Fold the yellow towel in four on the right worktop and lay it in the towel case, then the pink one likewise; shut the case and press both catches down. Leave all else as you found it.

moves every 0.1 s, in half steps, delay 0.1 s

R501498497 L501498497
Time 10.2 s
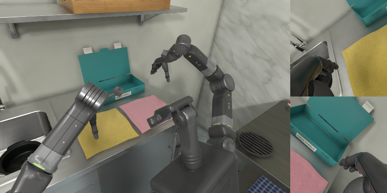C533 R525608470500600500432500574096t515488623i521606624m504606625r487607622l472604602e604607450 L451618375500600500568500426096t515512623i521394624m504394625r487393622l472396602e436607295

R500500500 L502500499
R500502500e503496501 L500502500e499496496
Re510488498 Le501488491
Re516480496 Le503480486
Re516476496 Le502476484
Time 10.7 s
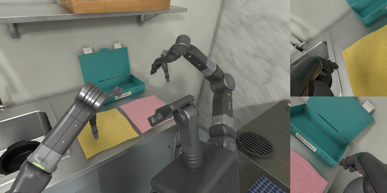C533 R524608470500600500432500574096t515488623i521606624m504606625r487607622l472604602e605606450 L451618376500600500568500426096t515512623i521394624m504394625r487393622l472396602e436606294

Re518472495 Le504472481
Re519470495 Le504470481
Re518470495 Le504470483
R502498499e517470494 L501500497e505470485
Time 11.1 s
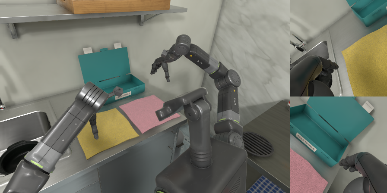C533 R525608470500600500432500574096t515488623i521606624m504606625r487607622l472604602e609600449 L451618376500600500568500426096t515512623i521394624m504394625r487393622l472396602e437600291

R501498497e515474494 L501498497e506474487
R501498497e510478494 Le505478490
R501496497e507484495 L502496499e504484494
Re504490499 Le503490497
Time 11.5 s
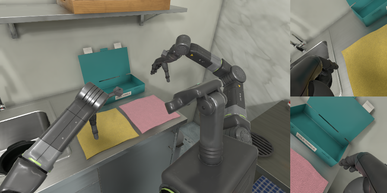C533 R525608469500600499432500573096t515488623i521606624m504606625r487607622l472604602e612595447 L451618375500600500568500426096t515512623i521394624m504394625r487393622l472396602e438595288

L501496497
hold
hold
hold
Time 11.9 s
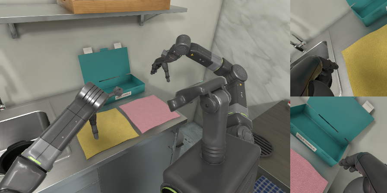C533 R525608469500600499432500574096t515488623i521606624m504606625r487607622l472604602e613593447 L451618375500600500568500426096t515512623i521394624m504394625r487393622l472396602e438593287

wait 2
R499496496
R494498490497500503500
R486500482492500507500
R480500471487500511500
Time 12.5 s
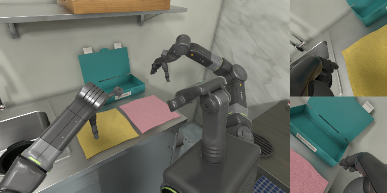C533 R524608469499600499432500574096t515488623i521606624m504606625r487607622l472604602e612593447 L451618375500600500568500426096t515512623i521394624m504394625r487393622l472396602e438593287

R472500461482502515500e497496499
R465500449477504519500e497496499
R461498438469504520500e497496499
R457498427464504523500e494498500
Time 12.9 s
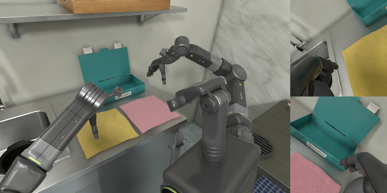C533 R518608461489599487433502574096t515488623i521606624m504606625r487607622l472604602e612593447 L451618375500600500568500426096t515512623i521394624m504394625r487393622l472396602e438593287

R456496419457506523500e494498500
R456492408449508524500e494498500
R457486401442510522500e494498500
R459482394433514520500e492498501
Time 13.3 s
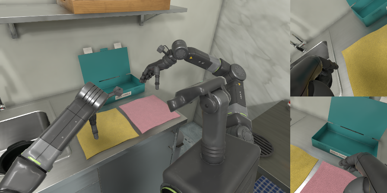C533 R508608444472587460435514575096t515488623i521606624m504606625r487607622l472604602e611593447 L451618375500600500568500426096t515512623i521394624m504394625r487393622l472396602e438593287

R462476390425516516500e489496500
R466470389416518511500e489496500
R470464389410520505500e489496500
R476460393405522498500e489496500
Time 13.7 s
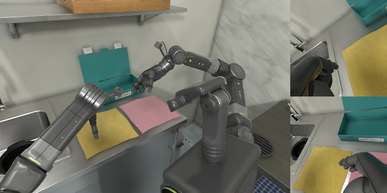C533 R499602421457554427440543567096t515488623i521606624m504606625r487607622l472604602e609592447 L451618375500600500568500426096t515512623i521394624m504394625r487393622l472396602e438593287

R480456403398524490500e491496499
R482454415395526483500e487498501
R481450428390528476500e487498501
R478448442386528471500e487496501
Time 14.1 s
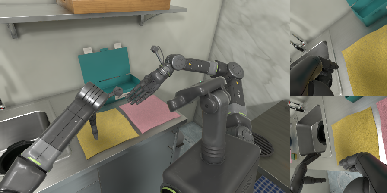C533 R493591401444499417452582531096t515488623i521606624m504606625r487607622l472604602e607591447 L451618375500600500568500426096t515512623i521394624m504394625r487393622l472396602e438593287

R473452459383530468500e483496500
R473458474380530463500e483496500
R473470487380528456500
R472484500379528454500
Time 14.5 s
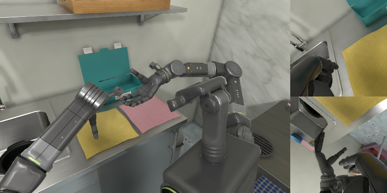C533 R486580393424456452472589464096t515488623i521606624m504606625r487607622l472604602e604589447 L451618375500600500568500426096t515512623i521394624m504394625r487393622l472396602e438593287

R469494510379530453500
R467502521379532454500
R470508529383534459500
R473518536384538461500e475494497
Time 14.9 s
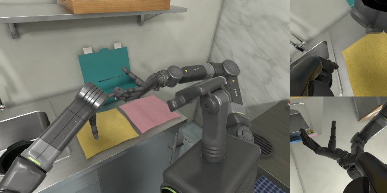C533 R479579397406467507480539410096t515488623i521606624m504606625r487607622l472604602e600588446 L451618375500600500568500426096t515512623i521394624m504394625r487393622l472396602e438593287

R478530537389538463500
R485538534393540466500e477492496
R493550531400540468500e477494496
R500552528405542470500e479492495
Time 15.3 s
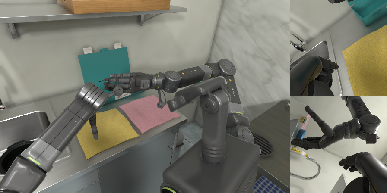C533 R474587406410514542455472415096t515488623i521606624m504606625r487607622l472604602e595587446 L451618375500600500568500426096t515512623i521394624m504394625r487393622l472396602e438593287

R507556523413542474500e479492495
R512558521420544475500e481492495
R517560517427544479500e481494495
R522556513435544482500e483494496
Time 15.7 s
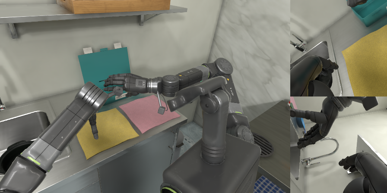C533 R475601412431558543428442462096t515488623i521606624m504606625r487607622l472604602e591585445 L451618375500600500568500426096t515512623i521394624m504394625r487393622l472396602e438593287

R526550511445542485500e483494494
R527546509454540486500e483494496
R527542509458538486500e483496496
R526534507465534488500
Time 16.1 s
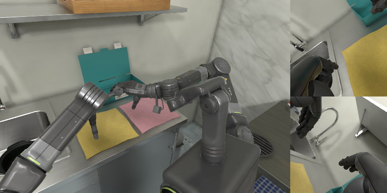C533 R481613414450580532417445510096t515488623i521606624m504606625r487607622l472604602e588585444 L451618375500600500568500426096t515512623i521394624m504394625r487393622l472396602e438593287

R526530505473530491500
R522524502480524493500
R518518502484520493500
R513512501490514495500
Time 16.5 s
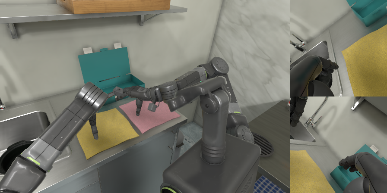C533 R486620415461589523420455539096t515488623i521606624m504606625r487607622l472604602e586584444 L451618375500600500568500426096t515512623i521394624m504394625r487393622l472396602e438593287

R509506501495508498500
R506502500497504499500
hold
hold
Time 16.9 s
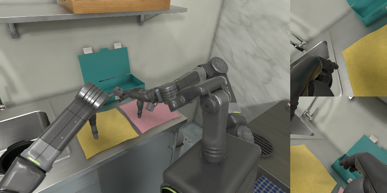C533 R488623415465591521422459547096t515488623i521606624m504606625r487607622l472604602e585584444 L451618375500600500568500426096t515512623i521394624m504394625r487393622l472396602e438593287

hold
hold
R504496499
hold
R504496499
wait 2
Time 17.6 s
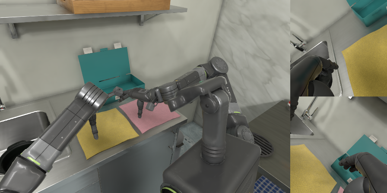C533 R488622415465591521422459547096t515488623i521606624m504606625r487607622l472604602e585584444 L451618375500600500568500426096t515512623i521394624m504394625r487393622l472396602e438593287

R492504512497504497500t500501501i500499501m500498500r500498500l500499501 L489506517501506502500t500499500i500501500m500502500r500502500l500501501
R480510525493510494500t500507501i500493501m500493500r500493500l500495503 L478516537503512501500t500493501i500507501m500507500r500507500l500505503
R468518538492516490500t500511501i500488501m500488500r500488500l500492504 L467524553503516501500t500488501i500512501m500512500r500512500l500508504
R463520542489518489500t500515501i500486501m500488500r500488500l501492504e466502494 L461528560503518501500t500485501i500514501m500512500r500512500l500508504
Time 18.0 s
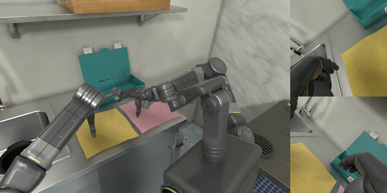C533 R485624418469593520423463552093t515493624i521600625m504602625r488602622l472601604e583585444 L448620380500600501564501423093t515507624i521400625m504399625r488398622l472399604e437595289

R462522545489518487500t500513500i500488500m500488500r500488500l501492504 L458528563503520503500t500487500i500512500m500512500r500512500l501508504
R462520547489518487500t500512500i500489500m500488500r500488500l500492503 L456528564505520502500t500488500i500511500m500512500r500512500l501508503
R462522547489520487500t500513500i500490500m500488500r500488500l500491502 L457530566505520502500t500487500i500511500m500512500r500512500l500511502
R462522547489520487500t500513500i500489500m500488500r500488500l500488501 L457530566503520503500t500487500i500511500m500512500r500512500l500512500e494518539
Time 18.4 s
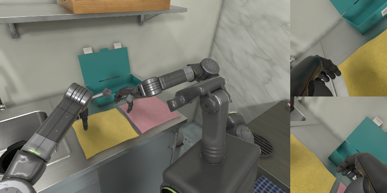C533 R477629427480597515428475564061t515509624i521584626m504586625r488585622l472590609e576586443 L438627394499600503552503415060t515491624i521416626m504415625r488414622l473411609e435599296

R463520544489518489500t500503500i500499500m500499500r500495500l500492500 L459530565503520503500t500497500i500501500m500501500r500506500l500507499
R465522543489518489500t501515498i500492499m500496499r500495500l500493500 L460530563503520503500t501485498i500508499m500504499r500505500l500506499
R469522538492514490500t500501500i500496500m500496500r500496500l500499500 L465530554503516501500t500499500i500504500m500504500r500503500l500502500
R474522532492512490500t500501500m500495500l500496500e464514490 L469526548501512502500t500499500m500505500r500503500l500503500
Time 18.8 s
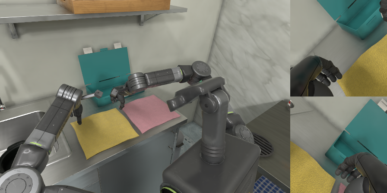C533 R470634436491599509435487575039t516522624i521575625m504578625r488576622l472579609e567589442 L430634407498600504539504408039t516477624i521425625m504422625r488424622l473422609e434603305

R479520528493510492500t500499500i500499500m500500501e470510490 L477524539500510500500t500499500i500502500m500501500
R482520526493508492500t501515497i500492498m500498499 L484522530498508501500t501483496i500509498m500503499
R483522524493506494500t500499500i500499500m500498500 L486522525497504499500t500501500i500500499m500502500
R485526523493504494500i500502500 L487524522495502498500i500497500
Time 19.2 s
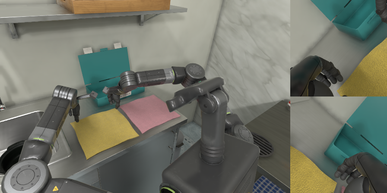C533 R465639442498600503440496580029t516528623i521569624m504575625r488574622l472576609e560592440 L424639415499600503533503406026t516470622i521432624m504426625r488426622l473424609e434607312

R488530520492502495500i500504501 L488528520492502497500t499510502i500495501m500500501e507502534
R490530519491500493500 L492530518490502497500e507504536
R489528517492500495500 L492528518490500497500
R491526514493500494500 L493528516490500497500
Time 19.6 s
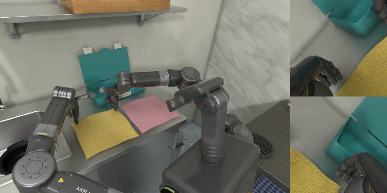C533 R462646446502600497440504580038t515520624i521573625m504573625r488574622l472576609e556596440 L422645419501600497532497405037t515479624i521427625m504427626r488426622l473424609e435608319

R497516508 L497516508
hold
hold
hold
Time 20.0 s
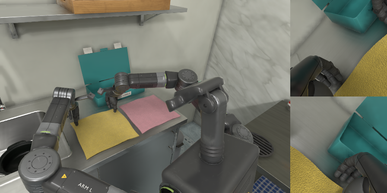C533 R461649448505600495441507580038t515520624i521573625m504573625r488574622l472576609e554599440 L421649420502600494532493405038t515479624i521427625m504427626r488426622l473424609e436609323

hold
R501500502498500501500 L503496501
hold
hold
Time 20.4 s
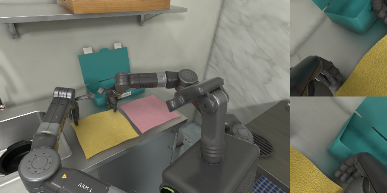C533 R461649448504600494441507580038t515520624i521573625m504573625r488574622l472576609e554599440 L421649420502600494532493405038t515479624i521427625m504427626r488426622l473424609e436609323

hold
Rm500501500
hold
R504498499
R504502499 L504502499500498500500
R504506499 L504508499
R503508497 L503510497
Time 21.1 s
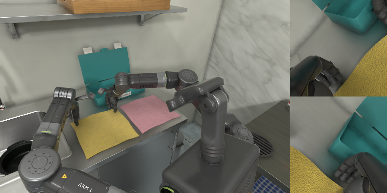C533 R461649448504600494441507580038t515520624i521573625m504574625r488574622l472576609e554599440 L421649420502600494533493406038t515479624i521427625m504427626r488426622l473424609e436609323

R503508497t500502500i500497500m500497500r500497500l500497500 L503510497t500497500i500502500m500503500r500503500l500504500
R503510497500502500500t500504500i500495500m500495500r500495500l500495500 Lt500494500i500504500m500505500r500505500l500506500
Rt500504500m500495500r500495500l500495500 Lm500505500r500505500
Rt500504500i500494500m500495500r500495500l500495500 Lt500495500i500504500m500505500r500505500l500505500
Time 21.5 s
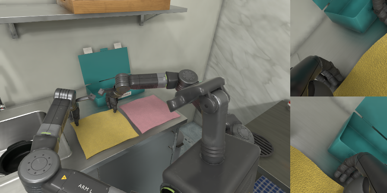C533 R461650448503600495441506581034t515522624i521572626m504570625r488570622l472572609e554600440 L421650420502600495533494406032t515476624i521428625m504430625r488429622l473428609e436610322

Rt500504500i500494500m500495500r500495500l500495500 Lt500496500i500505500m500505500r500505500l500505500
R505508496i500494500m500495500r500495500l500495500 Lt500496500m500505500r500505500
R505508496t500504500i500493499m500495500r500495500l500495500 Lt500495500i500505500m500505500r500505500l500504500
Rt500504500i500493499m500495500r500495500l500495500 Li500505500m500505500r500505500l500504500
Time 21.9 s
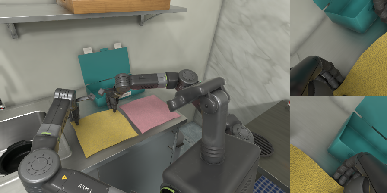C533 R461650448503600495441506581025t515526624i521568626m504564625r488564622l472566609e554600440 L421650420502600495533494406023t515472625i521431625m504436625r488436622l473434609e436610322

Rt500504500i500494500m500495500r500495500l500494500 Lt500495500i500505500m500505500r500505500l500504500
Rt500504500i500496500m500495500r500495500l500494500 Lt500495500i500506500m500505500r500505500l500504500
Rt500505500i500495500m500495500r500495500l500494500 Lt500495500i500506500m500506500r500505500l500504500
Rt500505500i500494500m500495500r500494500l501494500 Lt500494500i500506500m500506500r500505500l500504500
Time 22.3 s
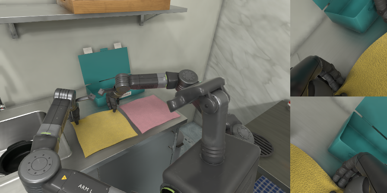C533 R461650447503600495441506581015t515529624i521562626m504558626r488558622l472559609e554600440 L421650420502600495533494406013t515467625i521436626m504443626r488442622l473439609e436610322

Rt500505500i500495500m500495500r500494500l501494500 L501506497t500494500i500506500m500506500r500505500l500504500
Rt500506500i500494500m500494500r500494500l500494500 Lt500494500i500506500m500506500r500505500l500504500
Rt500506500i500494500m500494500r500494500l500495500 L502508499t500493499i500507499m500506499r500506500l500504500
Rt500507500i500494500m500494500 L502508499498500501500t500497499i500507500m500506499r500506500l500504500
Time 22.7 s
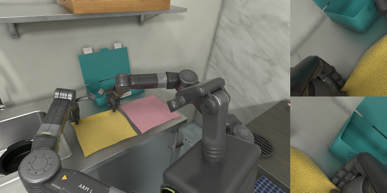C533 R461650447504600494441507581005t515533625i521555626m504551626r488550622l472551610e554600440 L421649420502600494533494406003t515464626i521443626m504448627r488448622l472444609e436610323

Rt500502499i500493498 Li500507499m500503498l500504500
Rt501512497m500496498 Li500508498l500505500
Rt503528489i498486494m501491495 Lt501487497m500505498
Rt505542480i497480491m501488493 Lt503472489i498513494m501509495
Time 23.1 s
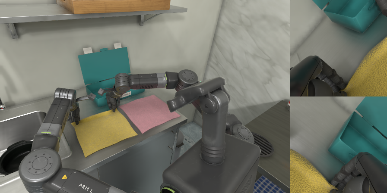C533 R461650447504600494441507581001t515533625i521551625m504549627r488547622l472549609e554600440 L421650420502600494533493406001t515465625i522448626m504449626r488453622l472449609e436610323

Rt506544477i498477489m501487492 Lt505459479i497520490m502513493
Lt506456475i498523488m502515492
hold
Rm500486492 Lt506459476
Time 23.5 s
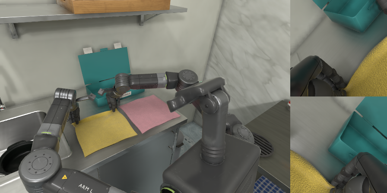C533 R461650447504600494441507581000t515535625i521550626m505549627r488547622l472549609e554600440 L421650420502600494533493406000t515461625i522448626m502451626r488453622l472451609e436610323

hold
Ri498477488
hold
Rt506543476 Li498524488
R507492495 L506492493
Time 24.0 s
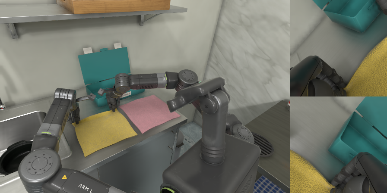C533 R461650447504600494441507581000t515535625i521551626m503549626r488547622l472549609e554600440 L421650420502600494533493406000t515460625i521447626m503450626r488453622l472451609e436610323

R513468484502498499500 L512468482
R524444467503498501500 L522442468502500499500i498524488
R536430450506496504500 L533428451505498502500
R547432433509492507500e535452497 L543432434510498503500e492476430
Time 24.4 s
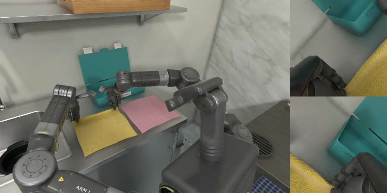C533 R464643443503600495441506580000t515536625i521551626m503549626r488547622l472549609e556597440 L424643416502600494533494406000t515460625i521447626m503450626r488453622l472451609e435608319

R555438421512490508500e542450497 L551438422513498506500e491480411
R559458415513488510500e540462499 L556456416516498507500e492492402
R560486412513488510500e537474503 L557484414517498506500e495506397
R560516417513488510500e527484503 L555514414517498504500
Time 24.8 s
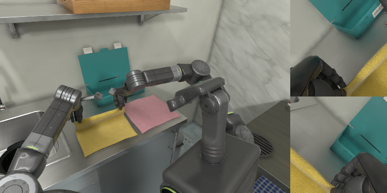C533 R475632427496600505435494576000t515536625i521551626m503549626r488547622l472549609e564587439 L434632400498600505535505406000t515460625i521447626m503450626r488453622l472451609e434603302

R555536421511490511500e513492501 L551536420514498503500
R548546434507492508500t506543477 L545546433510500503500
R537546451506494504500 L536548450507500502500
R529546463503496503500i498476488 L528546461
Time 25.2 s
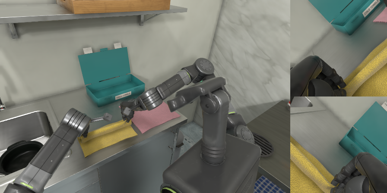C533 R484639412489599512431484570000t515536625i521551626m503549627r488547622l472549609e568585440 L443639385495599515535516408000t515460624i521447626m503450626r488453622l472451609e434609282

R521544472 L519544471
R516536481t505539480i498479490m502489493r500501500l500501500 L514536482500500500500t505463480i498521490m502512493r500498500l500499500
R509522490t502521491i499494497m501500497r499508500l499505500 L509522490t502481491i499508495m501501496r500492500l498494501
Rt500500498i500508499m501512500r500515500l499515500 Lt500503498i500490500m500488500r499481502l499486501
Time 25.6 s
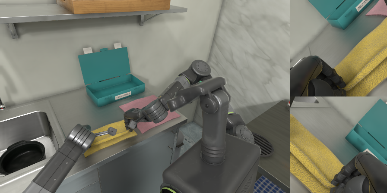C533 R488647407487598513430482569000t515536625i521551626m503549626r488548622l472550609e565587440 L446647380494599516535517408000t515460624i521447626m502451626r488452622l472450609e435614275

Rt500492499i500514500m501515499r500516500l500517500 Lt500512500i500488500m501487500r498483501l500485500
R503500501t500489500i500515499m501514499 L503500501t500515501i500490499m502486500r500490499l501491500
Rt500491501i500509500m500508500r500505500 Lm502492499r501497498l501494499
Rt500497501i500502500m500502500r500502500 Lt500504501i500499500m501497500r501499499
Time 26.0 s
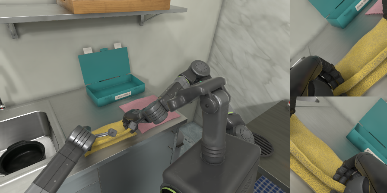C533 R488648407488598513430482569022t515529624i521566625m504566625r487564622l472567609e565588440 L446648380495599516535517408021t515471624i521435625m504435625r487435622l472435610e435614274

Ri500498500
Rt500501500 Lt500499500
Rm500499500 Lm500501500
R506498498t500498500i500502500m500501500r500502500l500502500 L504498499t500501500i500498500m500499500r500498500l500497500
R513494489e502488493 L508494486
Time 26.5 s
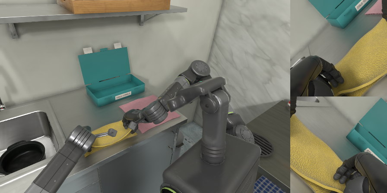C533 R488648407488598513430483569022t515528624i521565625m504566625r487566622l472567609e565588440 L446648380495599516535517408023t515472624i521434626m504434625r487434621l472433609e435614274

R524486478t500497500i500503500m500503500r500503500l500503500 L513488473t500502500m500498500r500497500
R525478471499496498500t500492500i500507500m500508500r500508500l500508500 L516480464501502502500t500507500i500493500m500493500r500493500l500493500
R520470475499494496500t500489500i500511500m500511500r500511500l500511500 L510470466501506502500t500512500i500488500m500488500r500488500l501491500
R505458485496484495500 L494454474500514500500t500514500i500487500m500487500r500487500l501489500
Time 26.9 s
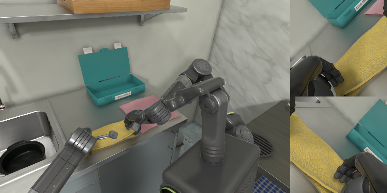C533 R491646403488599512429483569030t515524624i521569625m504570625r487570622l472572610e565585438 L448646375494599516535517408029t515475625i521431626m504431625r487430621l472428609e436615270

R488450492493476492500 L477442485500524500500m500491500
R471454492492468490500 L464446490504532500500l500496500
R459466488494464490500 L458460491506536500500l500497500
R451478485496462491500 L455476489506538500500
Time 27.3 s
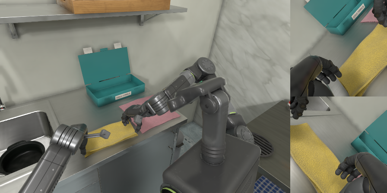C533 R489637400492599507419489558048t515516624i521578625m504578625r487579622l472580609e569584439 L444636371496598518520518404055t515488625i521418626m504418625r487418621l473418609e438615265

R449488483499462492500 L458484491506538500500
R449494483499460492500e470514494 L458488492508540499500
R448498482499460492500e465516492 L458490492508540499500
R448498482500462494500 L458494492506538500500
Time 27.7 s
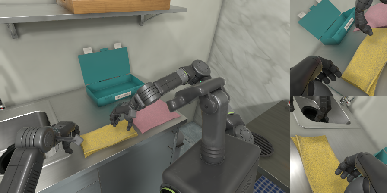C533 R478635397498600504406497533048t515516624i521579625m504578625r487579622l472580609e563587439 L435632370503597523494523403056t515489625i521418626m504418625r487418621l473415609e439618263

R446500482500460494500 L458496492506538500500
R446500482500460494500 L459496494508538499500
R446500482500462494500 L459494494508540499500e485496538
R448500482500462494500 L459494494506540500500
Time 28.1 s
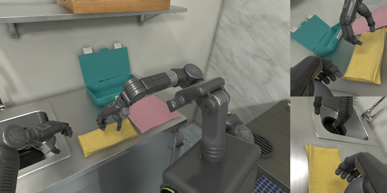C533 R467635393503600503400503506048t515516624i521579625m504578625r487579622l472580609e554592437 L426632368511596526469528409056t515489625i521418626m504418625r487418621l473415609e437619268

R450500481500462494500 L459494494506538500500
R448502482499460492500 L464496495506534500500
R448506482499460492500 L471496496506528500500
R450512481500462494500e445520453 L486496497502516499500
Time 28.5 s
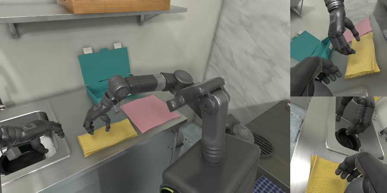C533 R455635389508600504403508478048t515516624i521579625m504578625r487579622l472580609e543598431 L418631367519594527446533423056t515489625i521418626m504418625r487418621l473415609e434618278

R452518480500464496500e449510447 L497496499500506500500
R461528483501470497500
R473540487501476497500
R483546489501482497500
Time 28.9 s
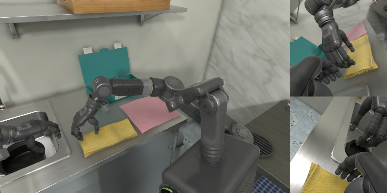C533 R445639386511599506412513455048t515516624i521579625m504578625r487579622l472580609e533602422 L415631367522594527440534427056t515489625i521418626m504418625r487418621l473415609e433618282

R489544494502488499500
R496528495500492500500
hold
hold
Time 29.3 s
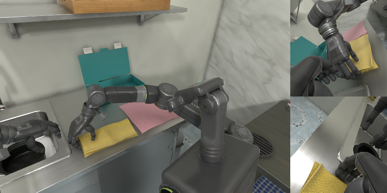C533 R442648384512599508417514446048t515516624i521579625m504578625r487579622l472580609e528608419 L415631367521594527441534427056t515489625i521418626m504418625r487418621l473415609e433618282

hold
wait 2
R503498501500502500500
R502500506500504500500
R501502508501506502500t500504500i500497500m500497500r500497500l500498500
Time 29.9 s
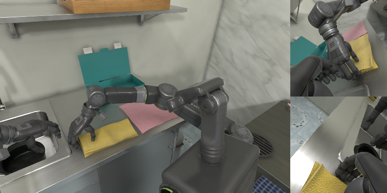C533 R442648384512599507417514446048t515516624i521579625m504578625r487579622l472580609e528608419 L415631367521594527441534427056t515489625i521418626m504418625r487418621l473415609e433618282

R500502506t500507500i500495500m500495500r500495500l500496500
Rm500495500r500495500
R504502500t500505500i500495500m500495500r500494500l500496500
R504504500t500504500i500495500m500495500r500494500l500496500
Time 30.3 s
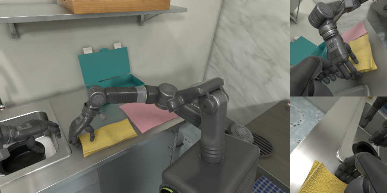C533 R441649385512599507416514448037t515521625i521574625m504573625r487574622l472577609e529608419 L416631367521594527441534427056t515489625i521418626m504418625r487418621l473415609e433618282

R504506500t500504500m500495500r500494500l501495500
Rt500505500i500495500m500495500r500494500l501495500
Rt500505500m500495500r500494500l500495500
Rt500506500i500495500m500495500r500494500l500495500
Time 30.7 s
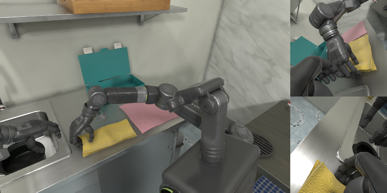C533 R441649385511599507415513448029t515525625i521570625m504567625r487566622l473571609e529609420 L416631367521594527441534427056t515489625i521418626m504418625r487418621l473415609e433618282

Rt500506500i500495500m500495500r500494500l500495500
Rt500507499i500495500m500495500r500494500l500494500
Rt500508499i500495500m500494500r500494499l500494500
Rt500508499i500495500m500494500r500494499l500494500
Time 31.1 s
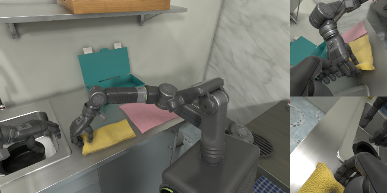C533 R442649385511599507415513448020t515528625i521565625m504562626r487559622l472564609e529609420 L416631367521594527441534427056t515489625i521418626m504418625r487418621l473415609e433618282

Rt500502499i500495500m500494499r500494500l500494500
Ri500494500m500493499r500495500l500494500
R504506500i500494499m500494499r500495500l500494500
Ri500493500m500494500r500494500l500494500
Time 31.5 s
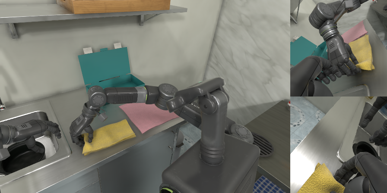C533 R441649385511599507416513448014t515528625i521560626m504556626r487552622l472556610e529609420 L415631367521594527441534427056t515489625i521418626m504418625r487418621l473415609e433618282

R505504502i500494500m500494500l500494500
Ri500494500m500493499
R504504500i500492499m500493499
Ri500492498
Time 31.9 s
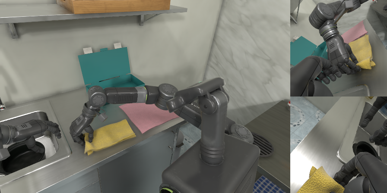C533 R442649386511599507416514448010t516527625i521554626m504551627r487547622l472550610e529609420 L416631367521594527441534427056t515489625i521418626m504418625r487418621l473415609e433618282

Rt500512498m501496498
R504504500t502528491i499488494m501493495
Rt504541482i498483491m501489493
Rt505542479i497481490m501488493
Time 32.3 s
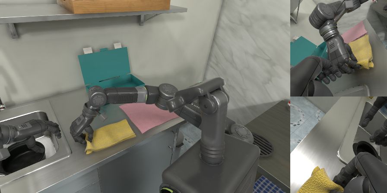C533 R442649386512599508416514448000t516532624i522547624m504547625r487547622l472549610e529609420 L416631367521594527441534427056t515489625i521418626m504418625r487418621l473415609e433618282

hold
hold
Rt505539480i497479489
hold
Rt505540479
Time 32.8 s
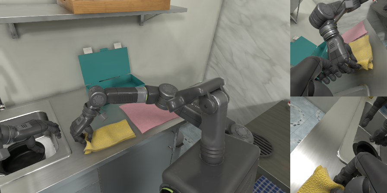C533 R442649386512599508416514448000t515534624i521547625m504547625r487547622l472549610e529609420 L416631367521594527441534427056t515489625i521418626m504418625r487418621l473415609e433618282

Ri497479488
hold
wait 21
R512482504498500501500
R521458509497500503500
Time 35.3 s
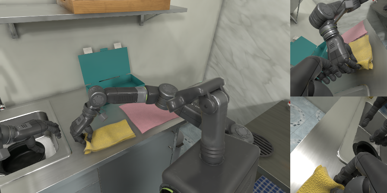C533 R442649386512599508416514448000t516535624i521548625m504547626r487547622l472549610e529609420 L416631367521594527441534427056t515489625i521418626m504418625r487418621l473415609e433618282

R532438517495502508500
R544434526492502512500
R559432535489500517500e566482565
R570438542486500520500e578492573
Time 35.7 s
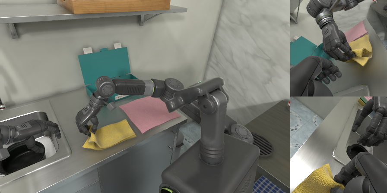C533 R448638390505600503415506448000t516536624i521548625m504547626r487547622l472549610e535605427 L415631367521594527441534427056t515489625i521418626m504418625r487418621l473415609e433618282

R580458546485500523500e594514582
R585486549483500524500e603536583
R578518547485498523500e601554573
R570538542486500520500e593564558
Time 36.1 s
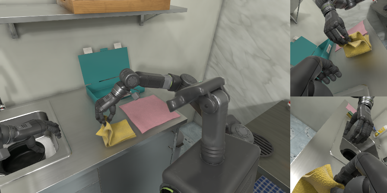C533 R464631398488599494415487449000t516536624i521548625m504547626r487547622l472549610e555607443 L416631367521594527441534427056t515489625i521418626m504418625r487418621l473415609e433618282

R559546535489500515500e580556542
R546542525493500509500e562546527
R535538519495498504500e541538516
R527536515t504537481i497478488e530530510
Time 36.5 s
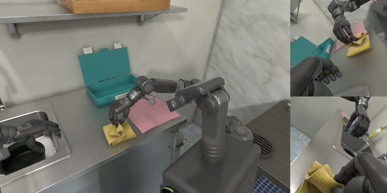C533 R474640405478597487417475450000t516537624i521549625m504547626r487547622l472549610e573618452 L416631367521594527441534427056t515489625i521418626m504418625r487418621l473415609e433618282

R517524511t503526489i498487494m500496496r500506500l499505500
R508512503500500500500t500505497i500506499m500512500r499513500l498515501
Rt499489501i499517501m500519500r500523501l500521500
R502500499t499485501i499519500m501517500r500516500l501515500
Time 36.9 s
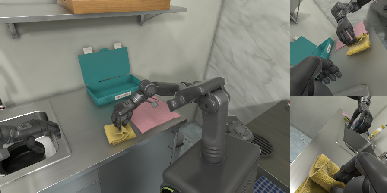C533 R477645406478597486418474450000t516538623i522553625m503554625r487556622l470559610e577622454 L416631367521594527441534427056t515489625i521418626m504418625r487418621l473415609e433618282

Rt499484502i499517500m501514500r501509499l501507499
Rt500494501i500507500m500506500r501503499l501504499
Rt500499500i500501500m500502500
Rl501502500
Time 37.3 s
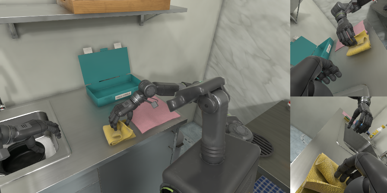C533 R477645406478597486418474450032t515523625i521571625m504570625r488569622l472571609e577622454 L415631367521594527441534427056t515489625i521418626m504418625r487418621l473415609e433618282

hold
hold
R516494507t500497500i500503500m500503500r500503500l500503500 L520500512500504500500
R527492515t500496500m500504500r500504500l500504500 L537500524500508500500
R536490520i500503500m500503500 L554502535500512500500
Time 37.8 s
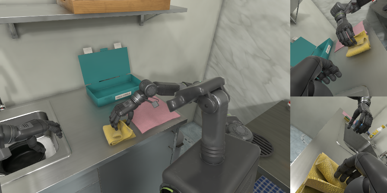C533 R478644407478597487417474450033t515523624i521571625m504571625r488572622l473574609e578622454 L417631369522594526439534428056t515489625i521418626m504418625r487418621l473415609e433618282

R536488520 L561502541500514500500e496498523
R533482519500504500500 L567504545500516500500e496496527
R531474518502508499500 L569502546502518499500e495496532
R530454516501516497500 L569504546502518499500
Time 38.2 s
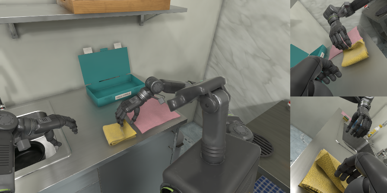C533 R485642411478597487417474451038t515520624i521573625m504573625r488574622l473576609e585622455 L430632377524594524432534435056t515489625i521418626m504418625r487418621l473415609e432618286

R530436516502524495500 L569504544502516499500
R533436519502532495500 L566506543500516500500
R537448522502536495500e539454496 L563506540500514500500
R541462527502536495500e541462495 L554508535499510498500
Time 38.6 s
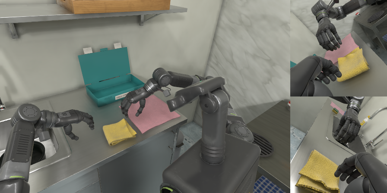C533 R491631415479597492408478467038t515520624i521573625m504573625r488574622l473576609e591614455 L443634386527594521425535444056t515489625i521418626m504418625r487418621l473415609e431618293

R539468528500536494500e538468494 L548510529500508500500e499500526
R539474528500536494500e536472493 L542514525500506500500e500498522
R539474528502536495500 L538514522
R541478529502536495500 L536520520500502500500
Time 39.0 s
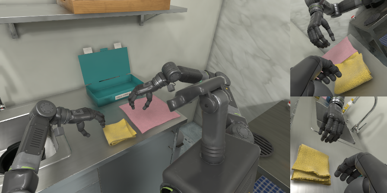C533 R499625421482598498402481492038t515520624i521573625m504573625r488574622l473576609e599607454 L453636392529594519422535447056t515489625i521418626m504418625r487417621l473415609e431618299

R539478528500534494500 L534520521
R533482524500530494500 L531520518
R526486518500524496500 L527518515501500502500
R516490509501514497500 L518512508
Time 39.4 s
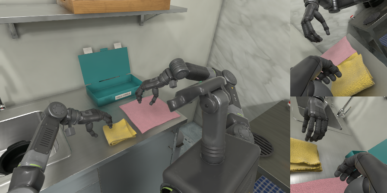C533 R506621427485599502402485515038t515520624i521573625m504573625r488574622l473576609e605603452 L459641396529594519422534448056t515489625i521418626m504418625r487417621l473415609e431620302

hold
hold
hold
hold
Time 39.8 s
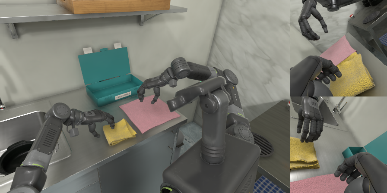C533 R508620428486599502403486519038t515520624i521573625m504573625r488574622l473576609e606602452 L461642397528594519421534448056t515489625i521418626m504418625r487417621l473415609e431620303

hold
L499496498
hold
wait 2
L506516498500500496500
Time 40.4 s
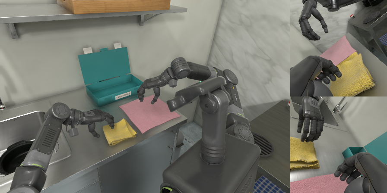C533 R508620428486599502403486518038t515520624i521573625m504573625r488574622l473576609e606602452 L461642397528594519422534448056t515489625i521418626m504418625r487417621l473415609e431620303

L510530498502500493500
L513530501499500498500e500508500
L515514505497500508500
L518506508494500511500
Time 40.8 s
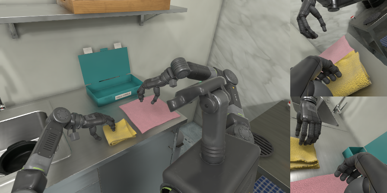C533 R507620428486599502403486518038t515520624i521573625m504573625r488574622l473576609e606602452 L462647397531593519423536448056t515489624i521418626m504418625r487417621l473415609e431623302

L518506508494500511500t500497500i500503500m500503500r500503500l500504500
L514506508t500495500i500505500m500505500r500505500l500506500
L510504505501500497500i500505500m500505500r500505500l500506500
L507502502503500492500t500495500i500505500m500505500r500505500l500506500
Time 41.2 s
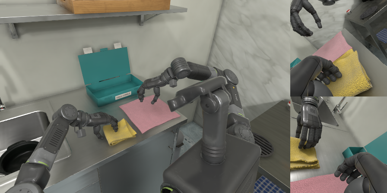C533 R508620428486599502403486518038t515520624i521573625m504573625r488574622l473576609e606602452 L465647398524596516420528447051t515487624i521421626m504420625r487420621l473419609e431620305

L507502502505500492500t500496500i500506500m500505500r500505500l500506500
L507504502505500492500t500496500i500506500m500505500r500505500l500506500
L507502502505500492500t500496500i500506500m500505500r500505500l500505500
L507502502507500491500t500496500i500506500m500505500r500505500l500505500
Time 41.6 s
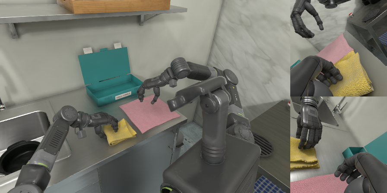C533 R508620428486599502403486518038t515520624i521573625m504573625r488574622l473576609e606602452 L466647399528594518422534448039t515481624i521428626m504427625r487426621l473427609e431622304

L507504502508500488500t500496500i500506500m500505500r500505500l500505500
L505504502509500486500t500496500i500507500m500505500r500505500l500505500
L505504502509500486500t500497501i500507500m500506500r500505500l500505500
L507504502511500483500t500497501i500507500m500506500r500505500l500505500
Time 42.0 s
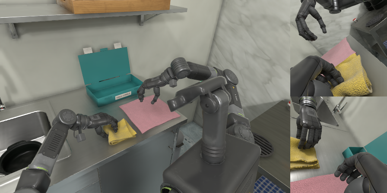C533 R508620428486599502403486518038t515520624i521573625m504573625r488574622l473576609e606602452 L467648400535591523425542450027t515475624i521435626m504433626r487433621l473433609e431625303

L507504502514500480500t500497500i500507499m500506499r500505500l500504500e501546497
L504506500517500476500t500495500i500508499m500506500r500505500l500504500e504562494
L503506501517500476500t500495500i500508499m500506500r500505500l500504500e506568493
L504504500512500482500t500501500i500508499m500506500r500505500l500504500
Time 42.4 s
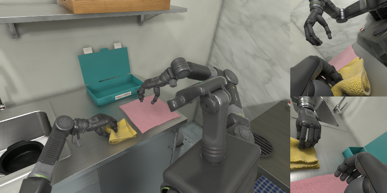C533 R508620428486599502403486518038t515520624i521573625m504573625r488574622l473576609e606602452 L468647401547583531431556454016t515471624i521441626m504439626r487439622l473439609e431634302

L507502502506500489500i499503499m500507499r500505500l500505500e506534504
L508500503m500507499r500505500l500505500
L508500503m500507499r500505500l500505500e503516507
Lm500507499r500505500l500505500e502512506
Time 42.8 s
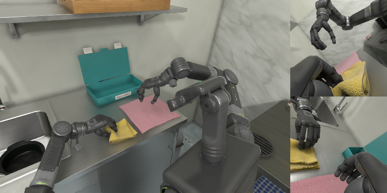C533 R507620428486599503403486518038t515520624i521573625m504573625r488574622l473576609e606602451 L469647401554577535436564457013t515472624i521443626m504445626r487445622l472444609e432640302

Lm500508499r500506500l500505500
Lt501484496i500510496m501506496
L502496499t503468489i499518493m501509494
L504474500498500501500t505457480i498523489m501512492
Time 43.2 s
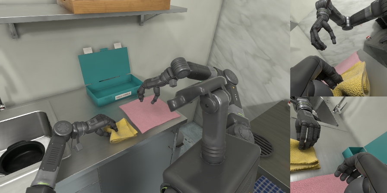C533 R508620428486599502403486518038t515520624i521573625m504573625r488574622l473576609e606602452 L470647401554577535436564458011t515473624i521444626m504449627r487451622l472450609e432642302

L506448504499500503500
L506430504499500503500t506460480i498523489m503514492
L502426506499498503500t506460480m504514493
L488428513499494503500t506459480i497524489m504515493e496458519
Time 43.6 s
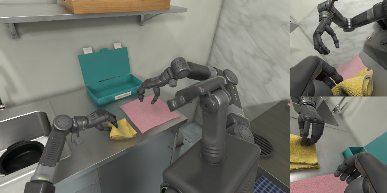C533 R508620428486599502403486518038t515520624i521573625m504573625r488574622l473576609e606602452 L470639402553578535435563457006t514469624i522447625m501448626r487451622l472451609e432638304

L474430521499488503500i498524489
L456434530498482501500i498524489m501516492
L442436538500478500500t506457479i497525488m500517492
L429438543500476500500
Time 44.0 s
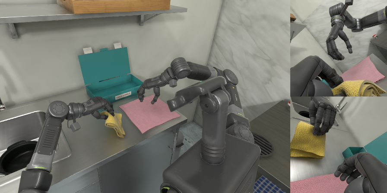C533 R508620428486599502403486518038t515520624i521573625m504573625r488574622l473576609e606602452 L465625407549579537438562451006t514469624i521448626m505448627r487451622l472451609e431630308

L425440544501474502500e505456530
L427444543501472502500t506455478i497524488m500516491e506454532
L429446543501474502500e510458532
L441454536500478500500i497524488
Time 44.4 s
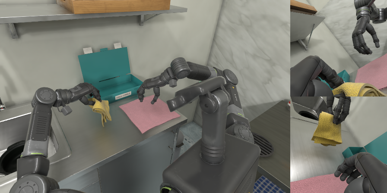C533 R507620428486599502403486518038t515520624i521573625m504573625r488574622l473576609e606602452 L449613416541579545448562441006t514470625i522449626m505449628r487451622l472451609e432621315

L453464529500482500500
L474480516
L491492505i497525488
L502496499501498502500
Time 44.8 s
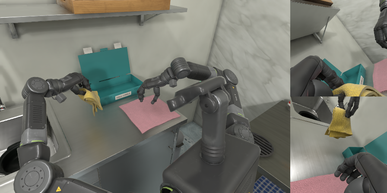C533 R508620428486599502403486518038t515520624i521573625m504573625r488574622l473576609e606602452 L439606423536579550455561435006t513470625i521450626m504449628r487451622l472451609e434616321

hold
Lt508454477
hold
hold
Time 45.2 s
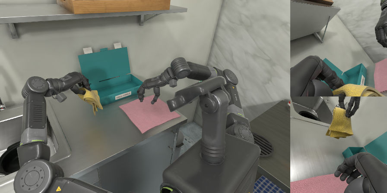C533 R508620428486599502403486518038t515520624i521573625m504573625r488574622l473576609e606602452 L439606423535579550455561435006t512470625i521450625m504449628r487451622l472451609e434616320

L501498497
hold
L501498497
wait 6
B502500498
B510498487
B522494470
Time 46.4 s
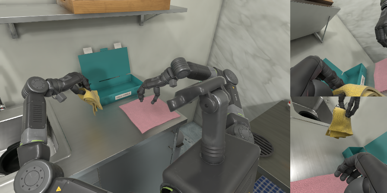C533 R508620428486599503403486519038t515520624i521573625m504573625r488574622l473576609e607602452 L439606423535579550455561435006t512470625i521450625m504449628r487451622l472451609e434616321

B535490452
B544488442
B547487438
B545487440
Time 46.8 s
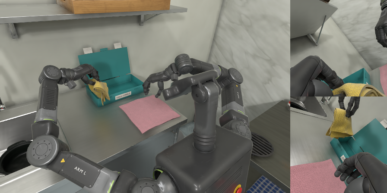C533 R515620446487599504406486530038t515520624i521573625m504573625r488574622l473576609e616602458 L446606450541579546448561441006t513470625i521450625m504449628r487451622l472451609e429616349

B536490451
B525494466
B510497485
hold
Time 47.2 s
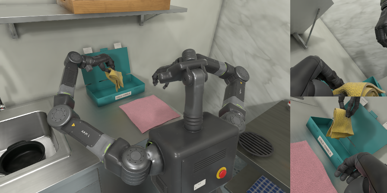C533 R527621469487599506411486544038t515520624i521573625m504573625r488574622l473576609e628602464 L460606482547579539439561449006t514470625i521450625m504449627r487452622l472451609e427615383

hold
hold
hold
hold
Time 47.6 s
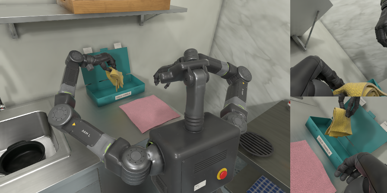C533 R527620467487599507411486544038t515520624i521573625m504573625r488574622l473576609e629602464 L460605481547579539439561450006t514470625i521450625m504449627r487452622l472451609e427615384

hold
hold
hold
hold
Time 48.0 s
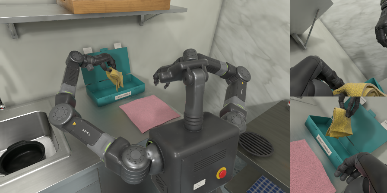C533 R527620468487599506411486544038t515520624i521573625m504573625r488574622l473576609e629602464 L460606482547579539439561450006t514470625i521450625m504449627r487452622l472451609e427616384

hold
hold
hold
hold
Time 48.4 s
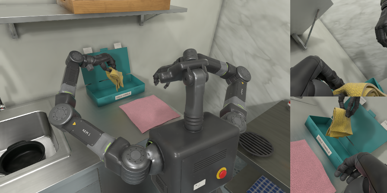C533 R527620468487599506411486544038t515520624i521573625m504573625r488574622l473576609e629602464 L460606482547579539439561450006t514470625i521450625m504449627r487452622l472451609e427616384

hold
hold
hold
hold
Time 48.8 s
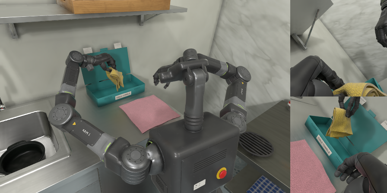C533 R527620468487599506411486544038t515520624i521573625m504573625r488574622l473576609e629602464 L460606482547579539439561450006t514470625i521450625m504449627r487452622l472451609e427616384

hold
hold
hold
hold
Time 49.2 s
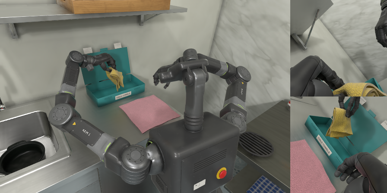C533 R527620468487599506411486544038t515520624i521573625m504573625r488574622l473576609e629602464 L460606482547579539439561450006t514470625i521450625m504449627r487452622l472451609e427616384

hold
hold
hold
hold
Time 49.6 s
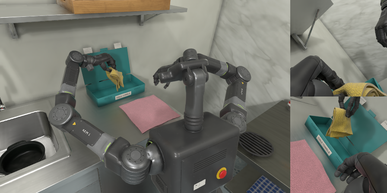C533 R527620468487599506411486544038t515520624i521573625m504573625r488574622l473576609e629602464 L460606482547579539439561450006t514470625i521450625m504449627r487452622l472451609e427616384

hold
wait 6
L487498522
L473504542
L473528542
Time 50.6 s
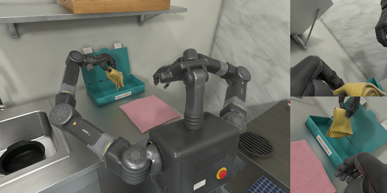C533 R527620468487599506411486544038t515520624i521573625m504573625r488574622l473576609e629602464 L459606483547579539439561450006t514470625i521450626m504449627r487452622l472451609e428615386

L481552529
L490568513
L494570500e490538491
L493570492499500503500
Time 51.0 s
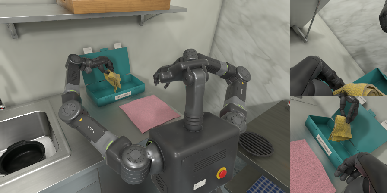C533 R527620468487599506411486544038t515520624i521573625m504573625r488574622l473576609e629602464 L455615491547579539439561450006t514470625i521450626m504449627r487452622l472451609e432619392

L489566489496500506500
L483558485492500512500
L478550481487500516500
L474542478484500519500
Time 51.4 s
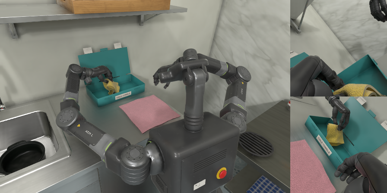C533 R527620468487599506411486544038t515520624i521573625m504573625r488574622l473576609e629602464 L452629489544582536437557448005t514470625i521450625m504449627r487452622l472451609e430625389

L472538477482500520500
L474530476481500522500
L472528477480500525500
L474522478479500528500e507468506
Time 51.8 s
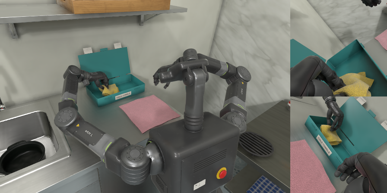C533 R527620468487599506411486544038t515520624i521573625m504573625r488574622l473576609e629602464 L446638484532591526430541442005t514470625i521451625m504450627r487452622l472451609e429623388

L477516479478500526500t506455478i497523488
L482510481481500522500t505466486i498511494m500505495r500494501l498493501
L486508486486500518500t502491497i500491500m500487499r499483501l497482502
L493504492492500512500t501511499i501476500m500477499r499472501l499475501
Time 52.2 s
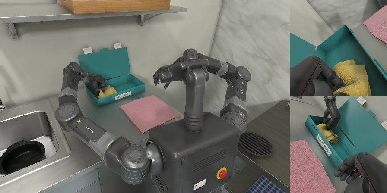C533 R527620468487599506411486544038t515520624i521573625m504573625r488574622l473576609e629602464 L440643480516598512425520437005t514470625i520450625m504450627r487451622l472450609e430618389

L499502496t502517500i502478500m501481499r500480500l501481499
Lt501518500i501480498m501483499r501491498
Lt500507500i500486498m500493500r501496498l502494499
Li500491498
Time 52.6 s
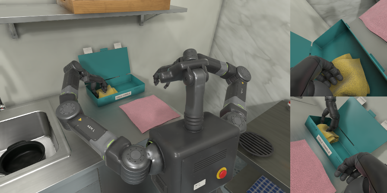C533 R527620468487599506411486544038t515520624i521573625m504573625r488574622l473576609e629602464 L439644479511599509424514437042t515483624i521425625m504426625r487426622l471425610e431617390

Lt500498500i500498500m500501500
Li500504501
Li500506502
hold
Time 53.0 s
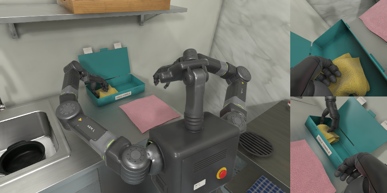C533 R527620468487599506411486544038t515520624i521573625m504573625r488574622l473576609e629602464 L439644479511599509424514437047t515483624i521419624m504423625r487424621l472422609e431617390

hold
hold
hold
L499496496497500503500
L498490494493500509500
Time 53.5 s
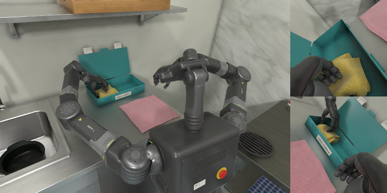C533 R527620468487599506411486544038t515520624i521573625m504573625r488574622l473576609e629602464 L439644479511599509424514437044t515483624i521423626m504424625r487424621l472422609e431617390

L495484493490500513500i499501499
L495480491490500513500
L495468491
L497456493
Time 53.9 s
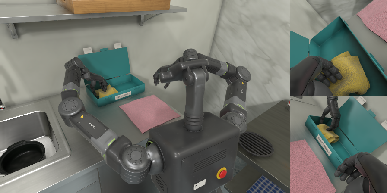C533 R527620468487599506411486544038t515520624i521573625m504573625r488574622l473576609e629602464 L438642478503600503423504436044t515483624i521424625m504423625r487424621l472422609e433613392

L495444493501500497500i501499501
L498442494505500496500
L498442494506500493500
L498450494504500494500
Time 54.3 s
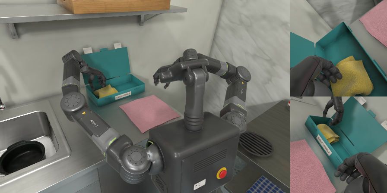C533 R527620468487599506411486544038t515520624i521573625m504573625r488574622l473576609e629602464 L437631478504600504423505436044t515483624i521423626m504423625r487424621l472422609e435608393

L499468496
hold
hold
hold
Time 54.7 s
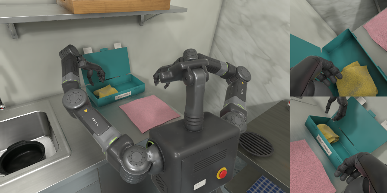C533 R527620468487599506411486544038t515520624i521573625m504573625r488574622l473576609e629602464 L436625477507600505423509436044t515483624i521423626m504423625r487424621l472422609e437605394

hold
hold
L502498495
hold
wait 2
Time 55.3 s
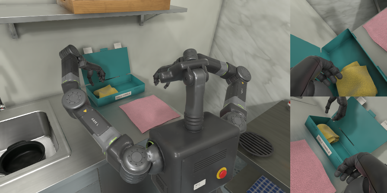C533 R527620468487599506411486544038t515520624i521573625m504573625r488574622l473576609e629602464 L436625477507600505423508436044t515483624i521423626m504423625r487424621l472422609e437605394

B499500500
B492499500
B478498501
B462497501
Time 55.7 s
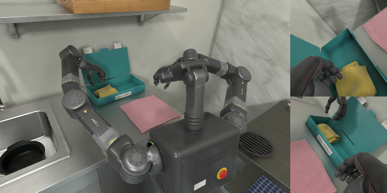C533 R528621467488599506411487544038t515520624i521573625m504573625r488574622l473576609e629602463 L437626476507600505423508436044t515483624i521423626m504423625r487424621l472422609e437605393

B449497502
B442496502
B442496502
B449496501
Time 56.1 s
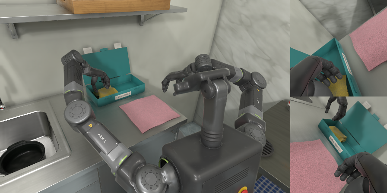C533 R539620446487599507411486544038t515520624i521573625m504573625r488574622l473576609e639602446 L448624455507600506424509436044t515483624i521423626m504423625r487424621l472422609e446605375

B459497501
B473498501
B488499501
hold
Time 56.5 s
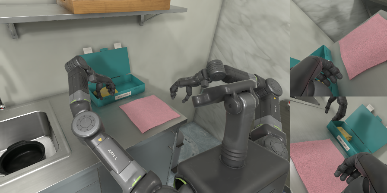C533 R547620434487599506411486543038t515520624i521573625m504573625r488574622l473576609e648602431 L456625442507600506424509436044t515483624i521423626m504423625r487424621l472422609e457605361

hold
hold
hold
hold
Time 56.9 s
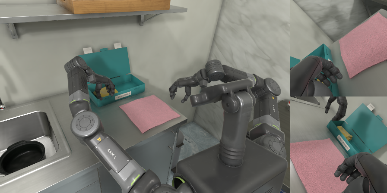C533 R546621435488599506411486543038t515520624i521573625m504573625r488574622l473576609e648602431 L455626443507600505424508436044t515483624i521423626m504423625r487424621l472422609e457605360

hold
hold
hold
R492502512500502500500 L507500502500488500500t500499500i500502500r500503500l500503500
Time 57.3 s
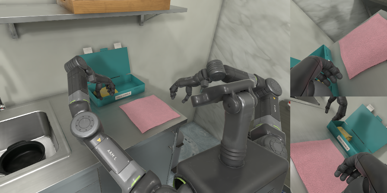C533 R546620434487599506411486543038t515520624i521573625m504573625r488574622l473576609e648602431 L455625442507600505424509436044t515483624i521423626m504423625r487424621l472422609e457605360

R484506525500504500500 L516504502500474500500t500491499i499506499m500502500
R479512534499506498500 L520508503500466500500t500498500i500503500r500501500l500501500
R476514537499508498500 L521508505500462500500t500493499i500504499m500502499r500501500l500501500
R475514540499508498500 L522506507500462500500t500502500i500499500m500502500
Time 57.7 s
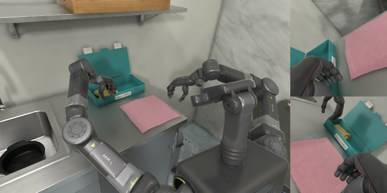C533 R543622440488599506412487546038t515520624i521573625m504573625r488574622l473576609e645603432 L458627444505600506437508423037t515478624i521427625m504425625r487426621l472424609e452607354

R477512539499506498500 L522506507500462500500
R476512537499506498500 L524508506500462500500t500503501e487494473
R478512537500508500500 L521508505500460500500e491484478
R478512537500508500500 L522508507500460500500e495486482
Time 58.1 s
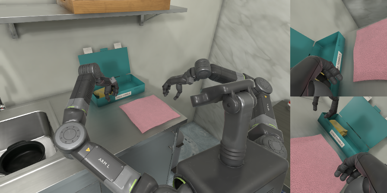C533 R538625448490599505414489551038t515520624i521573625m504573625r488574622l473576609e640604434 L463629445504600507460507409038t515480624i521427625m504427625r487427621l472425609e448607348

R478512538500506500500 L522506507502462499500
R478512537499506498500e471500507 L522508507502462499500
R476510537499506498500e472494504 L520506507500460500500
R476510537502508499500e472496504 L522506507500462500500
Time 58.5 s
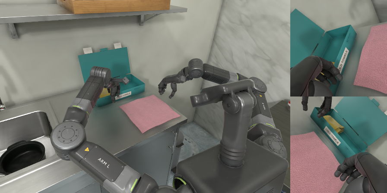C533 R533628456491600505417490555038t515520624i521573625m504573625r488574622l473576609e635604436 L466631447502600508487508401038t515480625i521427625m504427625r487427621l472425609e447604345

R477512539502508499500e469508508 L522508507500462500500
R475516542499508498500e462508508 L522510507498462501500
R472514545499508498500 L521510509498460501500
R471516548499508498500 L520510507498460501500
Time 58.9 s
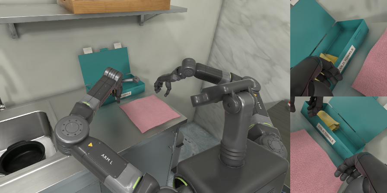C533 R528631465493600505420492559038t515520624i521573625m504573625r488574622l473576609e628605437 L470633449499600507514507401038t515480625i521427625m504427625r487427621l472425609e449599346

R469518548499508498500 L521512509500462500500
R469522546499508498500 L519512510497462499500
R472524545499506496500 L518518512497462499500
R477526539496506495500 L517522515495462498500
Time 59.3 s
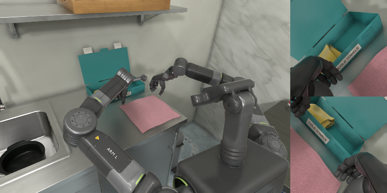C533 R522636475495600504423494563038t515520624i521573625m504573625r488574622l473576609e619606439 L474636451498600505540506409038t515480625i521427625m504427625r487427621l472425609e454596351

R480526531496504495500 L513526516495466498500
R480530527495502493500 L506532517492476495500e530508538
R483534524495502491500 L496536519490488495500e523514532
R484538519492502490500e452510497 L488540520489496494500e520524531
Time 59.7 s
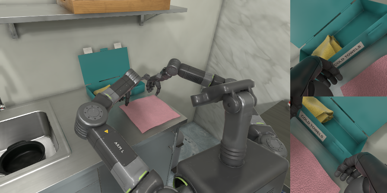C533 R518642482500600500424500565038t515520624i521573625m504573625r488574622l473576609e610609439 L476642455500600500558500419038t515480625i521427625m504427625r487427621l472425609e460596359

R485536517492500490500 L488536518491498493500
R491520510 L491522510
L499506503499500498500
hold
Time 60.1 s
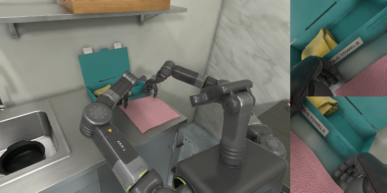C533 R515649485505600495425507565038t515520624i521573625m504573625r488574622l473576609e602611438 L474649458504600495560493420038t515480625i521427625m504427625r487427621l472425609e463600364

hold
hold
R501502497 L499502498
R501504497 L501504497
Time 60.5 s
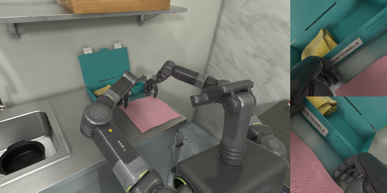C533 R516649485505600495425507565038t515520624i521573625m504573625r488574622l473576609e602611438 L474649458504600495559493420038t515480625i521427625m504427625r487427621l472425609e463600364

R504506499 L502506495498502501500
R506508498499502498500 L503508497
Rt500505500i500495500m500495500r500495500l500496500 L503508497t500494500i500504500m500505500r500504500l500504500
hold
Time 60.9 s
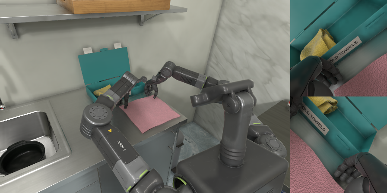C533 R516649485505600495425507566038t515521624i521574625m504573625r488574622l473576609e603611439 L474650458504600495559493419038t515479625i521426625m504427625r487427621l472425609e463600364

R502508499t500505500m500495500r500495500l500496500 Lt500494500m500505500r500504500l500504500
Rt500504500i500494500m500495500r500495500l500495500 Lt500495500i500505500m500505500r500504500l500505500
Rt500504500m500495500r500495500l500495500 Lt500495500m500505500r500504500l500505500
Rt500504500i500494500m500495500r500495500l500495500 Lt500495500i500505500m500505500r500504500l500505500
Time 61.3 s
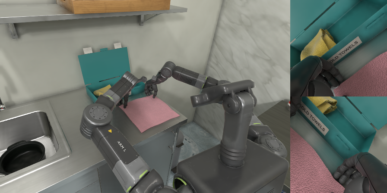C533 R516650485505600495425507566026t515526624i521569626m504566625r488567622l472570609e602611439 L474650458504600495559494419026t515473625i521429625m504434625r487432621l472431610e463601364

Rt500504500i500493500m500495500r500495500l500495500 L503508497497500499500t500495500i500505500m500505500r500504500l500506500
Rt500504500i500493500m500495500r500495500l500495500 Lt500495500i500505500m500505500r500504500l500506500
Rt500504500i500493499m500495500r500495500l500494500 L503506497t500494500i500506500m500505500r500504500l500506500
Rt500504500i500493499m500495500r500495500l500494500 Lt500494500i500506500m500505500r500504500l500506500
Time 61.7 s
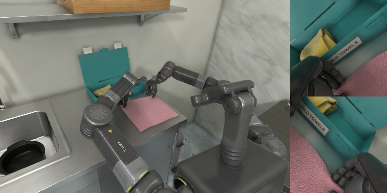C533 R516650485505600495425507566015t515531624i521563626m504560625r488560622l472563609e602611439 L475649458504600495559494419016t515467625i521432626m504440625r487437621l472438610e463601364

Rt500505500i500493500m500495500r500495500l500494500 Lt500494500i500506500m500505500r500504500l500506500
Rt500505500m500495500r500495500l500494500 Lt500493499i500506500m500505500r500504500l500506500
Rt500505500i499495500m500495500r500495500l500494500 L499506498t500493499i500506500m500505500r500504500l501506500
Rt500506500i499493499m500494500r500495500l500494500 Lt500492499i500506499m500506499r500504500l501506500
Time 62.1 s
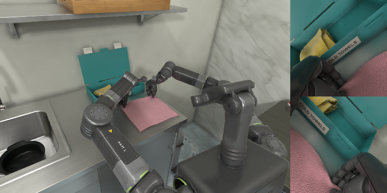C533 R516650485505600495425507566005t515535625i522556626m504554626r488554622l472556610e602611439 L475650457504600494559493419005t515462625i521439626m504445626r487442621l472446610e463601364

R501508497502500499500t500507500i500493499m500494500r500495500l500494500 Lt501497499i500507499m500507499r500504500
Rt500502499i500493498m500494499r500495500 Li500507500m500507499r500504500
R502508499t501513496i499492497m500495497 L499508496m500502499r500505500
R502508499t503529489i498485494m501491495 Li500508499r500505500
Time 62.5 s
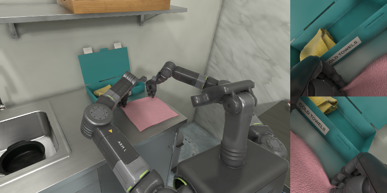C533 R516650485505600496425507566001t515535626i521551626m504550627r488548622l472549610e602611439 L475649458504600494559493419002t515464626i521445627m504449627r487447621l473451610e463601364

Rt505542479i497478490m501488493 Lt501488497i500507498m500505498r500505500
Rt506544476i498475488m501486493 L501506497t503474490i499514494m501510496
Rm500486492 Lt505460480i498520490m501514493
L501508497t506455475i497523488m502515492
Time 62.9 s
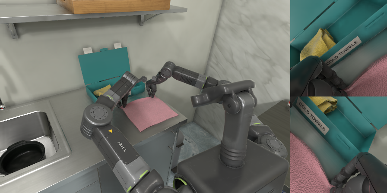C533 R516650485505600496425507566000t515537625i521551626m507550627r488547622l472549610e602611439 L475650458504600494559493419000t515464626i522449626m504449627r487453621l473451610e463601364

Rt506544476
R502506499
hold
hold
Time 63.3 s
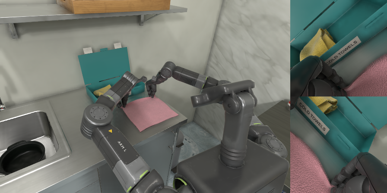C533 R516650485505600496425507566000t515538625i521551626m503549626r488547622l472549610e602611439 L475650458504600494559493419000t515462625i521447626m503450626r487453621l473451610e463601364

R508480488 L508480486
R518454476 L517454472501500502500
R531432458501500504500 L528432457505504502500
R542426441505502507500 L540428442508508505500
R554434428508502510500e582470496 L551434427511514506500e477460445
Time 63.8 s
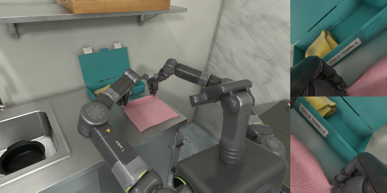C533 R519643481505600496425506566000t515538625i521551626m503549626r488547622l472549610e607608439 L478643453503600495558494419000t515462625i522447626m503450626r487453621l473451610e461597360

R559446419511502513500e591474493 L558446417512518508500e476460438
R563470413511504513500 L560470412514520509500
R562498412511504513500 L560500412514518509500t505457476
R558526417509504513500 L556526416514518508500
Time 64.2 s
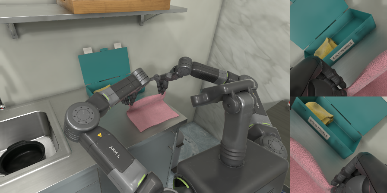C533 R530632465496600504427495568000t515538625i521551626m503549626r488547622l472549610e626603437 L488632437497600505548506413000t516461625i522447626m503450626r487453621l473451610e456589348

R553544426509502512500i497475487 L550542425513516506500e476510466
R543548440505502507500 L541548439510512503500e482510477
R533546451503502503500 L533546453505508502500i497526487
R525546465501500502500 L523546465
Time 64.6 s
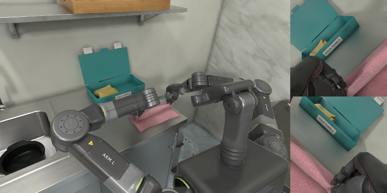C533 R540638451489599511429484569000t515539625i522552626m503549626r488547622l472549610e642607435 L499639423494599515538517409000t516461625i522446627m503450626r487453621l473451610e451590340

R518542474i496475488 L518544474t505459477i497526488
R511528485t504531484i497484492m502494495r499505500l499505500 L511530483t503470485i498518492m502507495r500495501l499496500
R503514492t501508495i499502499m501507499r499515502l499511500 L503514492t500492496i499499499m501493499r500489501l499488500
R501504497t500492499i498513500m501510498r500516500l500517500 Lt499509499i500488500m501488500r500485501l499481501
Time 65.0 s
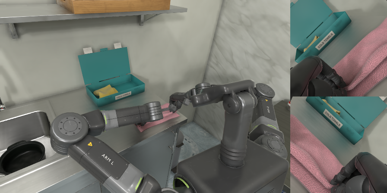C533 R544647445487598512429483569000t515539625i524550626m503550626r487548622l472550610e646612434 L502647417493598516537517409000t516461625i522446627m503450626r487452622l473450610e450593341

Rt499489499i496516500m500513499r501510499l501513500 Lt499512500i500486500m501487500r501490500l500487500
Rt500486501i497513498m500513500r501507499l500507500 Lt498514500i500491498m501488499r500492499l501494499
Rt500493501i499506499m500507501l501504500 Lt499507500i500498498m500494499r500495499l501498499
Rt500499501i500501500m500502501 Lt500501500i500502499m500499500
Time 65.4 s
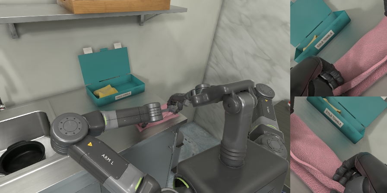C533 R544648445488599512429483569020t515529624i521565625m504564625r488563622l472566610e646612434 L502648417493599516537517409021t515471624i521433626m504436625r488438622l472434610e450593341

Ri500498501
Rm500499500
Ri500499500
R505496492t500498500i500502500m500501500r500502500l500502500 L505496490t500502500i500498500m500498500r500498500l500498500
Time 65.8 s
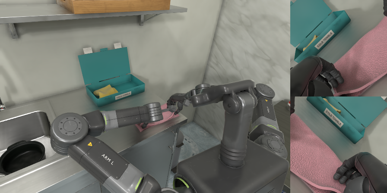C533 R544648445488599512429483569023t515528625i521566626m504566625r488566622l473568610e646612434 L502648417493599516537517409022t515472624i521435625m504435625r487434621l473432609e450593341

R516490481e512492493 L510490477
R525484475t500495500i500505500m500505500r500504500l500505500e524488489 L516482468500502500500t500506500i500494500m500494500r500494500l500494500
R527476475500498500500t500491500i500509500m500509500r500509500l500509500 L517476468498506501500t500510500i500490500m500490500r500490500l500490500
R527464485500492500500t500486500i500514500m500514500r500512500l500514500 L515464479495512498500t500510500i500490500m500490500r500490500l500490500
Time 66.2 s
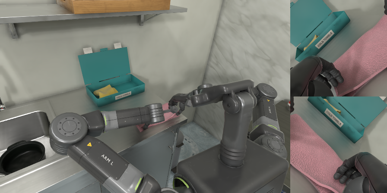C533 R547646442488599512429483569027t515525625i521568626m504568625r488569622l473571610e649610433 L504646414493599516536517408028t515474624i521432625m504432625r487432621l473430609e450592340

R526446505501482502500m500511500r500512500 L514452497490520497500t500507500r500493500
R524442523501472502500m500507500l500506499 L515450518489528498500l500497500
R526452535501466504500 L525460531489536498500e509490507
R525470537502462506500 L530474540489538500500e511498524
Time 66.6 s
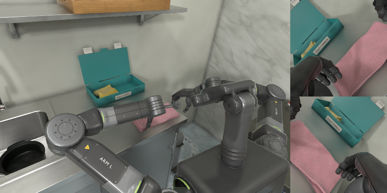C533 R552637443486598511422482560054t514512625i521581626m504582625r488582622l473584610e656610429 L507638412496599511524512404047t515484624i521422625m504422625r487421621l473420609e450589337

R524480540501462508500 L534482543492538501500e513504534
R523486538501460508500 L536490544492540501500e517510543
R523492536503460507500 L536496544492540501500
R521492537503462507500 L536498544494540500500
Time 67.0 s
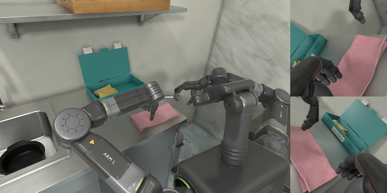C533 R557632451479597506410478537055t514512625i521582625m504582625r488583622l472585609e663614426 L514634421498600504497504400048t515484624i521422625m504422625r487421621l473419609e453589344

R519494538503462507500 L536498544494538502500
R521494537503460507500 L536502544494538502500
R521496537503460507500 L536500544494540502500
R521496537502462506500 L536500544494540502500
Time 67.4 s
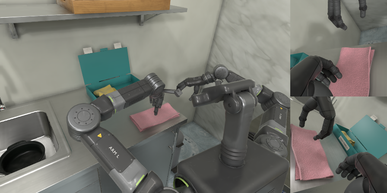C533 R561631458472596501405472510055t514512625i521582625m504582625r488583622l472585609e663618426 L522634430497600500469499405048t515484624i521422625m504422625r487421621l473419609e458593354

R519496538502462506500 L536500544493540503500
R517494534500464506500 L536502544493540503500e548518557
R514496531500468506500e463502521 L537504546493540503500
R510496520501476504500 L536508544494538502500
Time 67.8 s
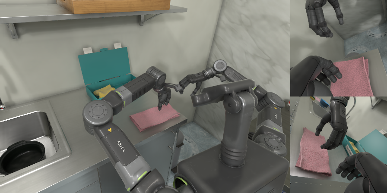C533 R565631466468595494407467485055t514512625i521582625m504582625r488583622l472585609e658621430 L530635440494600495444493418048t515485624i521422625m504422625r487421621l473419609e466597365

L537514541494536502500
L535524534496534501500
R499498498 L526534524497528503500
R499498498 L519542516499520503500
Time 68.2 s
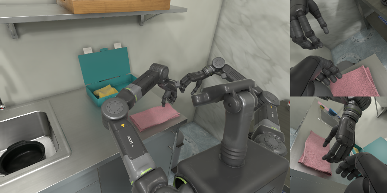C533 R567631469467594491410466475055t514512625i521582625m504582625r488583622l472585609e654620432 L537638449491599492425488435048t515485624i521422625m504422625r487421621l473419609e478602376

L513548510499514503500
L508538503500510500500
L504518500
L501502497
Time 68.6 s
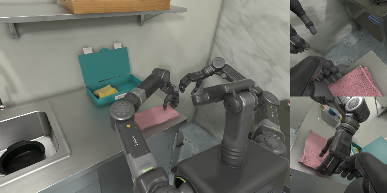C533 R567631469467594491409466475055t514512625i521582625m504582625r488583622l472585609e654620432 L540647452488599492418486445048t515485624i521422625m504422625r487421621l473419609e482608380

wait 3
Lm499499500
hold
R497498497 L497498497
Lm500499500
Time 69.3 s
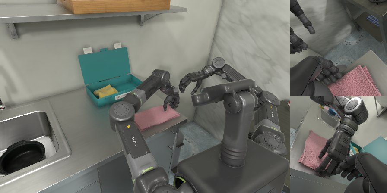C533 R567631469467594491409466475055t514512625i521582625m504582625r488583622l472585609e654620432 L541648452489599493417487445048t515485624i521422625m504422625r487421621l473419609e482609380

hold
hold
hold
L504500494501502502500
L506504493499504503500t500497500i500503500m500502500r500503500l500502500
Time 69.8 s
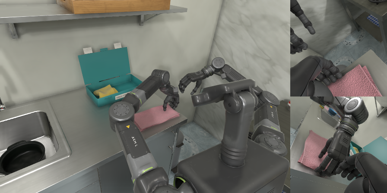C533 R567631469467594491409466475055t514512625i521582625m504582625r488583622l472585609e654620432 L540648452489599493417487445048t515485624i521422625m504421625r487421621l473419609e482609380

Lt500495500i500505500m500505500r500505500l500504500
L503502497r500505500l500504500
Lt500496500i500504500m500504501r500505500l500504500
L499500496t500496500i500504500m500504501r500505500l500504500
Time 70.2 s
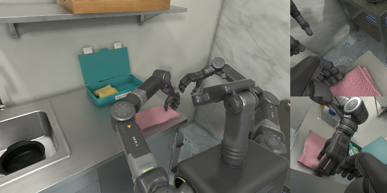C533 R567631469467594491409466475055t514512625i521582625m504582625r488583622l472585609e654620432 L542649451488599492417485447039t515480624i521427625m504427625r487426622l473423609e483609381

Li500504500m500504500r500505500l500504500
L497502497t500496500i500504500m500504500r500505500l500504500
L497504497t500496500i500504500m500504500r500505500l500505500
Lt500496500i500504500m500504501r500505500l500505500
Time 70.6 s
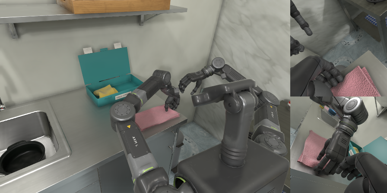C533 R567631469467594491409466475055t514512625i521582625m504582625r488583622l472585609e654621432 L541649451488599492417485447030t515477624i521432625m504432624r487432622l472428609e483609381

Lt500496500i500504500m500503501r500505500l500505500
L499502496t500495500i500504500m500503501r500505500l500505500
L499504496t500495500i500504500m500504501r500505500l500505500
Lt500495500i500504500m500504501r500505500l500506500
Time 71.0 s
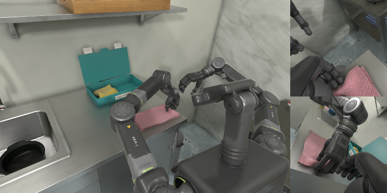C533 R567631469467594491409466475055t514512625i521582625m504582625r488583622l472585609e654620432 L541649451488599492417486447020t515472625i521437625m504438625r487438622l472435609e483609381

Lt500494500i500504500m500504501r500505500l500506500
L497504499t500494500i500504501m500504501r500505500l500506500
Lt500493499i500504500m500504500r500505500l500506500
Lt500492499i500506500m500504500r500505500l500506500
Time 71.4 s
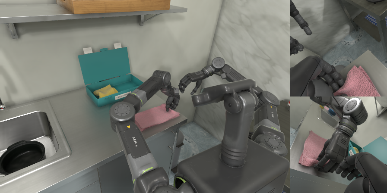C533 R567631469467594491409466475055t514512625i521582625m504582625r488583622l472585609e654620432 L541649451488599492417485447011t515469625i521441626m504445625r487445622l472442609e483609381

Lt500496499i500507499m500504500r500505500l500506500
Lt500497499i500507499m500504500r500506500l501506500
Li500507499m500505500
L497504497i500507499m500505500
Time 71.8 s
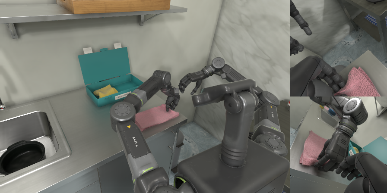C533 R567631469467594491409466475055t514512625i521582625m504582625r488583622l472585609e654621432 L542649451488599492417485447009t515470625i522446626m504448625r487451622l472449610e483610381

Li499507498m500501500
Lt502479494i498509496m500504498
Lt504463486i498516493m501508496
Lt506454477i498522489m501511494
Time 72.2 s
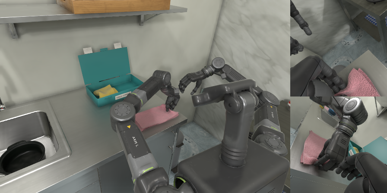C533 R567631469467594491409466475055t514512625i521582625m504582625r488583622l472585609e654621432 L541649451488599492417485447005t515470625i520449626m504450625r487453622l473451610e483610381

hold
Lt507457478i501523489m501512494
Li499524488m503512494
Lt506457478
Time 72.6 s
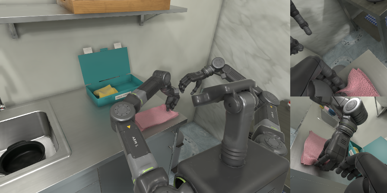C533 R567631469467594491409466475055t514512625i521582625m504582625r488583622l472585609e654621432 L541649451488599492417485447002t514467625i520449626m501450625r487453622l473451610e483609381

Lt506456478m504513494
L493490494501500497500
L485468489502500495500t506456477i498525487
L472446479505500492500
L461432470507500491500
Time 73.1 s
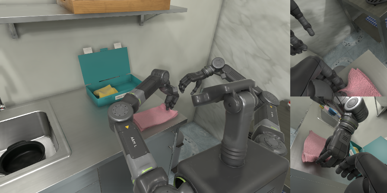C533 R567631469467594491409466475055t514512625i521582625m504582625r488583622l472585609e654621432 L540646450490599493416488447002t515466625i521449626m501450626r487453622l473451610e481609380

L447430463509500486500
L433432455512500480500e426496447
L424450448515500477500e411514431
L416472443517500476500e408532422
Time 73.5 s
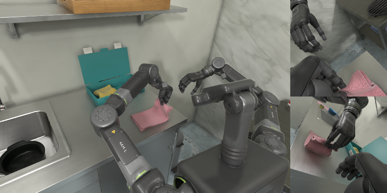C533 R567631469467594491409466475055t514512625i521582625m504582625r488583622l472585609e654621432 L528632443501600501416501446002t515466625i521448626m501450626r487453622l473451610e469607371

L418504444515500477500m504514492e416552421
L422530447513500478500i497526487e427564421
L435544454510500481500e442566428
L447546463508500486500e458556441
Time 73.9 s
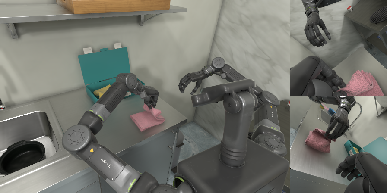C533 R567631469467594491409466475055t514512625i521582625m504582625r488583622l472585609e654620432 L513635433516598511417520447002t515465625i522448626m503449627r487453622l473451610e450616355

L461540472505500492500e472540455
L470538477
L479528485t504462480i497523489m502513492r500498500l499498500
L490518491t502480491i498507496m501500496r500492500l498490501
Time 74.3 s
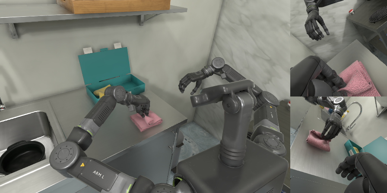C533 R567631469467594491409466475055t514512625i521582625m504582625r488583622l472585609e654621432 L505643428522597515419526448002t516465625i522448626m503448627r487453622l473451610e443625344

Lt500502498i499490499m501487498r499483500l498483501
L499502498t500512500i500485499m501484499r500481500l501484500
Lt500514500i500485498m501485499r501485500l501488499
Lt500512501i500489499m500492500r501492500l501494499
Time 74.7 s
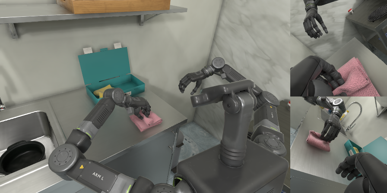C533 R567631469467594491409466475055t514512625i521582625m504582625r488583622l472585609e654621432 L504645427521597514419526448020t515470624i521436625m504434625r487435622l472434610e443626343

Lt500504500i500497500m500498500r500497500l500496499
Lt500500501
Lt500496500i500498500m500499500r500502500l501500500
L501498497t500491499i500501500m500501500r500503500l500502500
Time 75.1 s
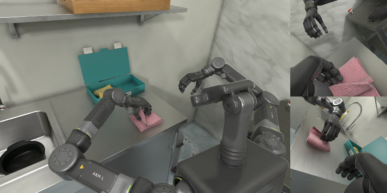C533 R567631469467594491409466475055t514512625i521582625m504582625r488583622l472585609e654621432 L504645427521597514419526448032t515477624i521430625m504430625r487430622l472429609e443626343

Lt501486497i500504499m500503499r500503500l500503500
Lr500502500
Lt500494499r500502500l500502500
Lt500501500i500500501m500501500r500502500l500502500
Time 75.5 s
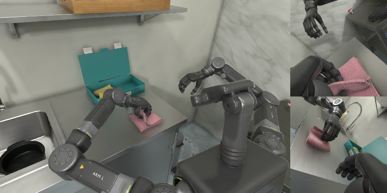C533 R567631469467594491409466475055t514512625i521582625m504582625r488583622l472585609e654621432 L504645427521597514419526448016t516464622i521433624m504432624r488433622l472432609e443626343

Lt499504502i500499501r500502500
R496498495 L499496496
R483498485500496500500 L487494490t500505501i500498500m500499501r500499500l500498500
R467500474500492500500 L476492482t500509501i500496500m500496501r500494500l500494500
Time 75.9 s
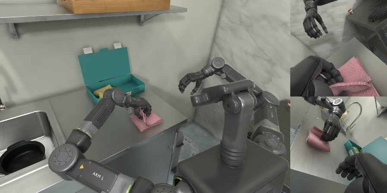C533 R566631469467594491409466475055t514512625i521582625m504582625r488583622l472585609e654621432 L504644427521597514419526448020t515467624i521432625m504433625r488435622l472433609e443626343

R451502461500488500500e478498509 L467492476t500511500i500495500m500494500r500491500l500492500
R441502454501488502500e471496513 L467490476t500509500m500495500l500493500
R436502452501486502500e466498513 L470482477500498500500t500505500
R436504452498486501500 L471474479498494501500
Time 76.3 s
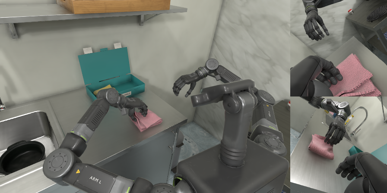C533 R556632461467594488412465468055t514512625i521582625m504582625r488583622l472585609e650620434 L498643423522597514419526448036t515478624i521427625m504427625r488427622l472425609e441626338

R434502452498486501500 L473450480498484501500
R436506450501486502500 L472438479497474503500
R436506452501486502500 L470436477495468504500
R442506456501488502500e456498513 L463450478495466504500
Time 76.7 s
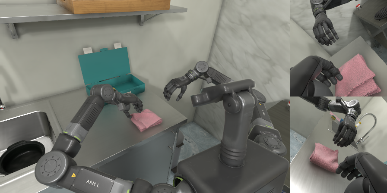C533 R542633452468594485416465459055t514512625i521582625m504582625r488583622l472585609e641621437 L492633419518597516426524437038t515480624i521427625m504427625r488426622l472424609e439622332

R449508462500490500500 L459460477494464502500
R458510469500494500500 L459468477494464502500e494476462
R463512471500496500500 L461472477495464504500e496474461
R467516474500496500500 L461476477495464504500e496478463
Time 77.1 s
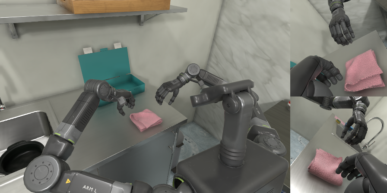C533 R532635445470594483419465454055t514512625i521582625m504582625r488583622l472585609e633621439 L483626415512598516444520419038t515480624i521427625m504427625r488426622l472424609e437616325

R469518475 L459478477495464504500
R470522477 L459480477495466504500
R473520480502500499500 L465482481495470504500
R478518481 L475486484496476501500
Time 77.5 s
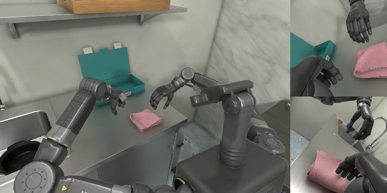C533 R525640440470594482419465452055t514512625i521582625m504582625r488583622l472585609e629623440 L474622411506599514465516407038t515480624i521427625m504427625r488426622l472424609e437612317

R487510488 L486490491498486501500
hold
hold
hold
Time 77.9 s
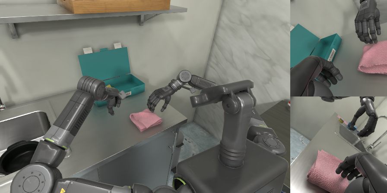C533 R522642438471594483419466452055t514512625i521582625m504582625r488583622l472585609e626624441 L471620409505599514474514405038t515480624i521427625m504427625r488426622l472424609e437611315

hold
hold
L504498499
R504498499
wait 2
R502496499
hold
R499506496499500503500
R490522491496500506500e500514500
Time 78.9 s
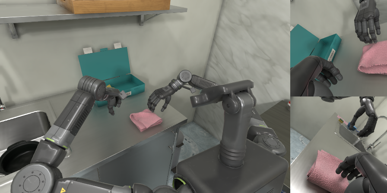C533 R523642439471594483419466452055t514512625i521582625m504582625r488583622l472585609e627624440 L471621409505599514473514405038t515480624i521427625m504427625r488426622l472424609e437611315

R485530489
R484522487503500497500
R484510487507500491500
R484504487508500488500
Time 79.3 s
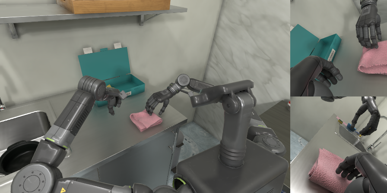C533 R520647437469593482420464453055t514512625i521582625m504582625r488583622l472585609e625626441 L471621409505599513473514405038t515480624i521427625m504427625r488426622l472424609e437611315

R487504488505500492500t501507500i500495500m500495500r500495500l500494500
R490502491501500497500
R496502495498500505500i500495500m500495500r500495500l500494500
R497500497497500508500t500505500i500495500m500495500r500495500l500494500
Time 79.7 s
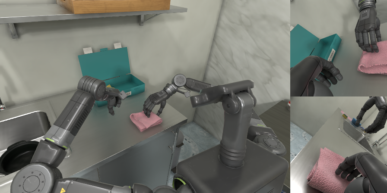C533 R517647435475596485418471451047t515516625i521578626m504579626r488579622l472580609e621623441 L471621409505599514473514405038t515480624i521427625m504427625r488426622l472424609e437611315

R499500496497500508500i500495500m500495500r500494500l500494500 L504496499
R497500497495500508500t500504500i500495500m500495500r500494500l500494500
R499500496494500511500t500504500i500494500m500494500r500494500l500495500
R499500496494500511500t500504500i500494500m500495500r500494500l500495500
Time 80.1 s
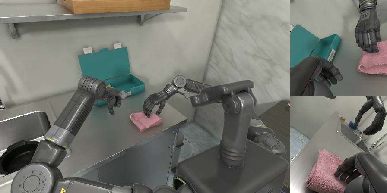C533 R516647434470594483419466452036t515521625i521572626m504573626r488573622l472573609e622625441 L471620409505599514473514405038t515480624i521427625m504427625r488426622l472424609e437611315

R499500496492500512500t500505500i500494500m500494500r500494500l500495500
R496500495491500514500t500505500i500494500m500494500r500494500l500495500
R497500497489500517500t500505500i500494500m500494500r500494499l500495500
R499502496490500519500t500505500i500493500m500494500r500494499l500495500
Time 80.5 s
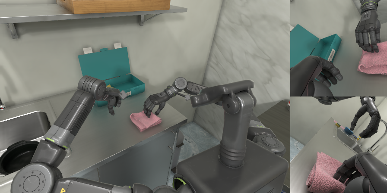C533 R514648434463590478422456454024t515527625i521566626m504566626r488565622l472567609e623630441 L471620409505599514473514405038t515480624i521427625m504427625r488426622l472424609e437611315

R499502496487500522500t500505500i500493500m500494500r500494500l500495500e510538494
R499502496484500525500t500505499i500492499m500494499l500495500
R499502498485500523500t500506500i500492499m500493499r500495500l500495500 L502498499
R499500498492500514500t500507499i500491499m500493499r500494500l500495500
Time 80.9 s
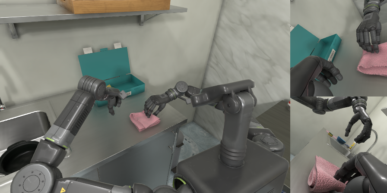C533 R513647433450581470430442459014t515531625i521559626m504560626r488559622l472560609e626638440 L472620409505599514473514405038t515480624i521427625m504427625r488426622l472424609e437611315

R497498497t500501500m500493499r500494500l500495500
R496496495499500503500i500495499m500492499r500494500l500495500
Rm501492499r500493499l501495500
Rm501492499l501495500
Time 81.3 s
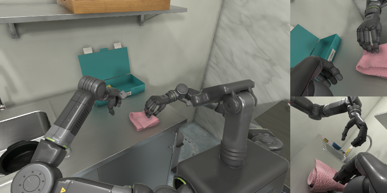C533 R512647432445577468434436461011t516529625i521556627m503555627r488553622l472554609e626641439 L471620409505599514473514405038t515480624i521427625m504427625r488426622l472424609e437611315

R499498498t500513497i499491497m501495497
Rt502529490i498483494m501492495
R501484497t504542481i498476489m501488492
R499458496501500497500t504544478i498475488m501486493
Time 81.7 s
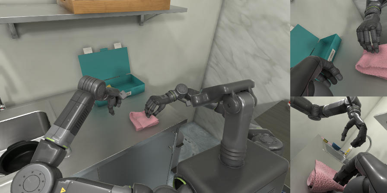C533 R512647432444576467434436461008t516530625i521554626m504553627r487549622l473549609e625642439 L471620409505599514473514405038t515480624i521427625m504427625r488426622l472424609e437611315

R497436497m500486493
R495426498503502497500i498475488e488450509
R499426509503504497500t504543478e492448507
R505426524501508497500i497474487m499485492e495452504
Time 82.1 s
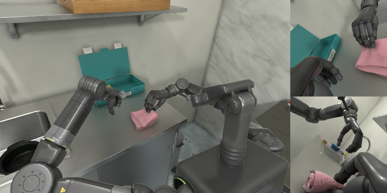C533 R511637432446578468433437461005t517532625i521553626m506553626r487549622l473549609e624635440 L471620409505599514473514405038t515480624i521427625m504427625r488426622l472424609e437611315

R510432543499514498500t504543477e501460502
R517434562500520500500e506462500
R521438578500524500500e510462498
R524438585500524500500
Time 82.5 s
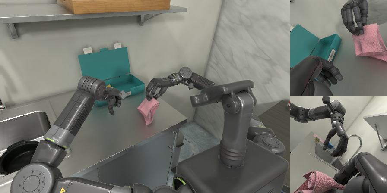C533 R513623440444579473429438467005t516533625i522553626m505552626r487549622l473549609e624626441 L471620409505599514474514405038t515480624i521427625m504427625r488426622l472424609e437611315

R524446585502524499500
R522446586502526499500
R519450576500524500500
R517456562501520502500
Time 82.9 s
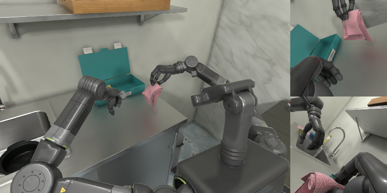C533 R517611459441579484424439479005t516533625i522553626m504552626r487549622l473549609e625619440 L471620409505599514473514405038t515480624i521427625m504427625r488426622l472424609e437611315

R511470541501514502500
R507484519
Ri497474487
R501498497502500499500
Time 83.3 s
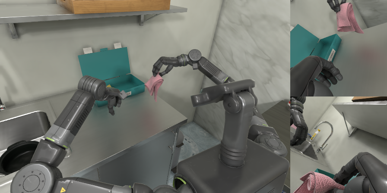C533 R519605469439578490423438487005t515533625i522553626m504552627r487549622l473549609e624616440 L472620409505599514473514405038t515480624i521427625m504427625r488426622l472424609e437611315

hold
hold
hold
hold
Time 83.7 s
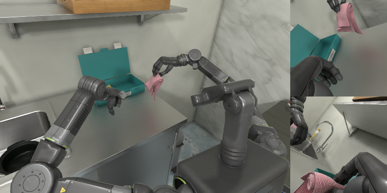C533 R519605469439579490422438487005t515533625i521553626m504552627r487549622l473549609e624615440 L471620409505599514473514405038t515480624i521427625m504427625r488426622l472424609e437611315

hold
hold
B501499501
B505495508
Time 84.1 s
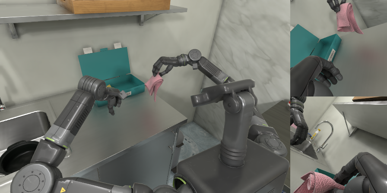C533 R519605468439579490423438487005t515533625i521553626m504552627r487549622l473549609e624615440 L471620409505599514474514405038t515480624i521427625m504427625r488426622l472424609e437611315

B514486522
B525476538
B534468550
B540462560
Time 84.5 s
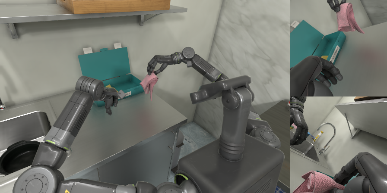C533 R510605473440579486424438480005t515533625i521553626m504552627r487549622l473549609e619616450 L467620410504599514481515403038t515480624i521427625m504427625r488426622l472424609e439611315

B545459566
R501496497 B546459568
B545460566
B539464559
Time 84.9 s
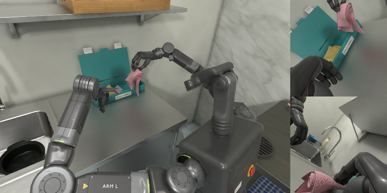C533 R487605483444579474429438467004t516533625i521553626m504552626r487548622l473549609e599616480 L457620413501599514500514401038t515480624i521427625m504427625r488426622l472424609e448611313

B532470549
Ri497473487 B522478534
B512488519
Rt504543478
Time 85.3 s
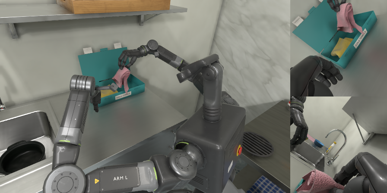C533 R471606487448579467434438458004t517533625i521553626m504552626r487548622l473549609e580615500 L450621414499599514513514402038t515480624i521427625m504427625r488426622l472424609e455611313

hold
Rt504544477
Rm501485492
hold
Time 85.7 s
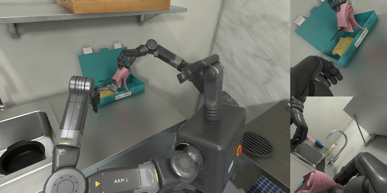C533 R471605486448579467434438457004t517533625i522553626m504552626r487548622l473549609e579615502 L450620412499599515513515402038t515480624i521427625m504427625r488426622l472424609e455611312

hold
hold
hold
hold
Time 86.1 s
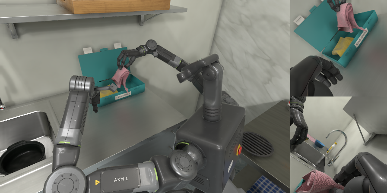C533 R471605487448579467434438457004t517533625i522553626m503551626r487548622l473549609e578616502 L450620413499599514513514402038t515480624i521427625m504427625r488426622l472424609e455611313

hold
hold
R489486515
R475474529500498500500
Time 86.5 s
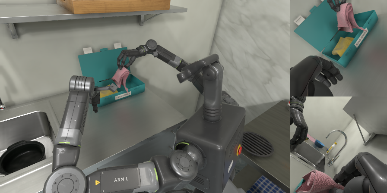C533 R470605487448579467434438457004t517533625i522553626m503551626r487548622l473549609e578615502 L450620413499599514513514402038t515480624i521427625m504427625r488426622l472424609e455611313

R461480539
R458500540
R468526529
R483544517
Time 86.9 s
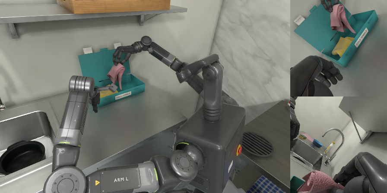C533 R462603495448579466434438457004t517533625i522553626m503551626r487548622l473549609e567612496 L450621413499599514513514402038t515480624i521427625m504427625r488426622l472424609e455611313

R499560509502500499500
R511560506501500497500e516532513
R521558511501500497500e527528515
R528554517503500497500
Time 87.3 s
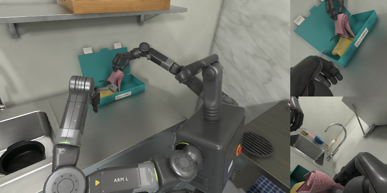C533 R462616497449579467434439456004t517533625i522553626m503551626r487548622l473549609e567618497 L450621413499599514513514402038t515480624i521427625m504427625r488426622l472424609e455611313

R533550519504500494500
R533550519505500492500
R533546519508500488500
R531548520509500486500
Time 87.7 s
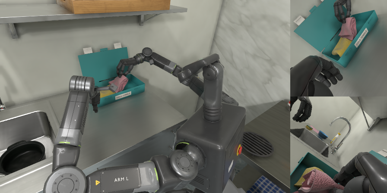C533 R468627501453583469431444455004t517532625i522552626m503550626r487548622l473549609e573623500 L450620413499599514513514402038t515480624i521427625m504427625r488426622l472424609e455611313

R531542518511500483500
R531540518514500480500t504545477
R529534519517500476500
R529532519518500474500
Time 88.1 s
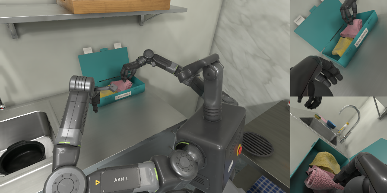C533 R475636505464590476425457450004t517532625i522552626m503550626r487548622l473549609e576624501 L450620413499599514513514402038t515480624i521427625m504427625r488426622l472424609e455611313

R526526518519500471500e490470495
R524520517520500473500t504544478m502487493e487468494
R520514514517500476500t501532486i498486493m502496496r499506501l498507501
R516510509512500482500t499506497i499507499m500512500r500514501l497516502
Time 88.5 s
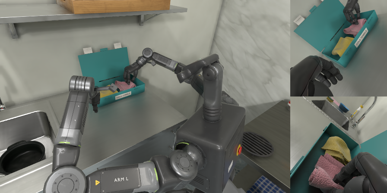C533 R480642510482598488419478446004t518532625i522552626m505550626r487548622l473549609e576619501 L450620413499599514513514402038t515480624i521427625m504427625r488426622l472424609e455611313

R510506503506500489500t497487499i500522499m498523500r499523500l500527500
R504502500t498482500i500520500m499520500r500518500
Rt498481499i500520498m500517499r501510499
Rt500493499i500507499m500507499r501508499l501505499
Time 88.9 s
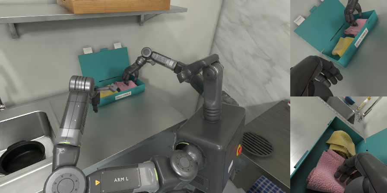C533 R482644511488599492417486446038t515520625i521573626m504572626r487570622l472575610e574617500 L450620413499599514513514402038t515480624i521427625m504427625r488426622l472424609e455611313

Ri500501500
Rt500502501
hold
Rm500499501
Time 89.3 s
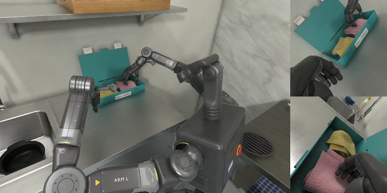C533 R482644511488599492417486446046t515516624i521577626m504577625r488577621l473578609e574617500 L450620413499599514513514402038t515480624i521427625m504427625r488426622l472424609e455611313

R504496499503500497500t500501500
R504494500506500493500m500499500
R505488502508500488500
R507484502509500486500
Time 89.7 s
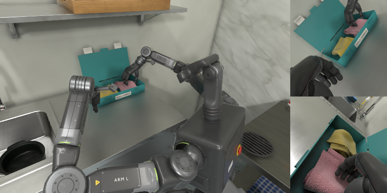C533 R482643511492599495417490445044t515517625i521576626m504576625r488577621l473579609e574616500 L450620413499599514513514402038t515480624i521427625m504427625r488426622l472424609e455611313

R509474501508500488500
R510460503
R507448502501500502500
R505442502498500505500
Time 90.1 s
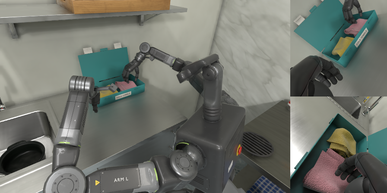C533 R484637512498600499416498445044t515517625i521576626m504576625r488577621l473579609e571611498 L450620413499599514513514402038t515480624i521427625m504427625r488426622l472424609e455611313

R506444500496500506500
R504444500495500508500
R504458500496500506500
R504478499
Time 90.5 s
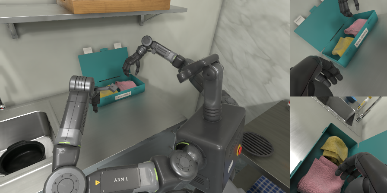C533 R484626512493600496417492445044t515517625i521576626m504576625r488577621l473579609e570607497 L450620413499599514513514402038t515480624i521427625m504427625r488426622l472424609e455611313

hold
hold
hold
hold
R495484498498510505500t500503500i500496500m500498500r500498500l500497500e511492500
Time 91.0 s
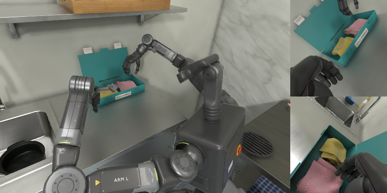C533 R484625512493600496417492445044t515517625i521576626m504576625r488577621l473579609e569606496 L450620413499599514513514402038t515480624i521427625m504427625r488426622l472424609e455611313

R487472494498522511500t500505500i500494500m500495500r500495500l500495500
R480460493498532516500t500505500i500494500l500495500
R479458491496536517500t500505500m500496500r500495500l500496500
R477456490494536517500t500509499i500495499
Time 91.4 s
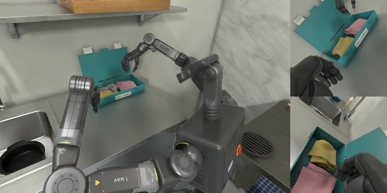C533 R480619511484599496410484460034t515522625i521570626m504571625r488572621l472574609e574604498 L450620413499599514513514402038t515480624i521427625m504427625r488426622l472424609e455611313

R477456490496536519500t500501500i500499500r500499500
R476456492496536519500t500499500m500499500r500499500
R476458492496536519500
R474462493498536518500
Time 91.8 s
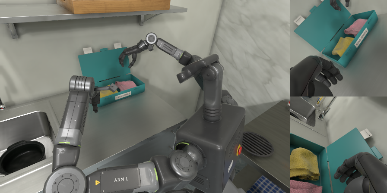C533 R475611510472596498405472485029t515525624i521569626m504570625r488570621l472572609e579602499 L450620413499599514513514402038t515480624i521427625m504427625r488426622l472424609e455611313

R473462496501536519500e512472493
R469464497501536519500
R470464499501536519500
R468470501502536516500
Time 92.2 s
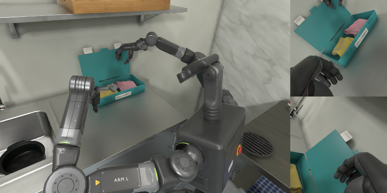C533 R468603510461592507409460509030t515524624i521569626m504569625r488569621l472572609e582597498 L450620413499599514513514402038t515480624i521427625m504427625r488426622l472424609e455611313

R465470505505538518500
R464474507506538517500
R462476508506538517500
R463476510506536517500
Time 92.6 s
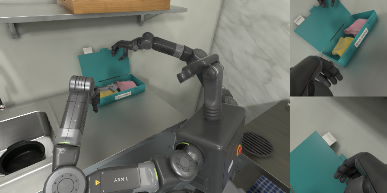C533 R460598512454586522419449530030t515524624i521569626m504569625r488569621l472572609e579591494 L450620413499599514513514402038t515480624i521427625m504427625r488426622l472424609e455611313

R462478513508536516500
R460478513508538516500e446480461
R458478514508538516500
R460478513510536515500
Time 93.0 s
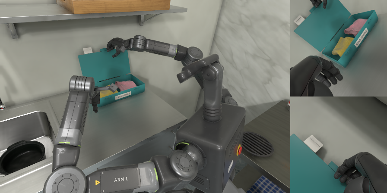C533 R451593515453579539436439546030t515524624i521569626m504569625r488569621l472572609e569587488 L450621413499599514513514402038t515480624i521427625m504427625r488426622l472424609e455611313

R460480513509536513500
R465482514508534514500
R472484511507528512500
R485488506505516507500
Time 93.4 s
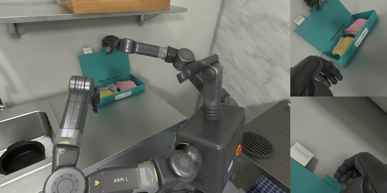C533 R443590518457572554454431556030t515524624i521569626m504569625r488569621l472572609e556586478 L450620413499599514513514402038t515480624i521427625m504427625r488426622l472424609e455611313

hold
R505498502
hold
hold
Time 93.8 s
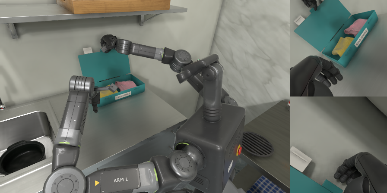C533 R442589519458571557458429557030t515524624i521569626m504569625r488569621l472572609e551587475 L450620413499599514513514402038t515480624i521427625m504427625r488426622l472424609e455611313

hold
R504508499
R506518498
R506524500
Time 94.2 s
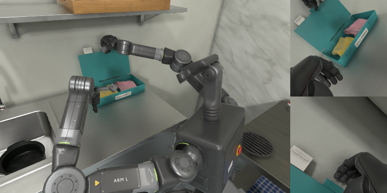C533 R442590519458571557458429557030t515524624i521569626m504569625r488569621l472572609e551587475 L450620413499599514513514402038t515480624i521427625m504427625r488426622l472424609e455611313

R507520497501500502500
R515512483504500505500
R527506470509500507500e527486515
R537504456513500510500m500496499e532480516
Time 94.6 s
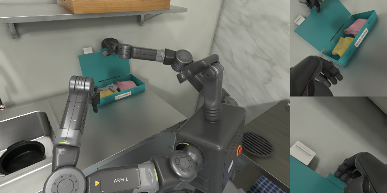C533 R443592517456568559460427555034t515524624i521573626m504573626r488570621l472572609e553588478 L450620413499599514513514402038t515480624i521427625m504427625r488426622l472424609e455611313

R544504447514500509500i500494499m500494499e536482516
R546508441515500511500e534486515
R548510441515500511500i500493498m500493499e526488511
R548512441513500510500i500493498e523490508
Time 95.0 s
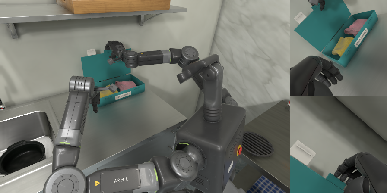C533 R452592506451556566467417546032t515524624i521572626m504572626r488570621l472572609e561584481 L450620413499599514513514402038t515480624i521427625m504427625r488426622l472424609e455611313

R547510443512500508500m501494499e517490504
R544512447509500507500e511492502
R542512447508500505500e509492501
R541524450503496503500i500502501m500501500e508498503
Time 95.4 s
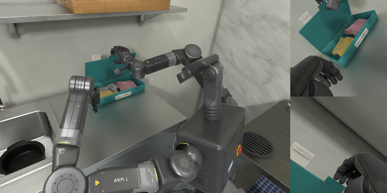C533 R460594494447548571472412538026t515524624i521566624m505565625r488570621l472572609e565582482 L450620413499599514513514402038t515480624i521427625m504427625r488426622l472424609e455611313

R541538452497492499500i500503501m499504500e515502511
R542556458493486494500i500503501m499504501e520508518
R542566458489480489500e526512524
R537578462486476486500t500501500e529520530
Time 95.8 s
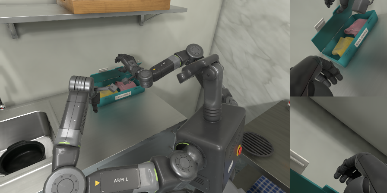C533 R468603484443549566468413537030t515524624i521569625m504569625r488570621l472572609e568582484 L450620413499599514513514402038t515480624i521427625m504427625r488426622l472424609e455611313

R531584464486474486500e526530533
R524584474488474485500e523534532
R516576481489476487500e519532527
R511568489489482489500e515526522
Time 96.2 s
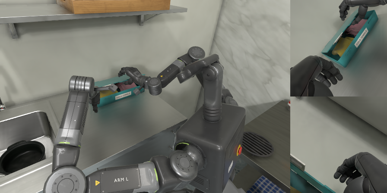C533 R473621477438561550453420538030t515524625i521569625m504569626r488570621l472572609e573587490 L450620413499599514513514402038t515480624i521427625m504427625r488426622l472424609e455611313

R506558493492486490500t499501500
R505546496495490493500
R504532499 L503498503503500501500t500497500i500502500m500503500r500503500l500503500
R503520501t500502499 L508498514510498503500t500496500i500501500m500501500r500504500l500504500
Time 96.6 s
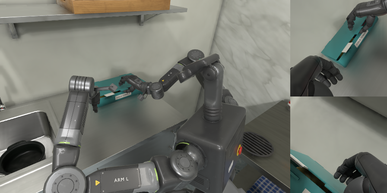C533 R473633475438566541445425537030t515524625i521569625m504569626r488570621l472572609e575592494 L450620413499599514513514402038t515479624i521427625m504427625r488426622l472424609e455611313

R503512501 L514498525521494505500t501483497i500508499m500504499
R502508499 L518498536531492507500t500498500i500503500m500502500
R502504499 L520500540536492510500t501491498i500505499m500504499
R503504501499500498500 L519500544538492509500t499507502i500499501m500500501
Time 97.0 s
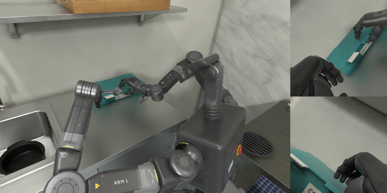C533 R473635475438566541445425537029t515525624i521569625m504569626r488570621l472572609e575595495 L452620419494595530516530406024t515470623i521432625m504430625r488430622l472428609e455613311

R503504501 L520500546538490509500
R503504501500500500500t500500501 L519502550538490509500
R504504499t500499501 L519504555538492509500i500499500
R511504489e497494497 L517504556533494507500t500501500
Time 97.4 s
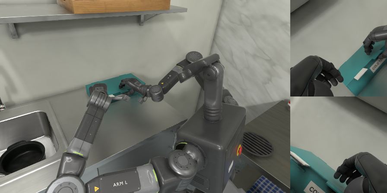C533 R473637476438567541445425537029t515525624i521569625m504569626r488570621l472572609e574595495 L455621430486583553519555419029t515475625i521431626m504430626r488430622l472428609e455617310

R520500479 L514504553526494505500
R533484481499500498500 L511504550519496505500
R544466492497500497500 L509504550515498505500
R554448513496500495500 L504504550508498503500e488514547
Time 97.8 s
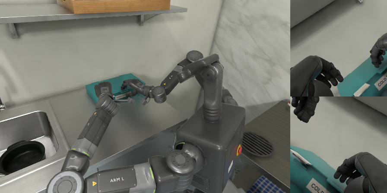C533 R478635472438567541444426537030t515524625i521569625m504569626r488570621l472572609e575594494 L457622441481573566520569430030t514476625i521431625m504430626r488430622l472428609e452624317

R559440531495500493500 L501506551504498500500e490508551
R559452548e598484514 L499506552
R552472557 L498508550
R544488558 L497506548
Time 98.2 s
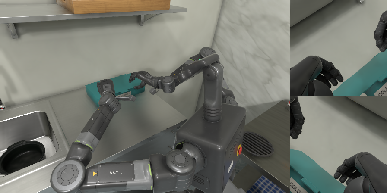C533 R489626479441570539442429539030t515524625i521569625m504569626r488570621l472572609e592589497 L457623452481571568520571432030t514476625i521431625m504430626r488430622l472428609e451626328

R537492552 L498506546
R523494532 L500502528
hold
hold
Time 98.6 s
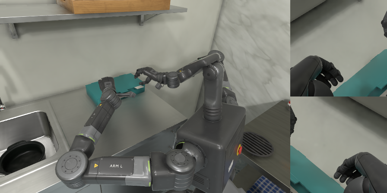C533 R496625488441570539442429539030t515524625i521569625m504569626r488570621l472572609e606594500 L457624460481571568520571432030t514476625i521431625m504430626r488430622l472428609e450627336

L500498496
hold
hold
R501516497e494500500 L502516499
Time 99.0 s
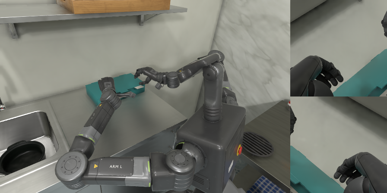C533 R495625488441570539442429539030t515524625i521569625m504569626r488570621l472572609e606594500 L457625460480571568520571432030t514476625i521431625m504430626r488430622l472428609e450627336

R503532497501500497500 L503532497
R502538495 L502540495
R502532495 L502530495501500502500
R501530497 L501530497
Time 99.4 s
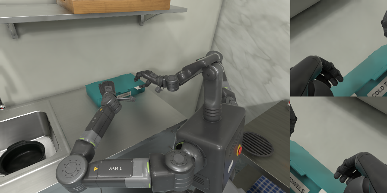C533 R496631488441571539441429539029t515525625i521569625m504569626r488570621l472572609e604595500 L457631459480571568520571432029t515475625i521431625m504430626r488430622l472428609e450631336

R499528503 L499528503
R495522508 L495522508
R492516512t500498500 L492514512
R492508514 L492508512t501502500
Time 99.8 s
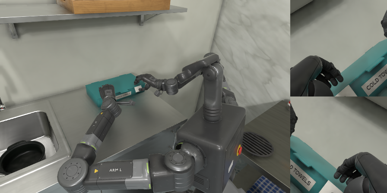C533 R495636489442571539441430539029t515525625i521569625m504569626r488570621l472572609e603598501 L456636460480570568520571432030t515475625i521431625m504430626r488430622l472428609e450635336

R492504512e496498500 L492504512
R494500511 L494502511
R493500509 L493500509
Rt500501499 L496500506
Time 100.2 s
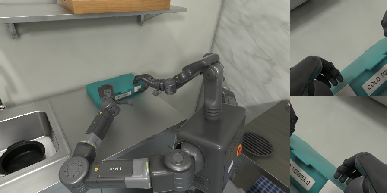C533 R493637491442571539441430539031t515523625i521569625m504569626r488570621l472572609e602599501 L454637463480571568520571432032t516478625i521431625m504430626r488430622l472428609e451636338

R498498501t500498499i500503500m500503500r500503500l500503500 L499500503t499501499i500497500m500497500r500497500l500497500
R507494491t500492499i500509500m500508499r500509500l500508500 L505496492t499507499i500492500m500492500r500491500l500492500
R516488481t500489500i500510500m500509500r500510500l500508500 L514490480t499510499i500491500m500491500r500491500l500492500
R526480467t500492500l500507500 L526480467l500494500e499486475
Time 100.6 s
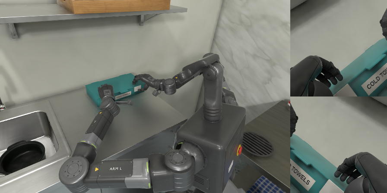C533 R493637491442571539441430539041t515518624i521575625m504575625r488575621l472577609e602599501 L454637462480571568520571432042t515482624i521425626m504425626r488424622l472422609e451636338

R532472460t500498500l500503500 L532472460t500503501
R533458457t500501501 L533458457t500499501r500499500
R529446459e514464486 L532444460
R527428459e518452480 L530426461
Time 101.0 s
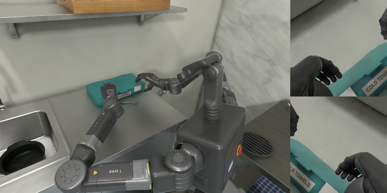C533 R499631483441571540441429539050t515514624i521579625m504579626r487580621l472582609e604596501 L460631454480570568520571433051t515487624i521421625m504421626r487421622l472419609e450633332

R528414461e523450476 L530414461
R528418466e526456477 L528418466
R521438472 L522438474
R511466485 L512466487
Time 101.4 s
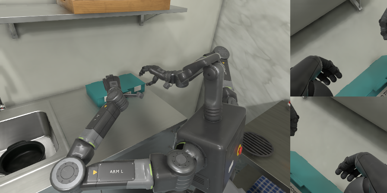C533 R505615476441571539441429539050t515514625i521579625m504579626r487580621l472582609e609587496 L466615447480570568519571432050t515486625i521421625m504421626r487420622l472419609e451623328

L502486495
hold
hold
hold
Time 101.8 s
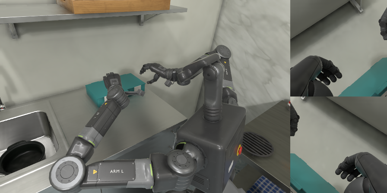C533 R505613475442571539441430539050t515514625i521579625m504579626r487580621l472582609e610585495 L466613446480571568520571432050t515486625i521421625m504421626r487420622l472419609e451621328

hold
hold
L501498497
hold
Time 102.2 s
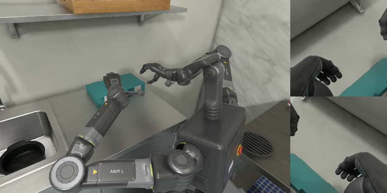C533 R505613474442571539441429539050t515514625i521579625m504579626r487580621l472582609e610585495 L467612446480570568520571432050t515486625i521421625m504421626r487420622l472419609e451620328

hold
hold
hold
hold
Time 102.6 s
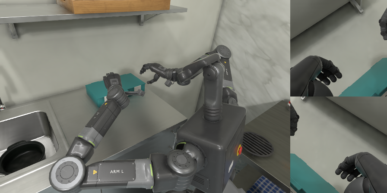C533 R505613475442571539441430539050t515514625i521579625m504579626r487580621l472582609e610585495 L467612446480571568520571432050t515486625i521421625m504421626r487420622l472419609e451621327

done
